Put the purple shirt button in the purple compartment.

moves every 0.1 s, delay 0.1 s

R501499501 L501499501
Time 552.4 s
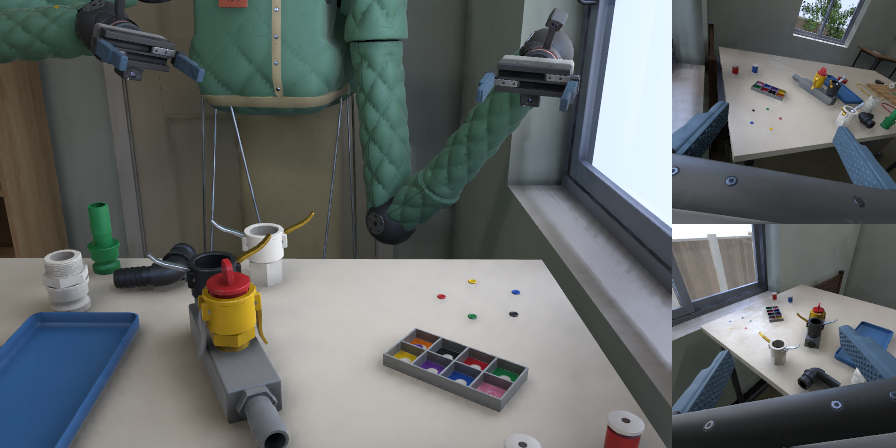C521 R437532482563521425429476434110e284527563 L566544487459520411409496541110e528629590

R501498501
R501496501
R501494501e501496499 L501500501e496496502
R501492501e501493500 Le493493505
R501489501e501491500 Le492491506
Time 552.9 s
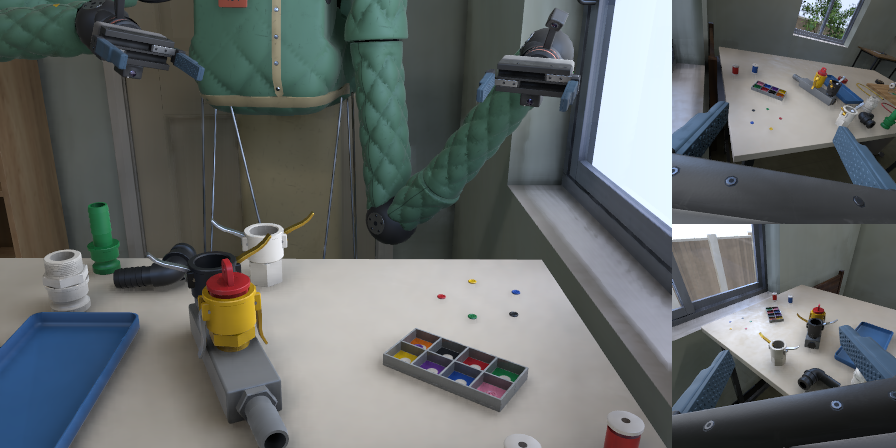C521 R437530482563521425429476434110e284525562 L566544487459520411409496541110e527627591

R500488501e500490499 Le492491507
R501486501e500487499 Le491489508
R501484501e501485499 Le490486509
R501482501e501484499 Le489485510
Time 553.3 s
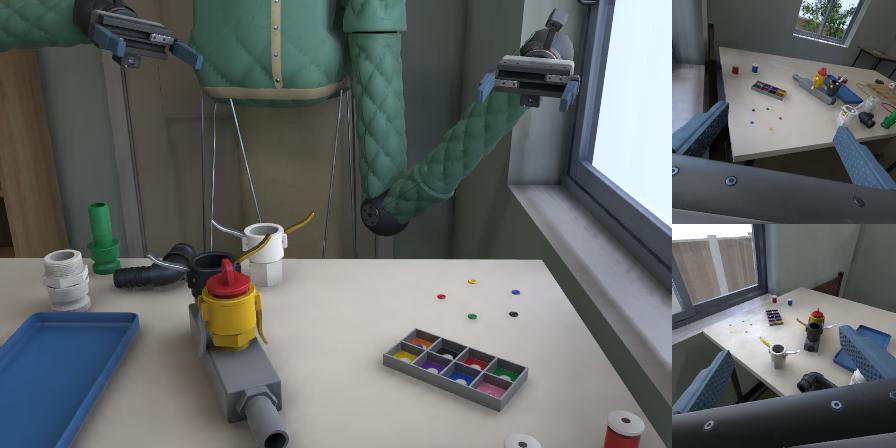C521 R437526482563521425429476434110e284520562 L566544487459520411409496541110e523623595

R501481501e500482499 Le488483511
R501480501e501481499 Le487482511
R501478501e501479499 Le487480511
R501477501e501479499 Le487480511
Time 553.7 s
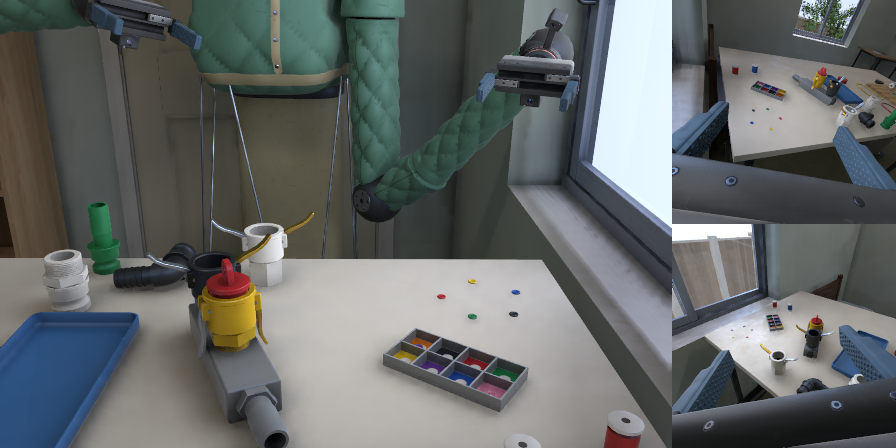C521 R437518482563521425429476434110e284512562 L566544487459520411409496541110e518615600

R501476501e500478499 Le488479511
R501476501e500478499 L501500501e489479511
R501475501e500477499 Le489478510
R501474501e501477498 Le489478509
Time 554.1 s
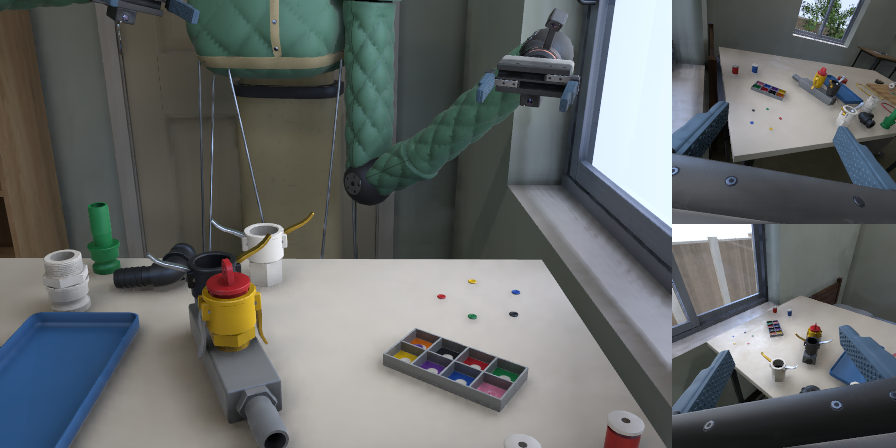C521 R437508482563521425429476434110e283503562 L566544487459520411409496541110e514607605

R502475501e501477498 Le490478509
R502476501e501477498 Le490478509
R501477502e501478499 Le490478508
R501476501e500478500 Le491478507
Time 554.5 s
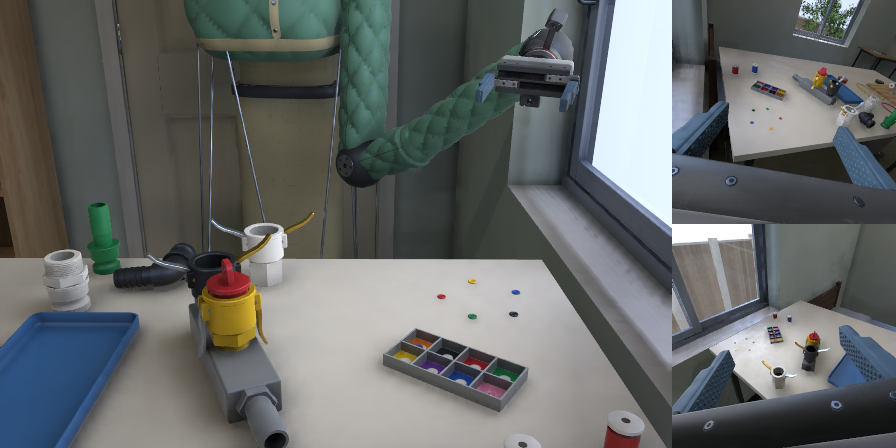C521 R437500482563521425429476434110e284495562 L566544487459520411409496541110e510600608

R501478501e501479499 Le492478506
R502479501e501480499 L501499501e492478506
R502481501e501482500 Le492478505
R502482501e501483500 Le493479504
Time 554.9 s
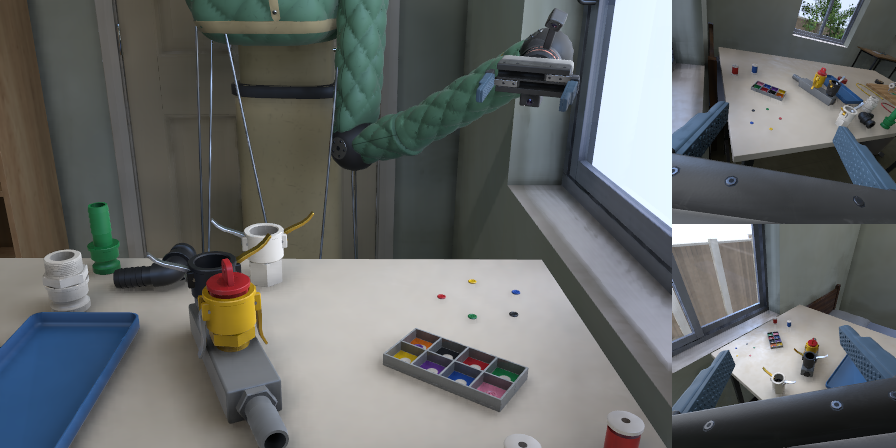C521 R437491482563521425429476434110e283487562 L566544487459520411409496541110e507591612

R501484501e501485500 Le495483503
R501486501e500487499 Le496487501
R502487501e500489499 L501498501e497489500
R502489501e501491499 Le498491499
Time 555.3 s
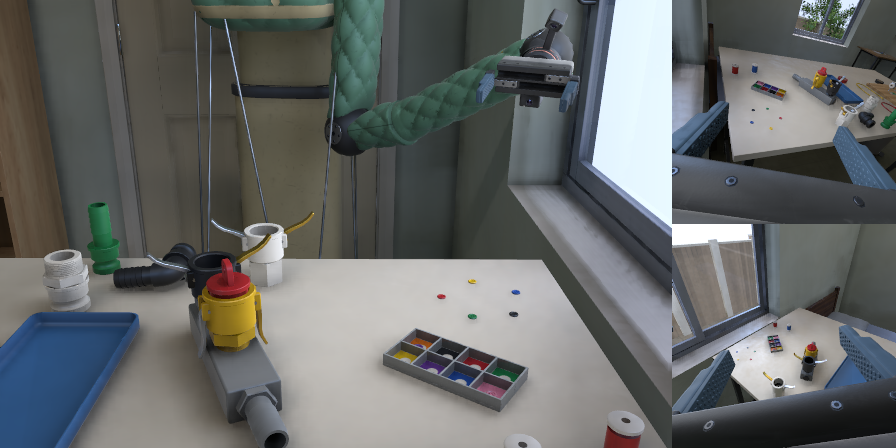C521 R437485482563521425429476434110e284480563 L566544487459520411409496541110e504583615

R502492501e500493499
R501495501
hold
hold
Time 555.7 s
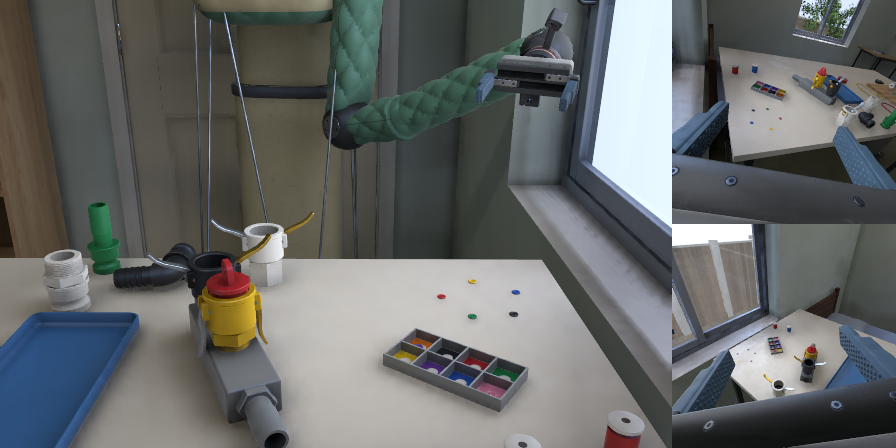C521 R437482482563521425429476434110e283477562 L566544487459520411409496541110e503580615

hold
R502498502 L497503492501501499486
L492507482503502498473
L486510469506502496500e505500478
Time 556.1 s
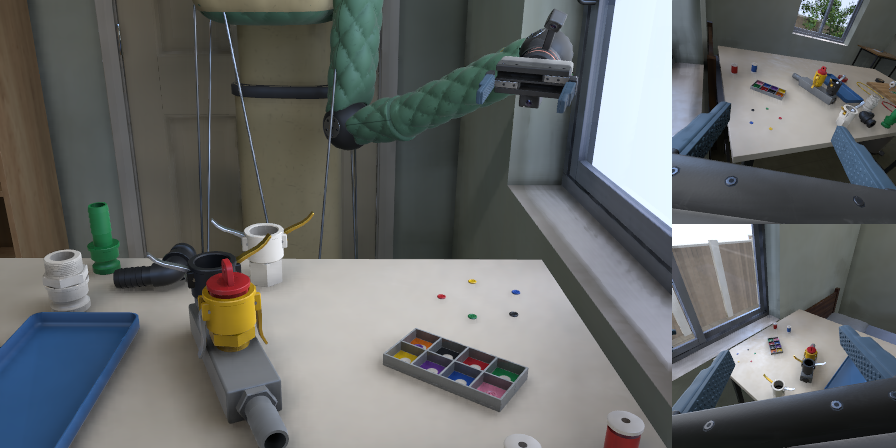C521 R437482483563521425429476434110e284477562 L565545484459521411409497542095e504580615

L483512461507503495484e506499471
L481512456508503495500e508499467
L481511456508503495487e510499466
L480510457508503494500e510498465
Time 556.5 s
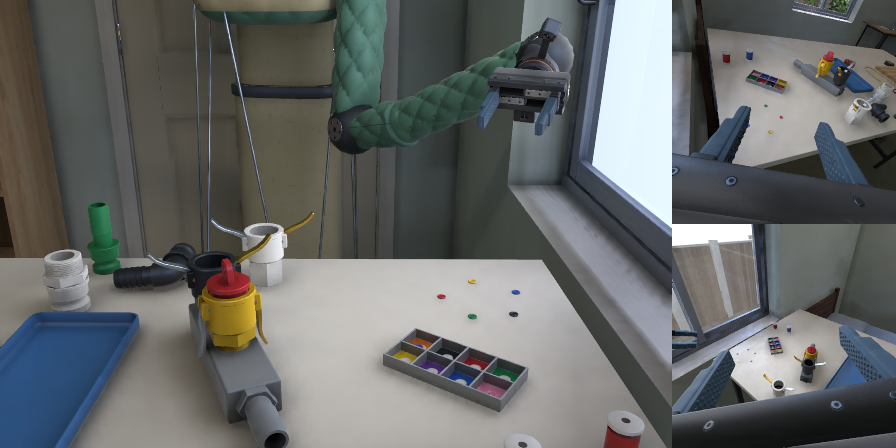C521 R437482482563521425429476434110e284477562 L557550468457533416411498545058e507580605

L481510456508503494486e510496463
L481509456508503494500e510495461
L481510457508503494486e509494460
L481510457508504494500e509493460
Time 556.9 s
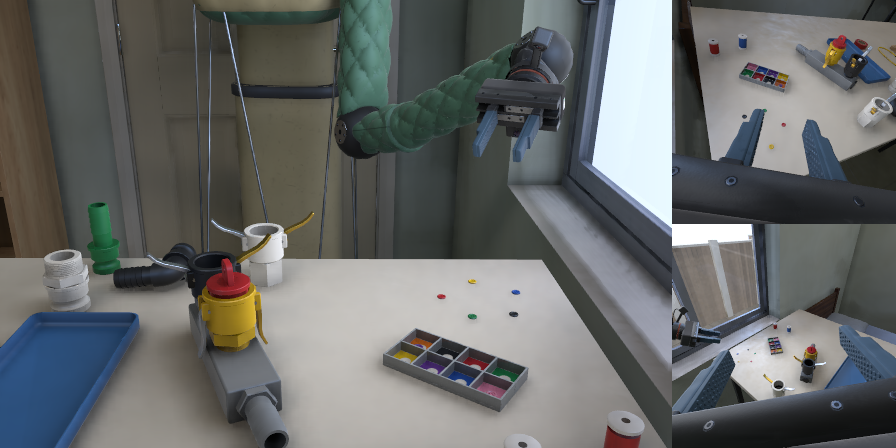C521 R437482482563521425429476434110e283477563 L549555449456546422413500549031e511579591

L480511455508504495486e509490458
L481513456508503495500e508489459
L480515458508503494487e506489461
L480517460508503494500e505488462
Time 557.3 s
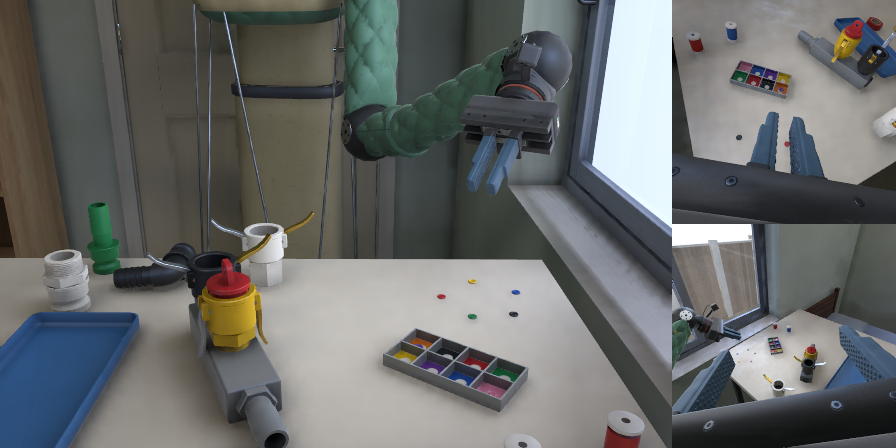C521 R437482482563521425429476434110e283477563 L541561430456558431416500554003e514576576

L481519461508503495500e509487463
L480524462508503495500e524488469
L481527466508503494500e536489474
L485527473507503495500e536489478
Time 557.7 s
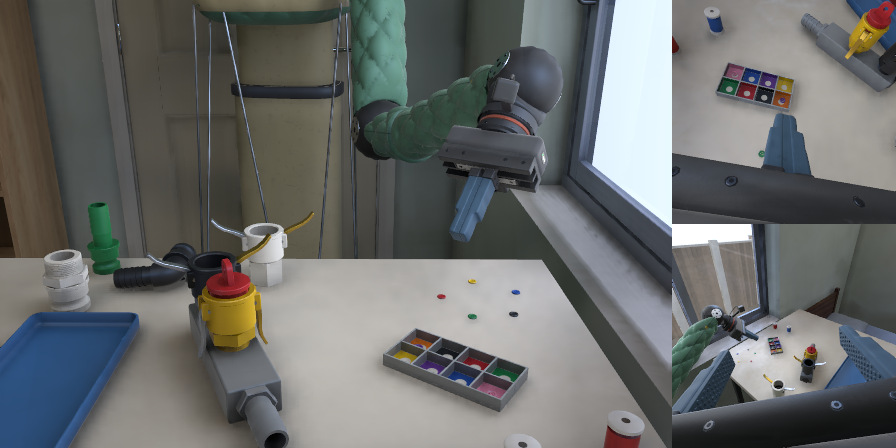C521 R437482482563521425429476434110e283477563 L531572411459570442419500558000e524570561

L488525479505502496500e531489481
L491520486503501498500e525491487
L494513492e514494490
L497506497
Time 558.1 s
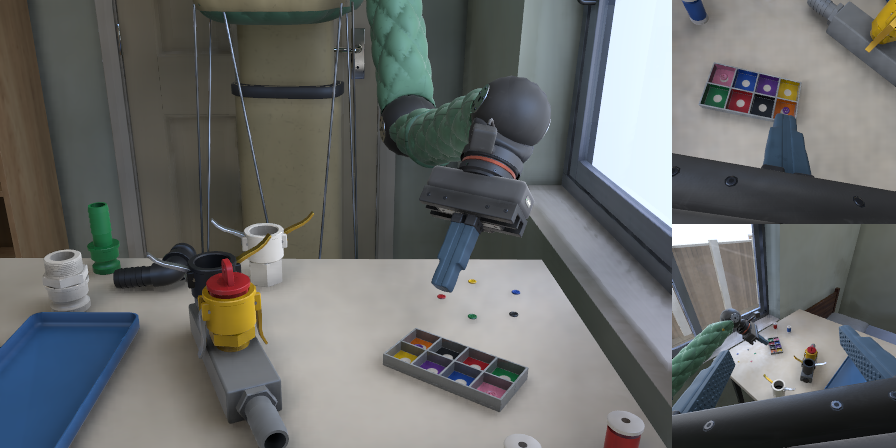C521 R437482482563521425429476434110e283477563 L527581404460575447420500560000e534568556

hold
hold
hold
hold
hold
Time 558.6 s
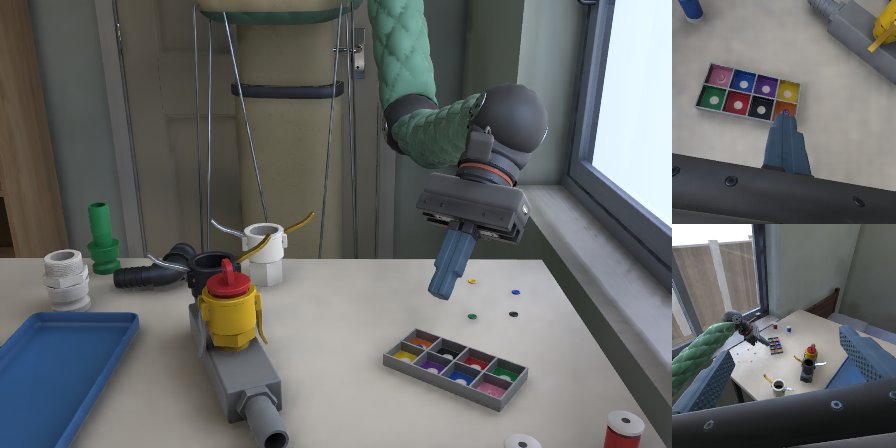C521 R437482482563521425429476434110e283477563 L527581404460574446420500560000e534568556

hold
L502498502
hold
L501498501
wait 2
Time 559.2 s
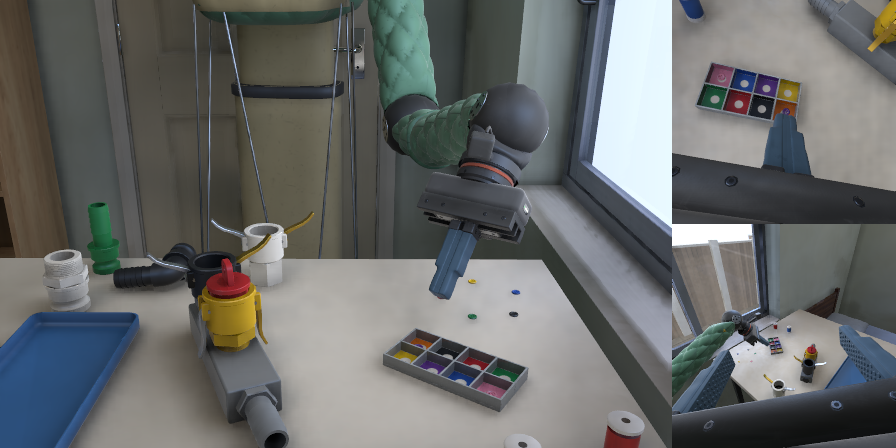C521 R437482483563521425429476434110e283477563 L527581404460574446420500560000e534568557

L492508494
L483517487
L482519486
L488514489
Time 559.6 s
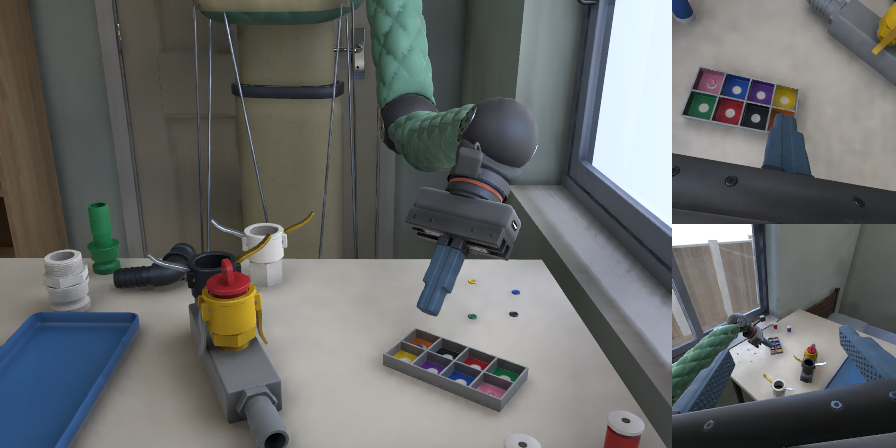C521 R437482483563521425429476434110e283477563 L522586400460574447420500560000e533567555

L496508494499500500500
L499504498e494497493
L501505501
L501506501
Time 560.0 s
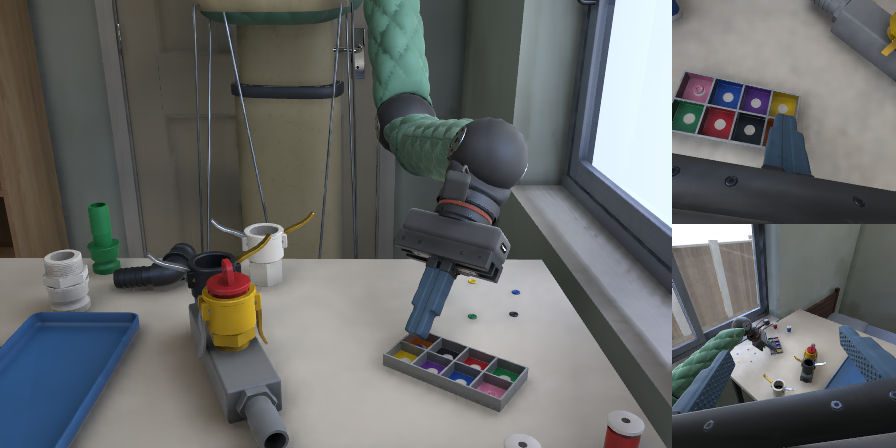C521 R437482482563521425429476434110e283477563 L520590398460574446420500560000e531566553

L502507501
L501505501
L501503501
hold
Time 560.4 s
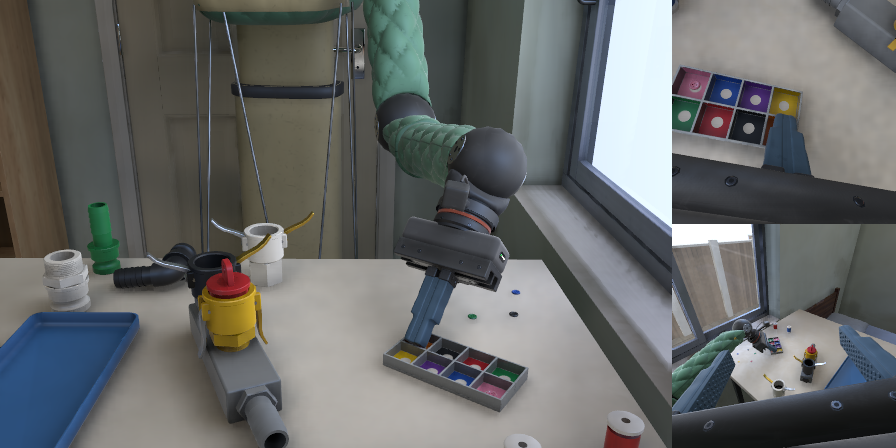C521 R437482483563521425429476434110e283477563 L520592398460574446420500560000e530566553

hold
L502501500
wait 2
L502498501
L502495501
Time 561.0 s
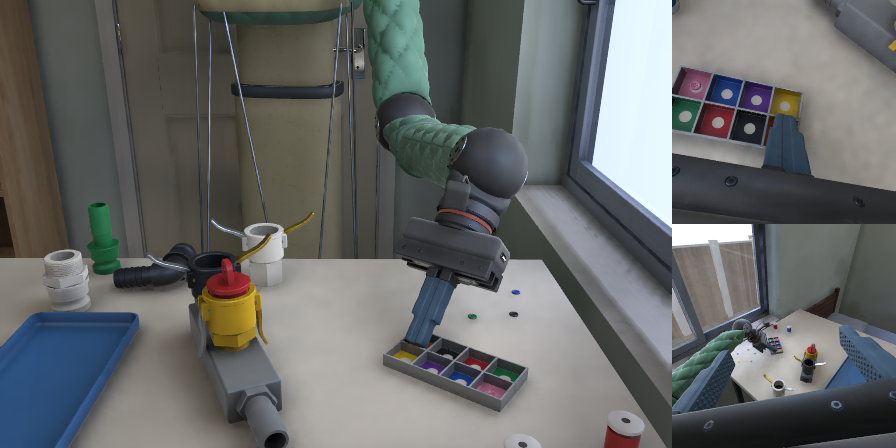C521 R437482483563521425429476434110e283477563 L520592398460574446420500560000e530566553

hold
L501496501500500500510
L501498501500500500509
hold
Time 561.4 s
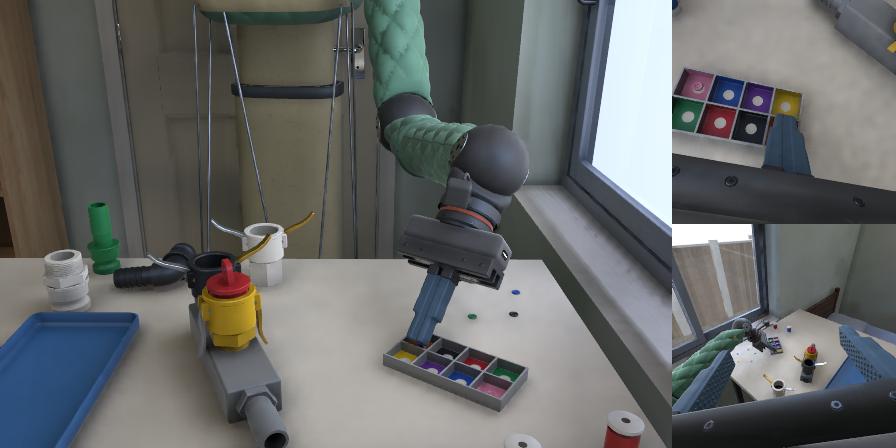C521 R437482482563521425429476434110e283477563 L521591398460574446420500560006e531566553

hold
hold
L501499501
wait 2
L501498501500500500492
hold
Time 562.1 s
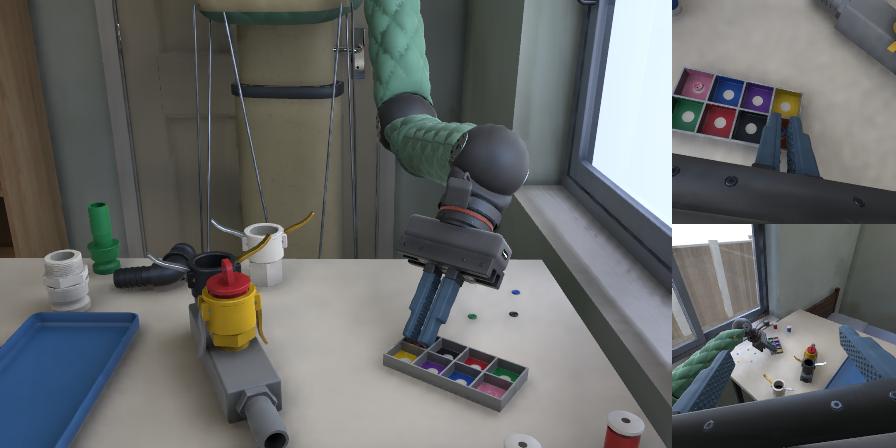C521 R437482482563521425429476434110e283477563 L521591398460574446420500560008e531566553

hold
L500499502
hold
L500500502
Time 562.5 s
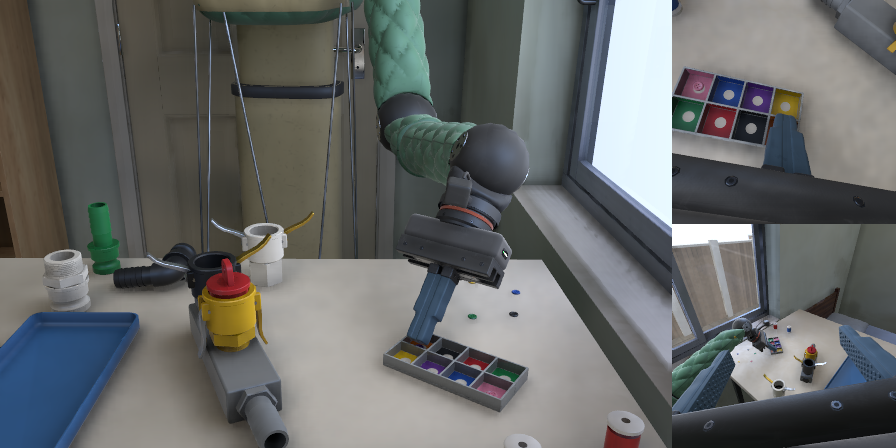C521 R437482482563521425429476434110e283477563 L521591398460574446420500560000e531566553

L501502501
L501504501
L501503501
hold
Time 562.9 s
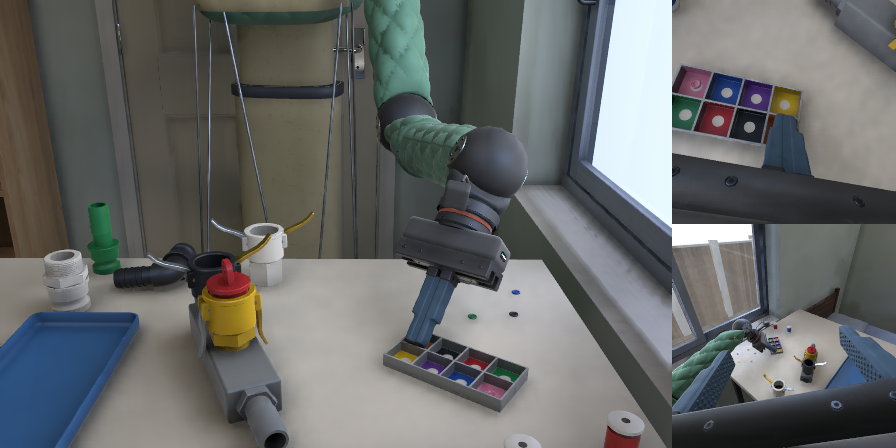C521 R437482483563521425429476434110e283477563 L520592398460574446420500560000e531566553

hold
L501502500
hold
L502501500
L501498501
L501496501e495497493
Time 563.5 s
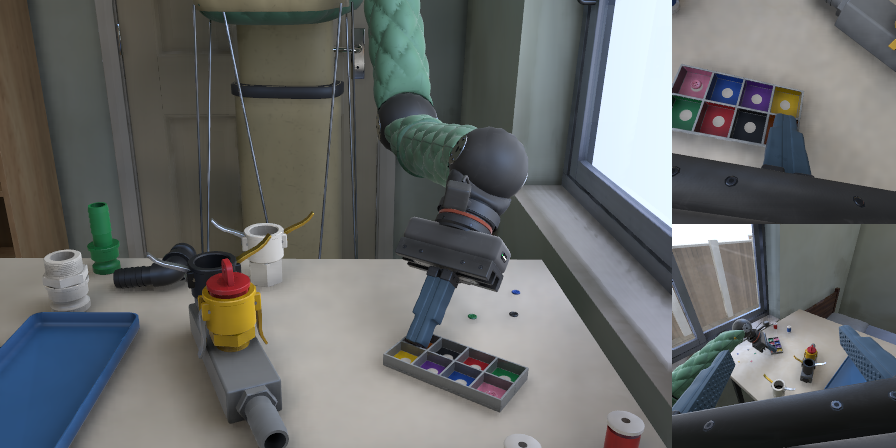C521 R437482482563521425429476434110e283477563 L521592398460574446420500560000e531566553

Le495497493
L501496501500500500510
L501498501500499500509
hold
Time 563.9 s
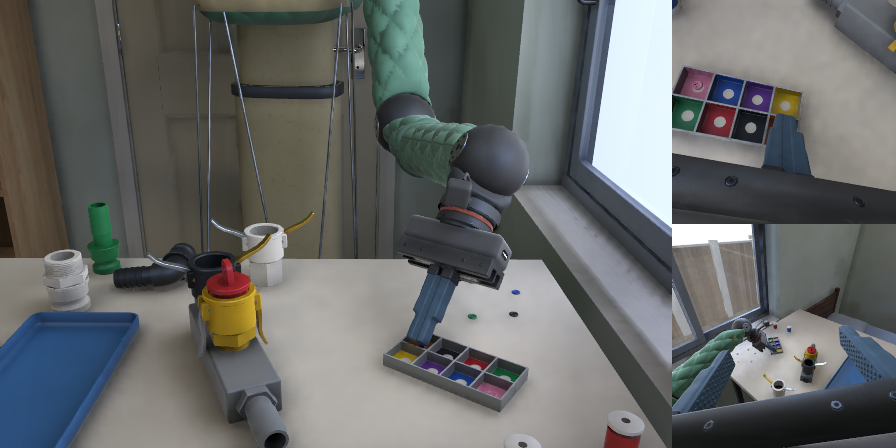C521 R437482482563521425429476434110e283477563 L521592398460574446420500559010e530566553

L501499501500500500500
L501499501
hold
hold
hold
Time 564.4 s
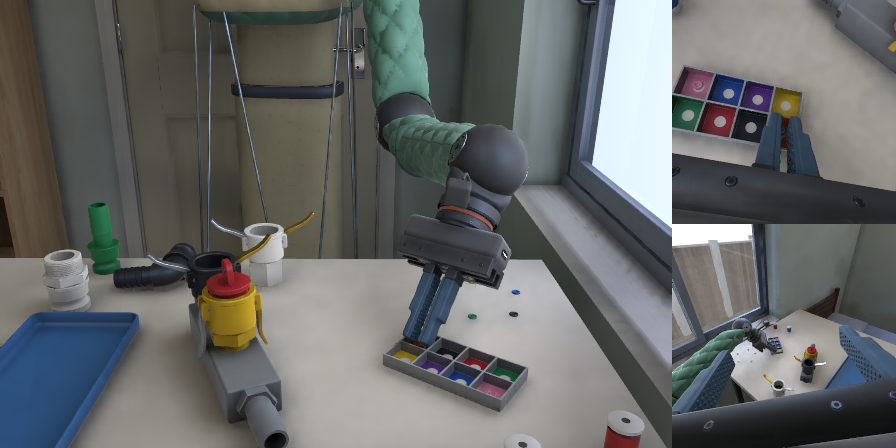C521 R437482482563521425429476434110e283477563 L521592398460574446420500560008e530566553

hold
hold
hold
L501499501500500500508
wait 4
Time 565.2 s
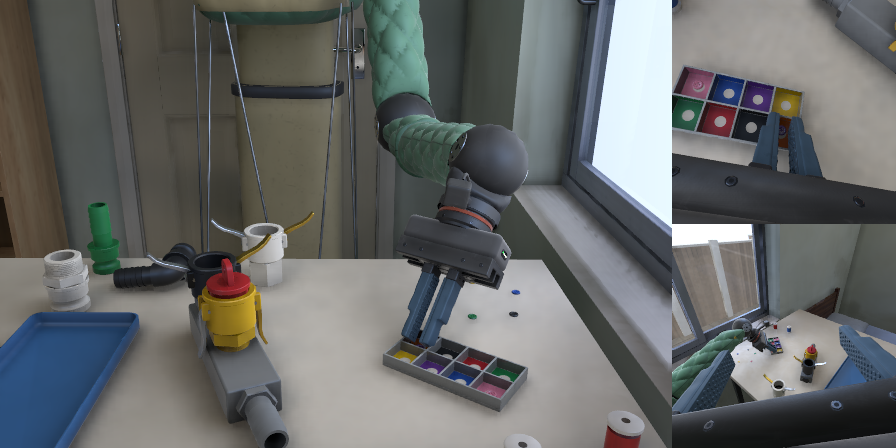C521 R437482482563521425429476434110e283477563 L521592398460574446420500560012e530566553

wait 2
L501500500
L501502500
L500506501
L500511501
L500516501
L501521501
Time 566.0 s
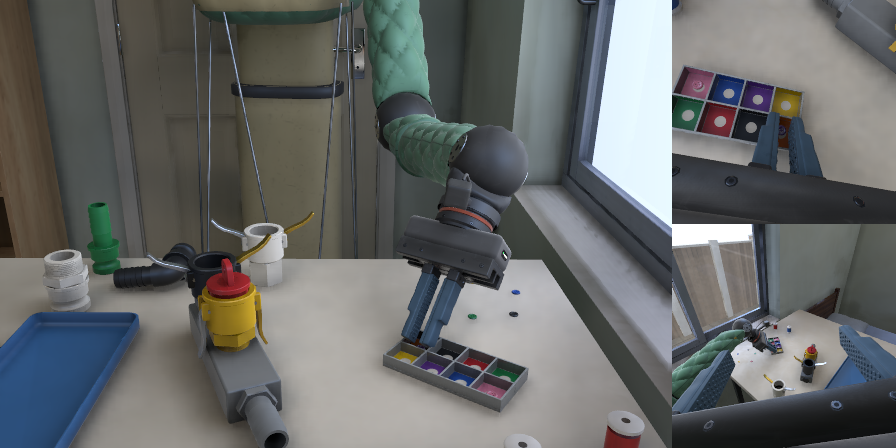C521 R437482483563520425429476434110e283477563 L521592398460574445420501559012e531566552

L501522501
hold
hold
L500519502
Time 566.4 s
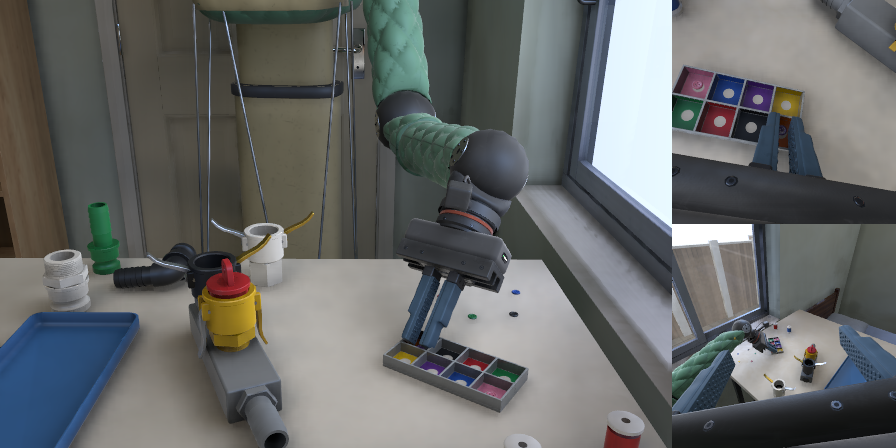C521 R436482483563520425429476434110e284477562 L521592398460572444420501560011e531566552

L500519502
L500519502
L500520502
hold
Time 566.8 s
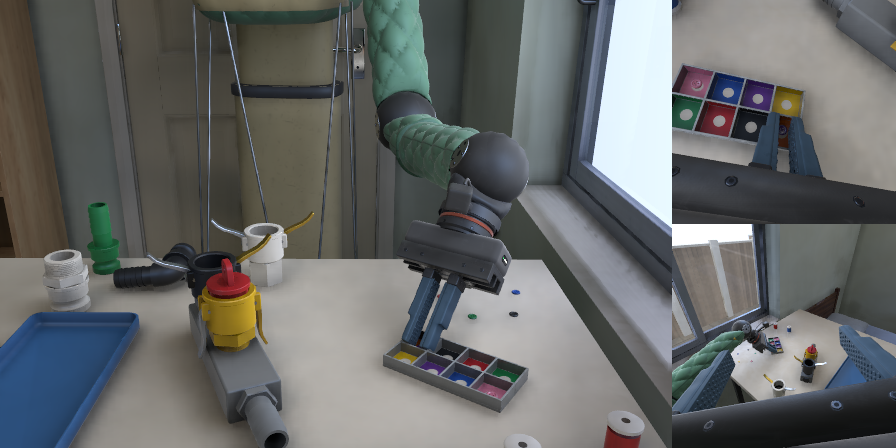C521 R437482483563521425429476434110e284477562 L521593397459572444420501560012e531566553

hold
hold
L500512502505500498494
L500504502506500498494e506495491
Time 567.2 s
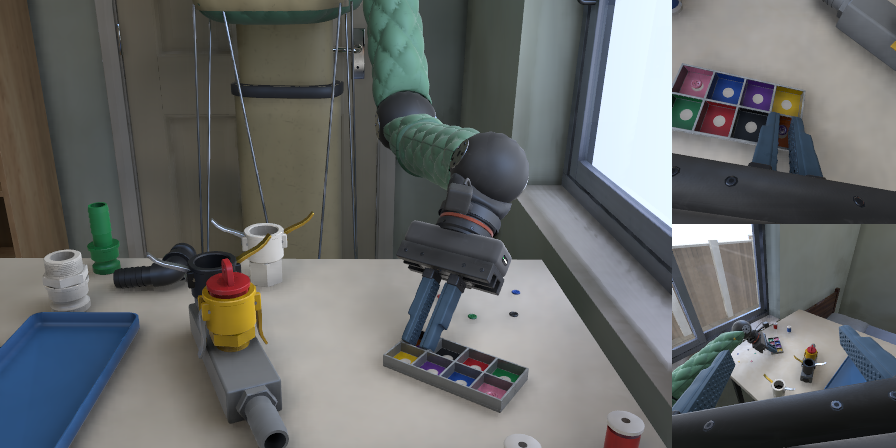C521 R437482483563521425429476434110e284477562 L521593397460573445420501560012e531566552

L500502502506499498494e511495492
L500501502504500498495e514494492
L500500503507500495495e520489487
L500499503512500492495e526483478
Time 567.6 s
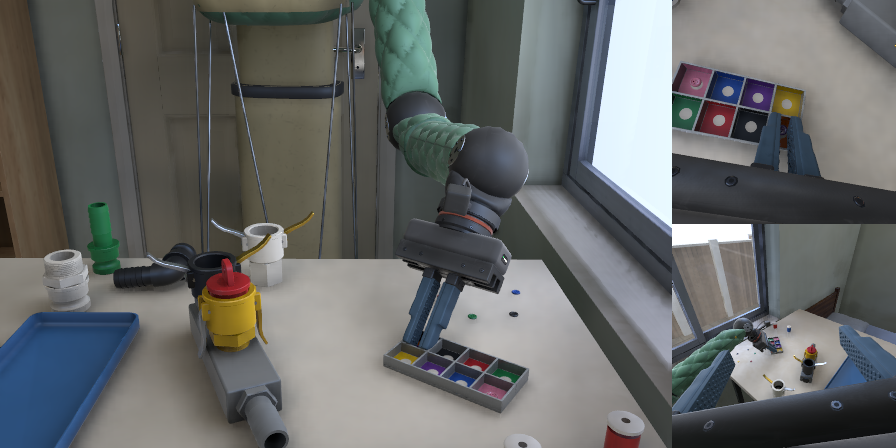C521 R437482482563521425429476434110e283477562 L521593397463578450419499559009e537565551

L500499503515500489500e527478470
L501499502515500489500e524475468
L501499501515500489500e520473466
L502500501515500489500e516471464
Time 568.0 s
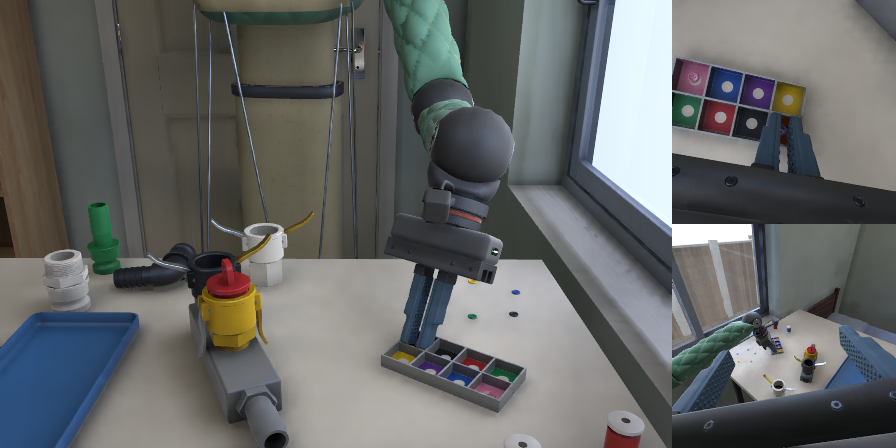C521 R437482482563521425429476434110e283477563 L520593398476592468419499559009e549556541

L501500501515500489500e512469462
L501500502515500489500e507468462
L501500502515500489500e502468461
R501499501 L501496501514500489500e498467461
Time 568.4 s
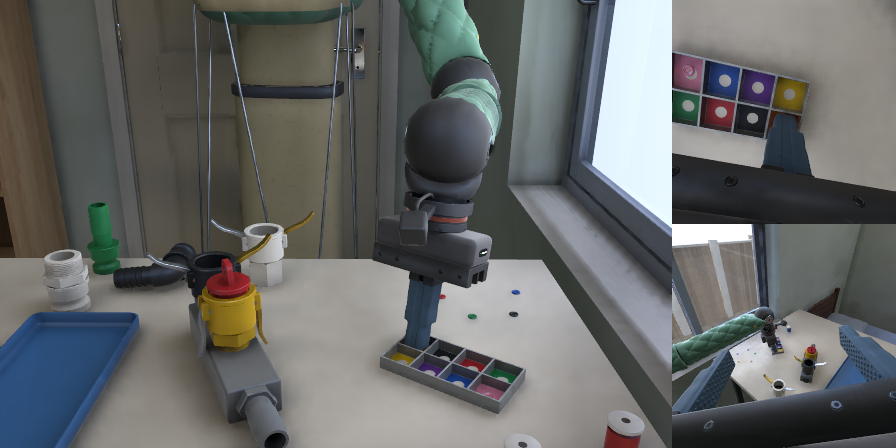C521 R437482482563521425429476434110e283477563 L521593398492599489419499559000e554545528

L500495501510500493500e495476472
L501496501
hold
hold
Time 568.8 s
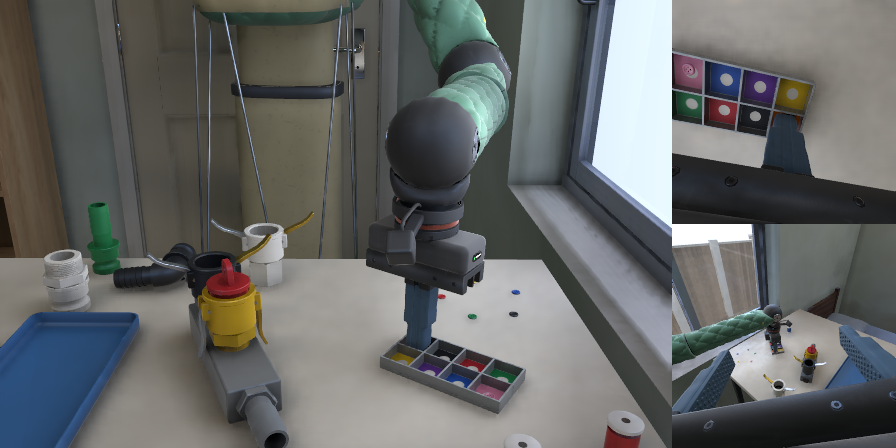C521 R437482482563521425429476434110e283477563 L521593398498600498419499558000e555539522

hold
hold
R500499501 L500496501
L500494501499501499500e501491492
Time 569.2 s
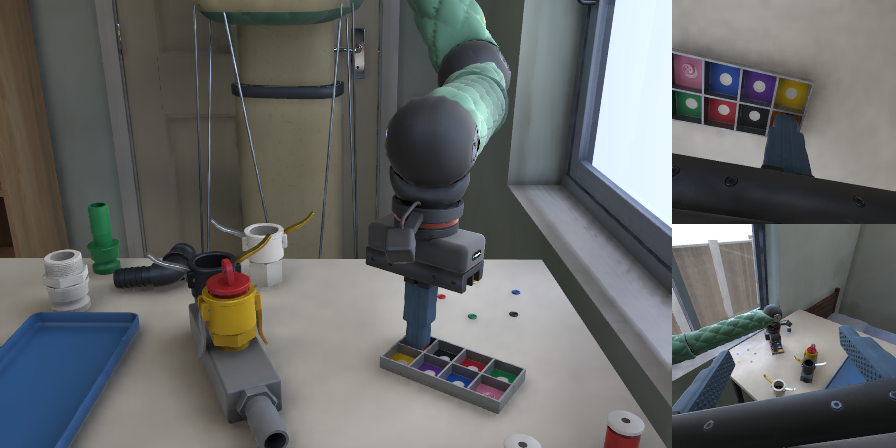C521 R437482482563521425429476434110e283477563 L521592398498600498419499559000e555539522

L501493501e505489491
L502492502499501501500e506491493
L503494504494500505500
L505495506488500509500
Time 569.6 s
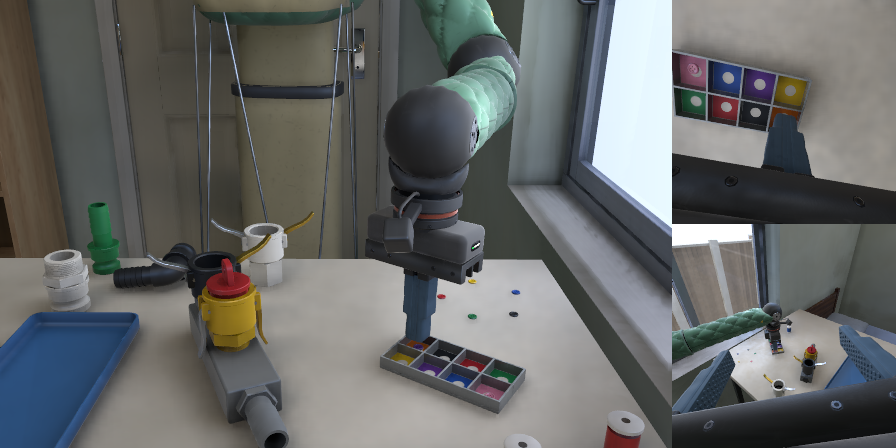C521 R437482482563521425429476434110e283477563 L521590398496600494420500559000e561538523

L506497509485500512500
L507495508484500513500
R501499501 L505496508484500513500
L505496507484500512500
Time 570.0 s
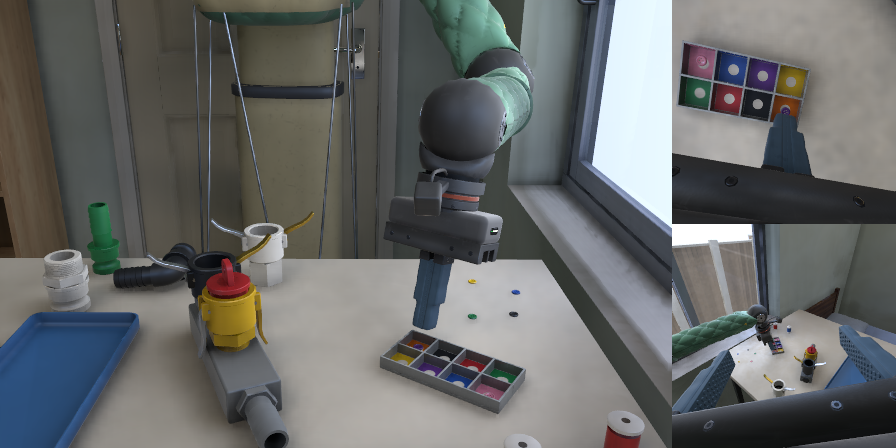C521 R437481483563521425429476434110e283477563 L523589401482595476420500559000e568544534

L505496507484500512500e507518531
L505495507484500512500
L506495508484500512500
L505494508486500511500
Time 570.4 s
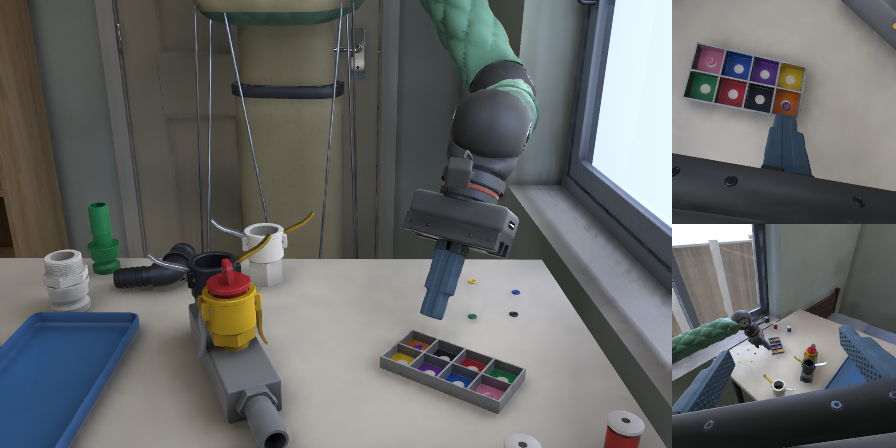C521 R437482482563521425429476434110e283477563 L525587404467583455420500559000e574551549

L504496506491500508500
hold
hold
hold
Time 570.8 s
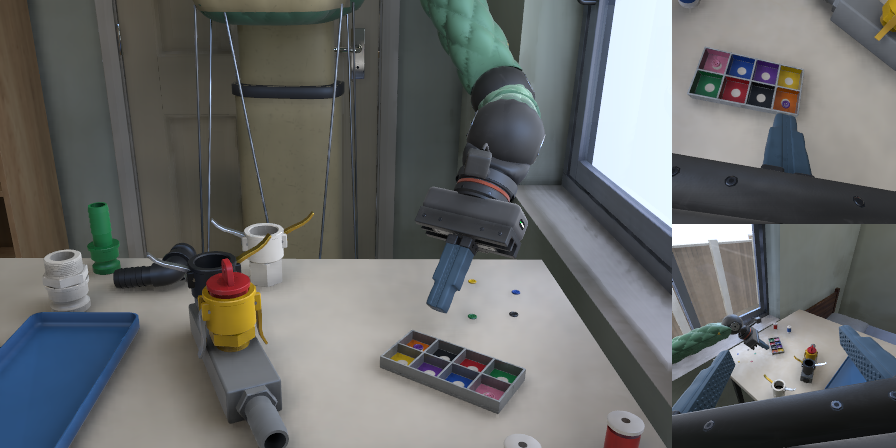C521 R437482483563521425429476434110e283477563 L527586405460575447420500559000e576555558

hold
L500498502499500500500
L495499497
L486503487499499500500
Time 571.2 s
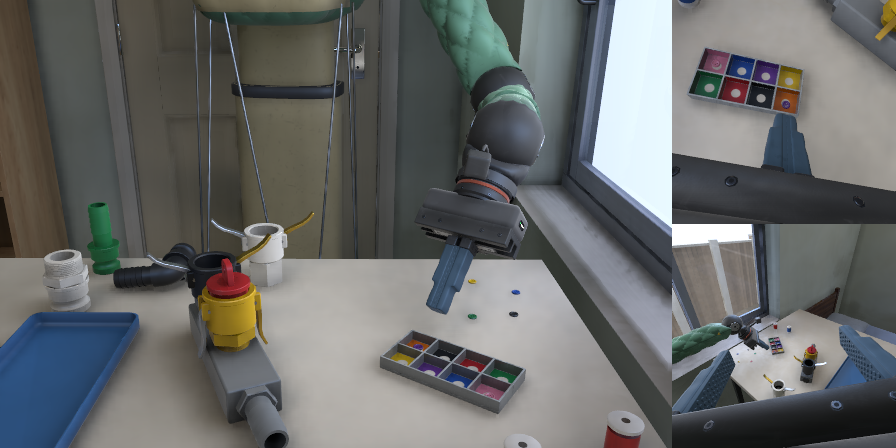C521 R437482482563521425429476434110e283477563 L526586405460574446420500559000e576555558

L482505482499498500500
L485505484
L492503491
L497503497e488500491
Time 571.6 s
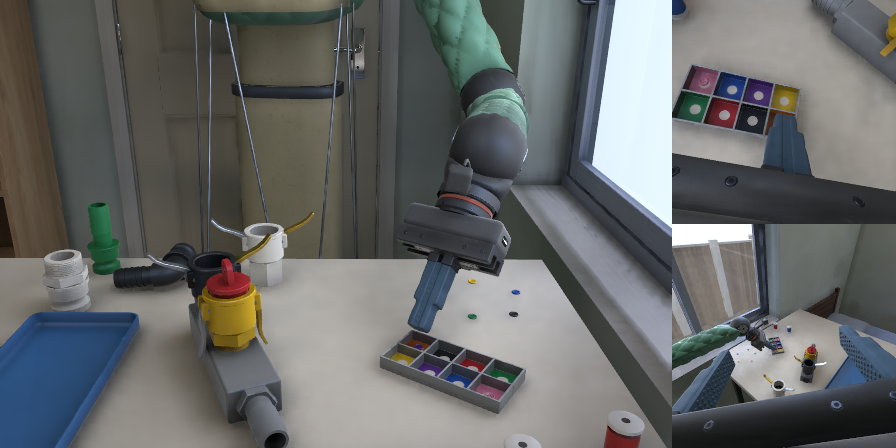C521 R437482482563521425429476434110e283477563 L521589398461574445419500558000e571555553

R501498503 L499503500
L500505502
L500506501
L500506501
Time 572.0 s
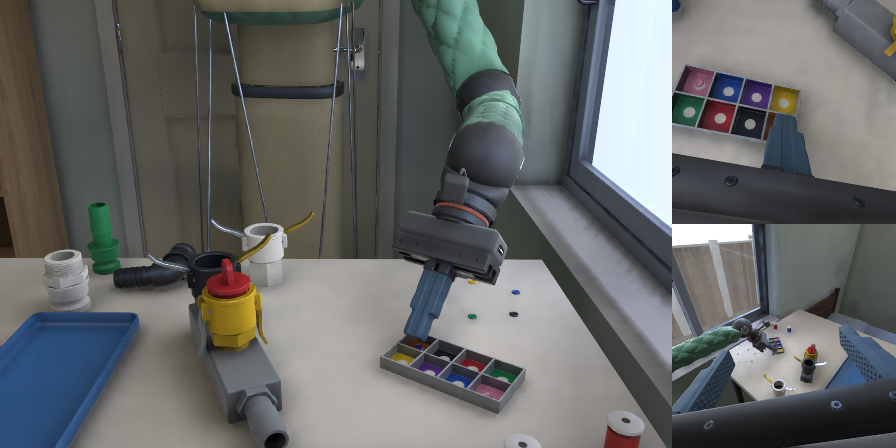C521 R437482483563521425429476434110e283477563 L520591398461574445419500558000e568556552

L500504500
hold
hold
L500501500
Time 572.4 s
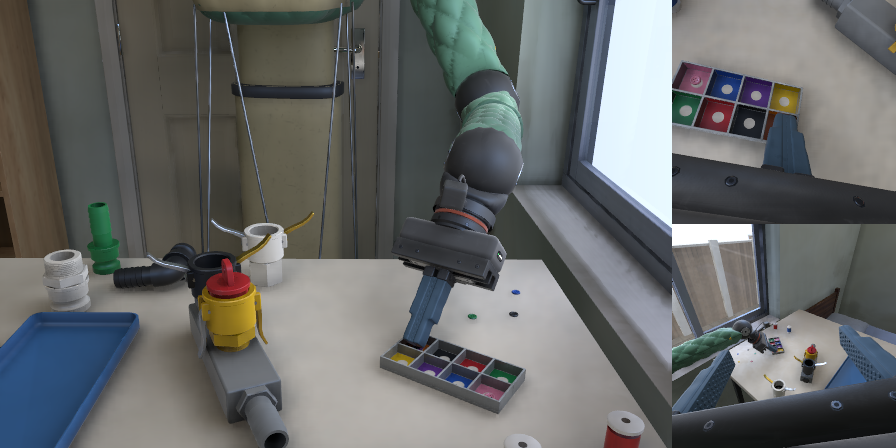C521 R437482483563521425429476434110e283477563 L520592398461574445419501558000e568556552

L500501499
L499501498
hold
hold
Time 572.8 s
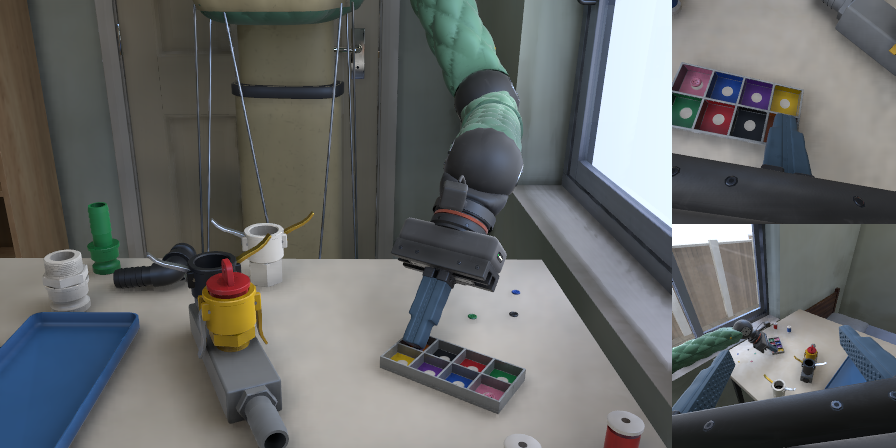C521 R437482483563521425429476434110e283477563 L520592397461574445419500558000e568556552

L500500501
L500496501
L500495501
hold
L500498501500500500509
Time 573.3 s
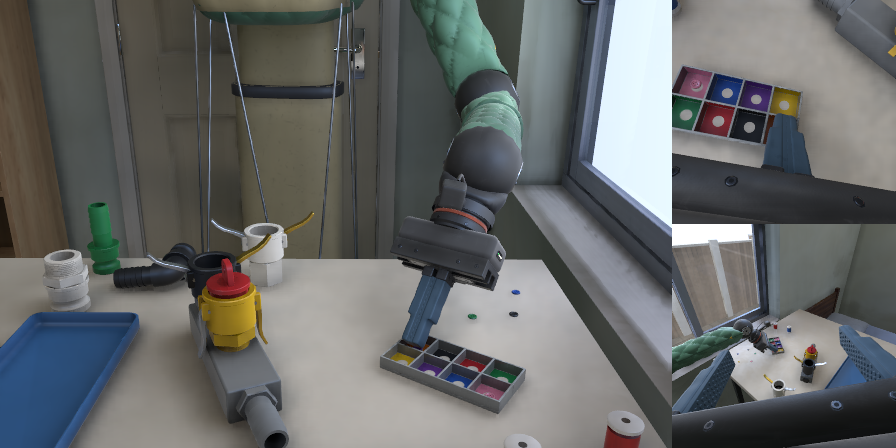C521 R437482482563521425429476434110e283477563 L519592397461574445419500558000e568555551

hold
hold
hold
hold
hold
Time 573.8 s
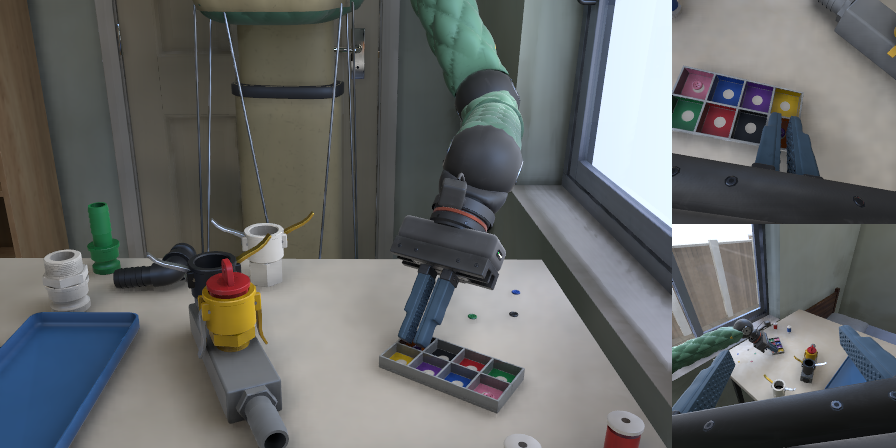C521 R437482483563521425429476434110e283477563 L519592397461574445419500558008e568555551

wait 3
L500498501
hold
hold
L500498502
L501498502
L501499502
L501499501500500500508
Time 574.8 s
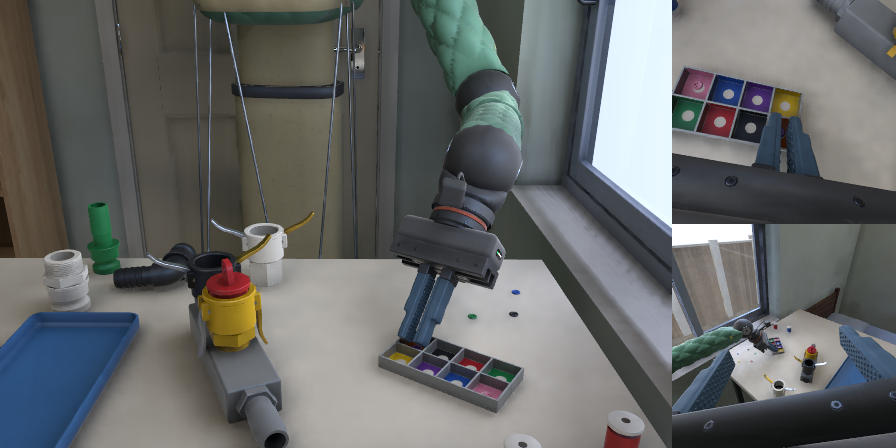C521 R437482482563521425429476434110e283477563 L519591397461574445419500558008e568555552

hold
L500498501
hold
hold
L500500501
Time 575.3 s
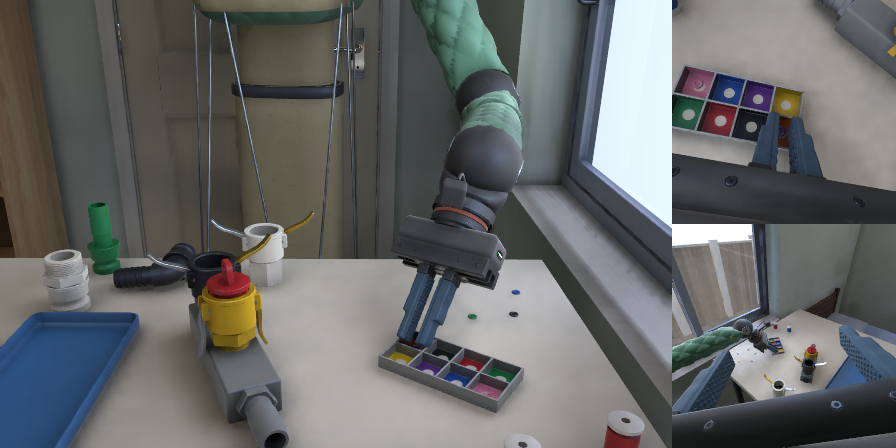C521 R437482482563521425429476434110e283477563 L520592397461574445419500558012e568555552

L500501501
L500506501
L500511501
L500516502
L500520502
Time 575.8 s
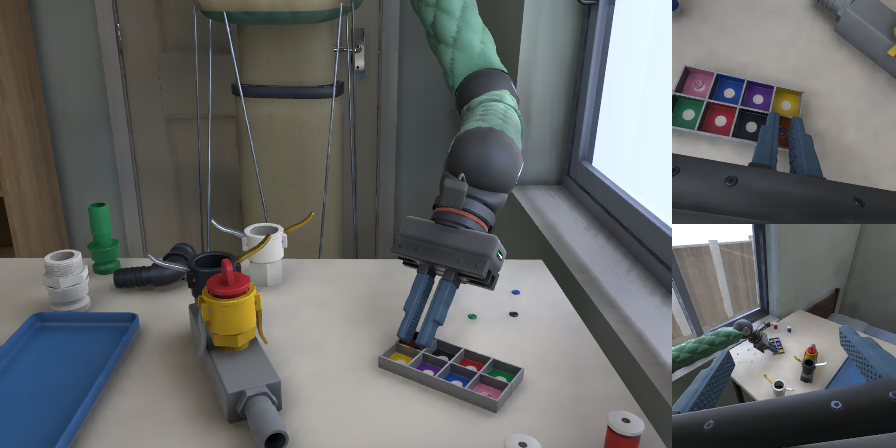C521 R437481483563520425429476434110e283477563 L520592397461573444419501558012e568555552

L500521502
hold
hold
hold
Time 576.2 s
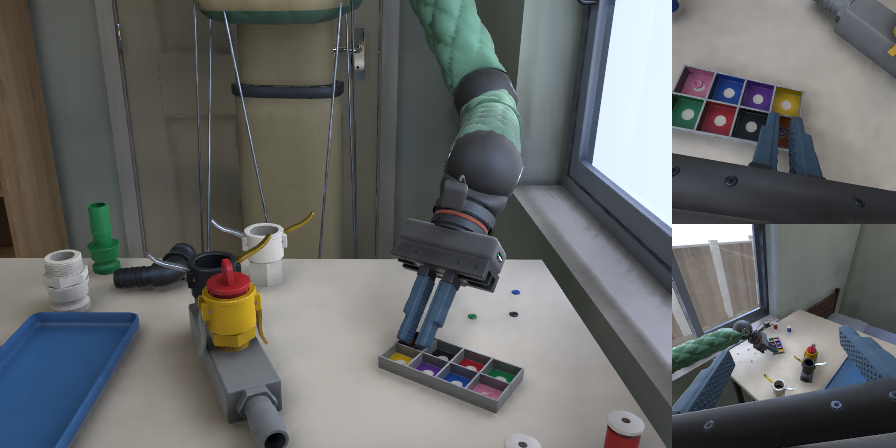C521 R437482483563521425429476434110e284477562 L520592397460572443419501558011e567556552

L500520502
L500521502
hold
hold
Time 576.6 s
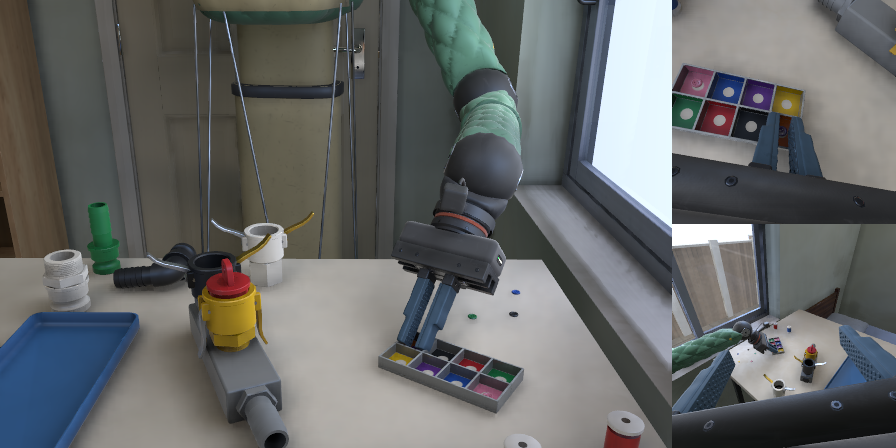C521 R437482483563521425429476434110e284477562 L520593397460572443419501558012e567556552

hold
L500511502505500498494e492499492
L500504502507500497494e494497489
L500501502506500498494
R501497502 L500501502504500498495
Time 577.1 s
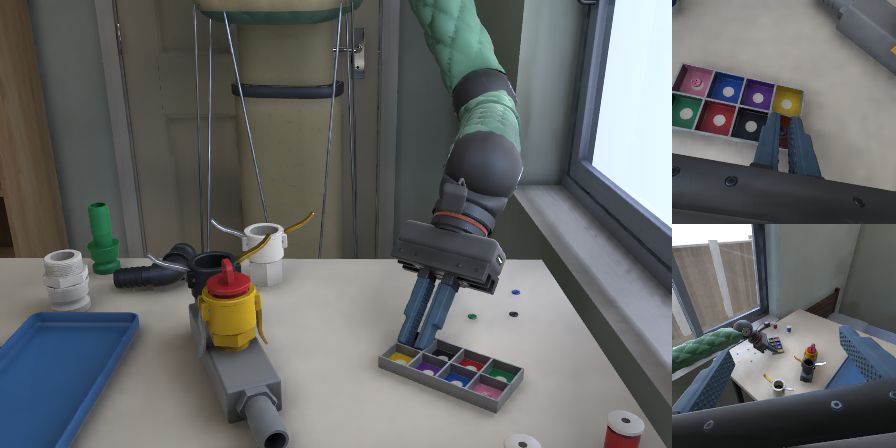C521 R437482482563521425429477434110e284477562 L520593397461574445419500558010e567556551

L501500503505500497495
L501499503508500494495
L501499502509500493500
L500499501510500493500
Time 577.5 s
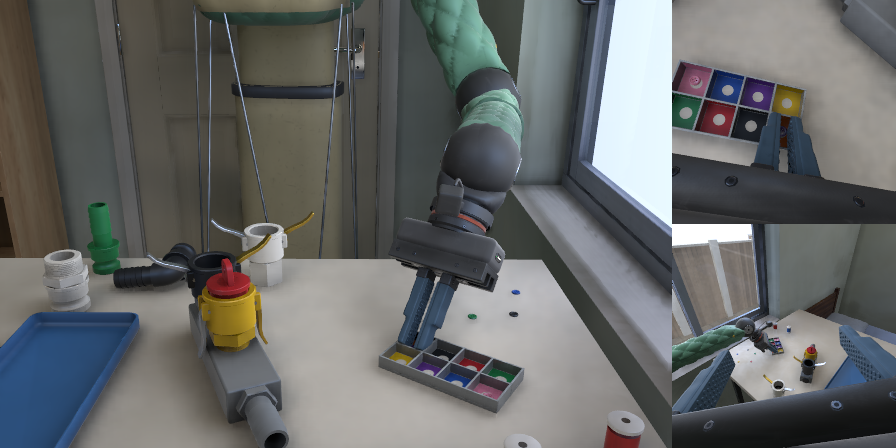C521 R437481482563521425429476434110e283477563 L520593397466581453418499558009e567553546

L500499502512500492500
L500499502514500490500
L500500502514500489500
L500500501515500489500
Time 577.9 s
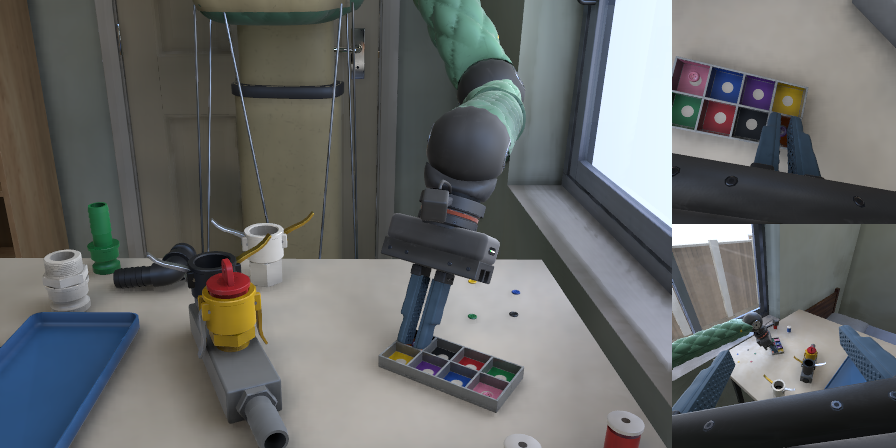C521 R437481482563521425429476434110e283477563 L520593397476591467418499558009e566547537

L500500501515500489500e479482466
L501500501515500489500
L500500502515500489500
L500499502516500489500e479473463
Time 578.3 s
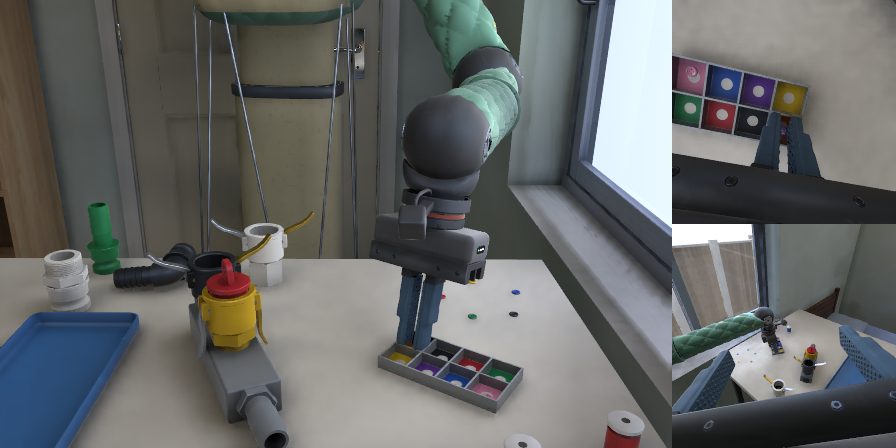C521 R437482482563521425429476434110e283477563 L520592397488598484418500558009e562542528

L500499502516500489500e482468462
L501499501515500490500e483466463
L501498501509500493500
L501497501e494486486
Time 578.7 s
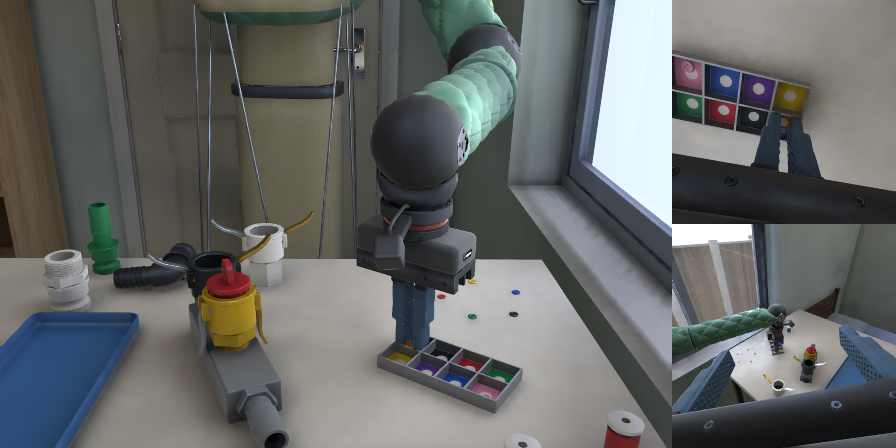C521 R437482482563521425429476434110e283477563 L520592398503600506418499557009e558531515

L501495502497501502500e503494497
L501492501494500505500e506500503
hold
L500497502498500502500
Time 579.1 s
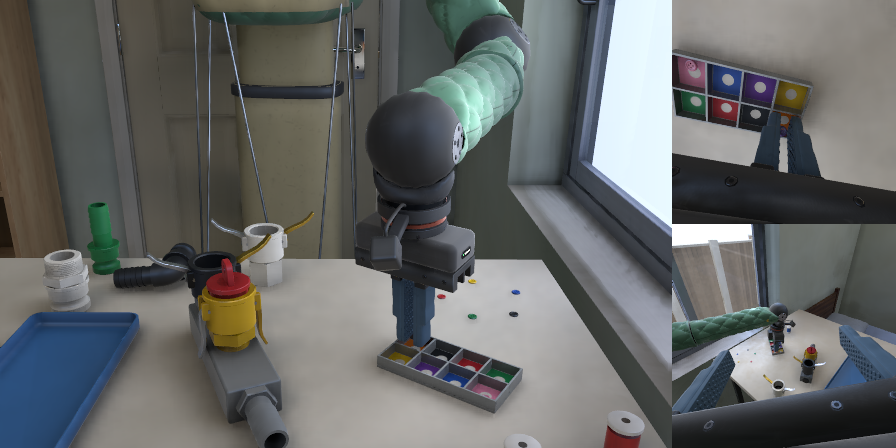C521 R437481482563521425429476434110e283477563 L520590397502600504418500557009e562530516

hold
L500499500
hold
L500498500496500503500
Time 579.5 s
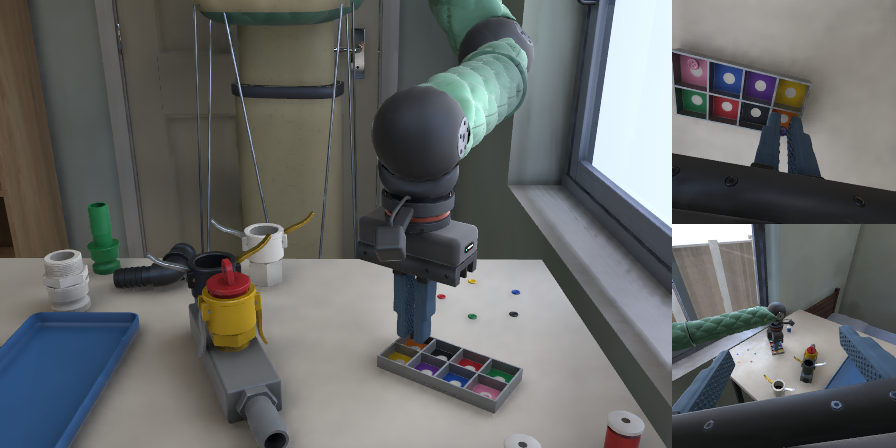C521 R437481482563521425429476434110e283477563 L520590398501600503418499558009e562530516

L500497499493501505500
L502497499491501506500
L502498498491501506500
L502499496491500507500
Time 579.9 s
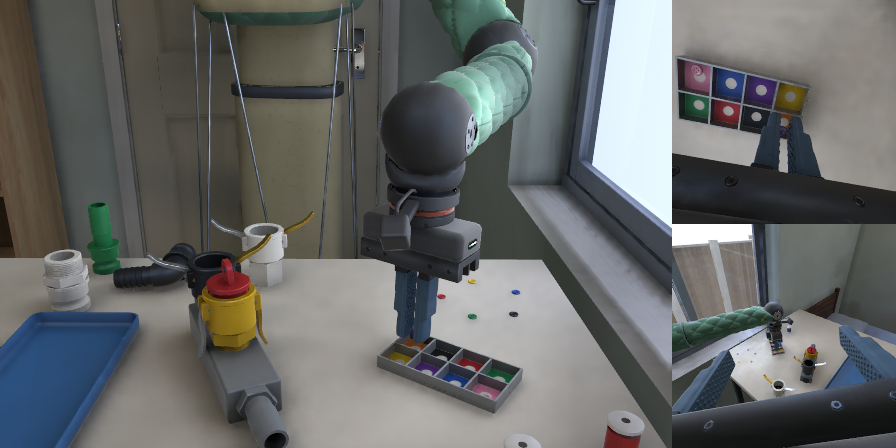C521 R437481483563521425429476434110e283477563 L520589397495600494419500558009e566533521

L500498494491500507500
L500498494492500506500
L501497493491500506500
L502497494491500507500
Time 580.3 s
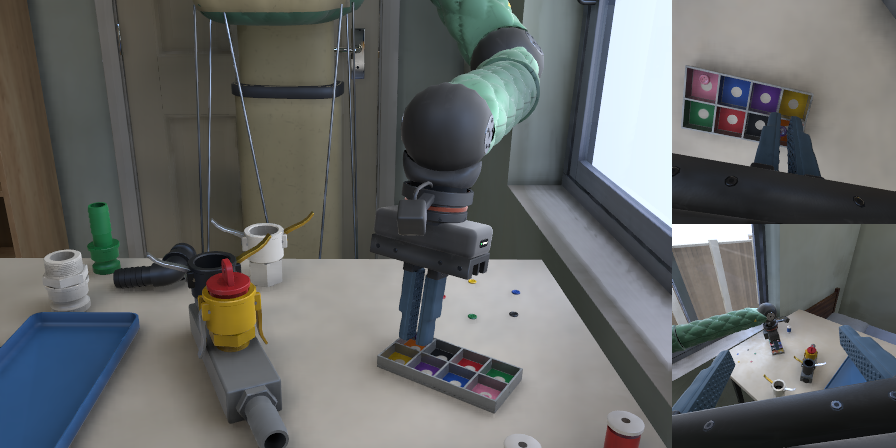C521 R437482482563521425429476434110e283477563 L520589394486597481419500559009e569535525

L502498494491500507500
L501497493491500507500
L500498494491500506500
L500498494491500506500
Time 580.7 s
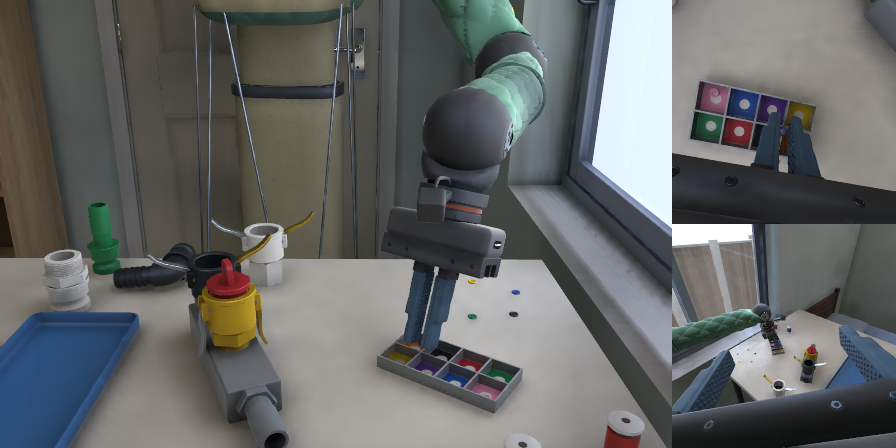C521 R437481482563521425429476434110e283477563 L521589391478593471419500559009e571537529

L501499495491500507500e494509506
L501500495491500507500
L501499496491500507500
L501498496491500506500
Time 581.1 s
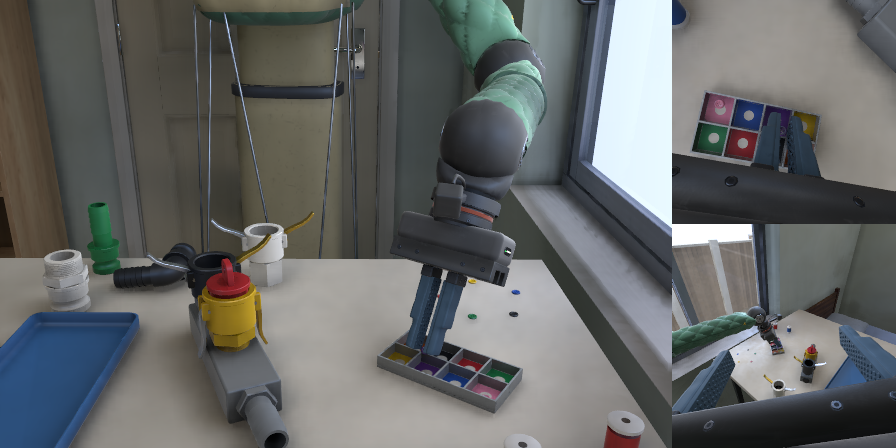C521 R437482482563521425429476434110e283477563 L521589388469586458419500559009e572542534

L501499497491500506500
L500499498491500507500
L500500499492500506500
L500500500495500504500
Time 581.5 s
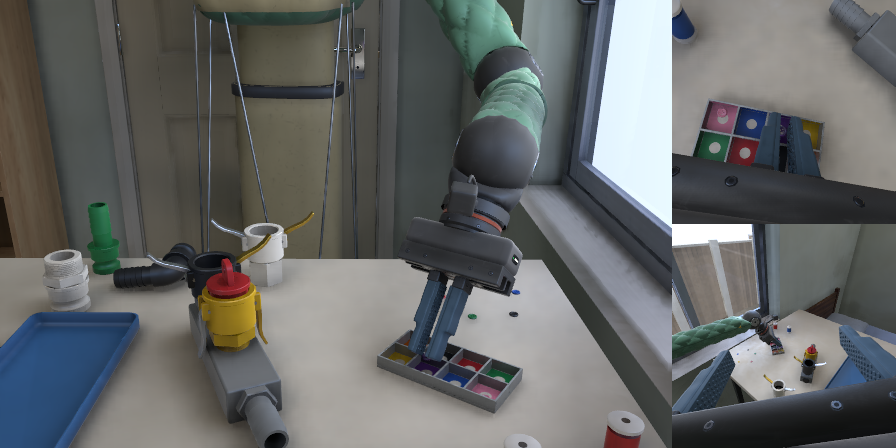C521 R437482482563521425429476434110e283477563 L521589387463578449419500559009e573544538

L500501501
hold
hold
hold
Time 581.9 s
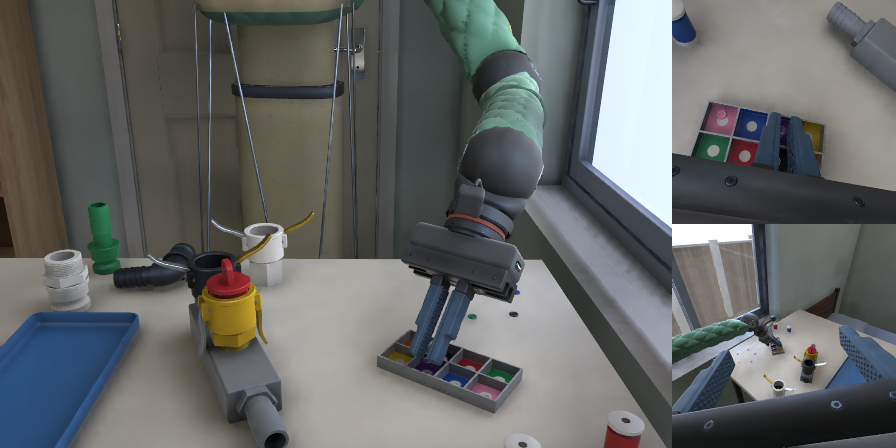C521 R437482482563521425429476434110e283477563 L521590386460574446419500559009e573546540

L500499501
L500499501500500499510
L500499501500499499506
hold
hold
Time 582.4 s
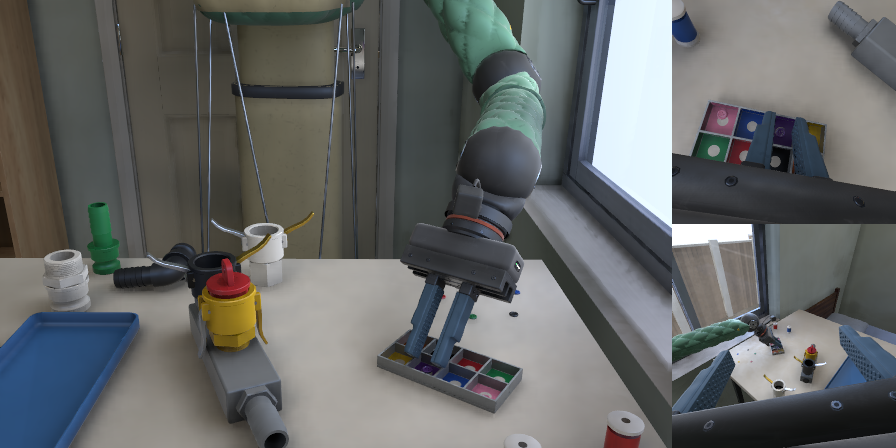C521 R437482482563521425429476434110e283477563 L521590386461575446419500558015e573546540

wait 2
L500497501
L501495502
L502492503
L504487506
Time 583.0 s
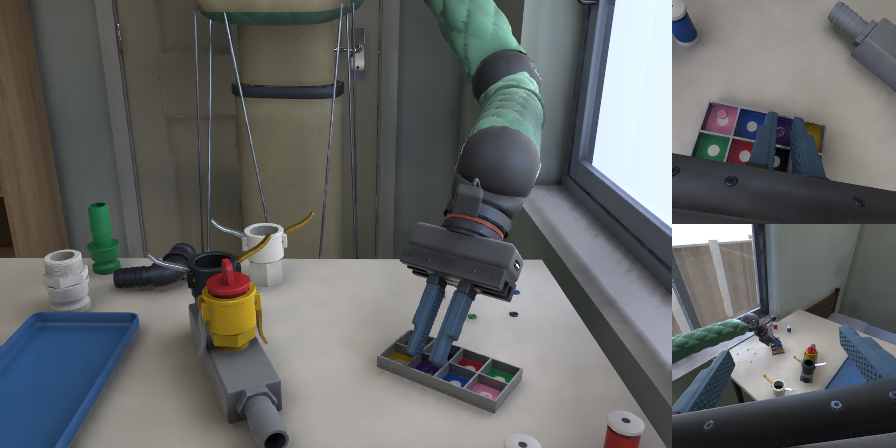C521 R437482482563521425429476434110e283477563 L522589387461575446419500558015e574545540

L506483509500500500511
L509479512
L511477515500501500513e509498505
L510477515
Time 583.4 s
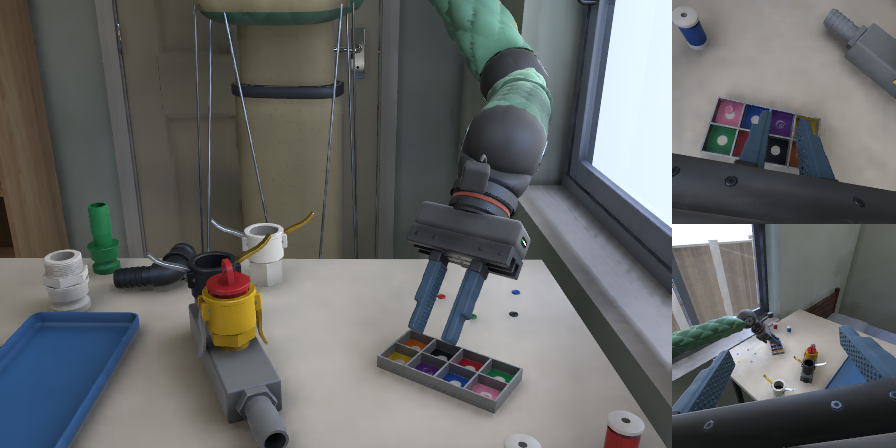C521 R437482482563521425429476434110e283477563 L524582390462575446419500558034e579544544

L507481513
L506485508
L504491506
L501495503
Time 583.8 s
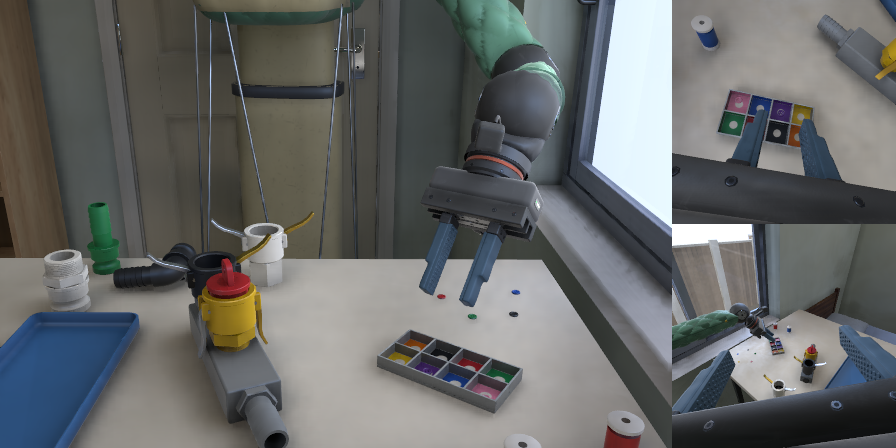C521 R437481482563521425429476434110e283477563 L527576394461575446419500559034e583544546

hold
hold
hold
L500498502
hold
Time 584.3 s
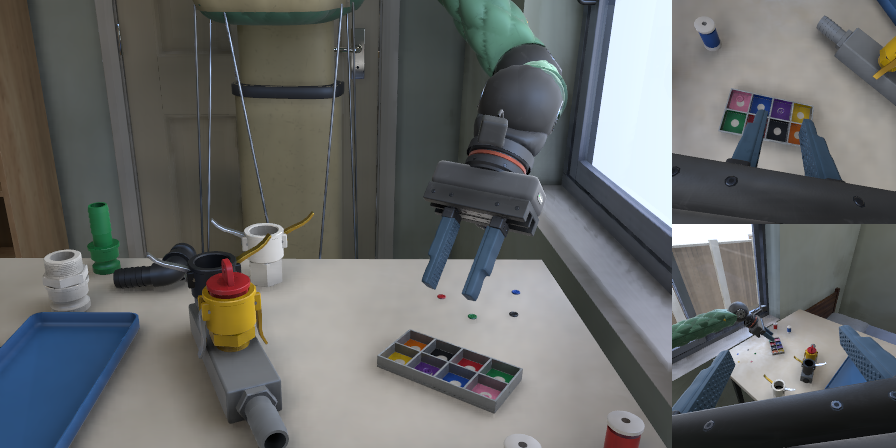C521 R437482482563521425429476434110e283477563 L528575395461575446419500559034e584544546

hold
hold
hold
hold
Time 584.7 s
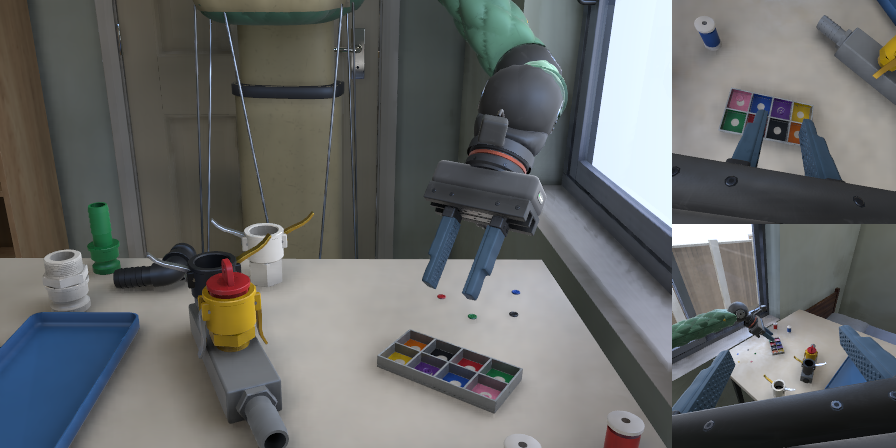C521 R437482482563521425429476434110e283477563 L528575395461575446419500559034e584544547

hold
hold
hold
hold
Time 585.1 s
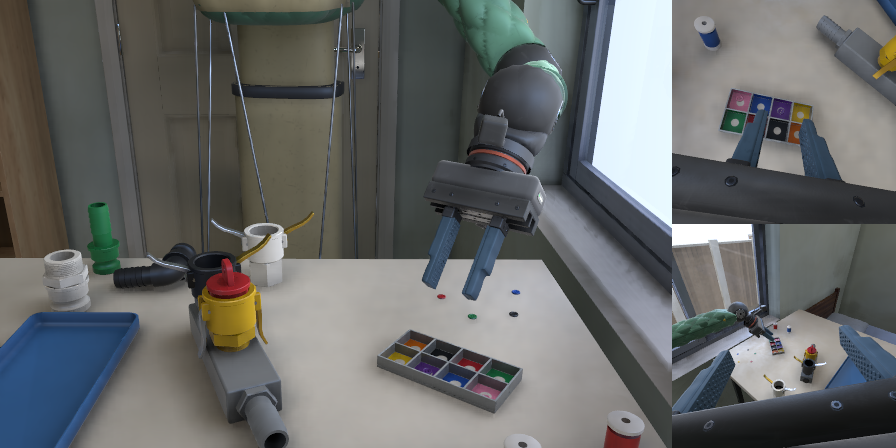C521 R437482482563521425429476434110e283477563 L528575395461575446419500559034e584544547

done
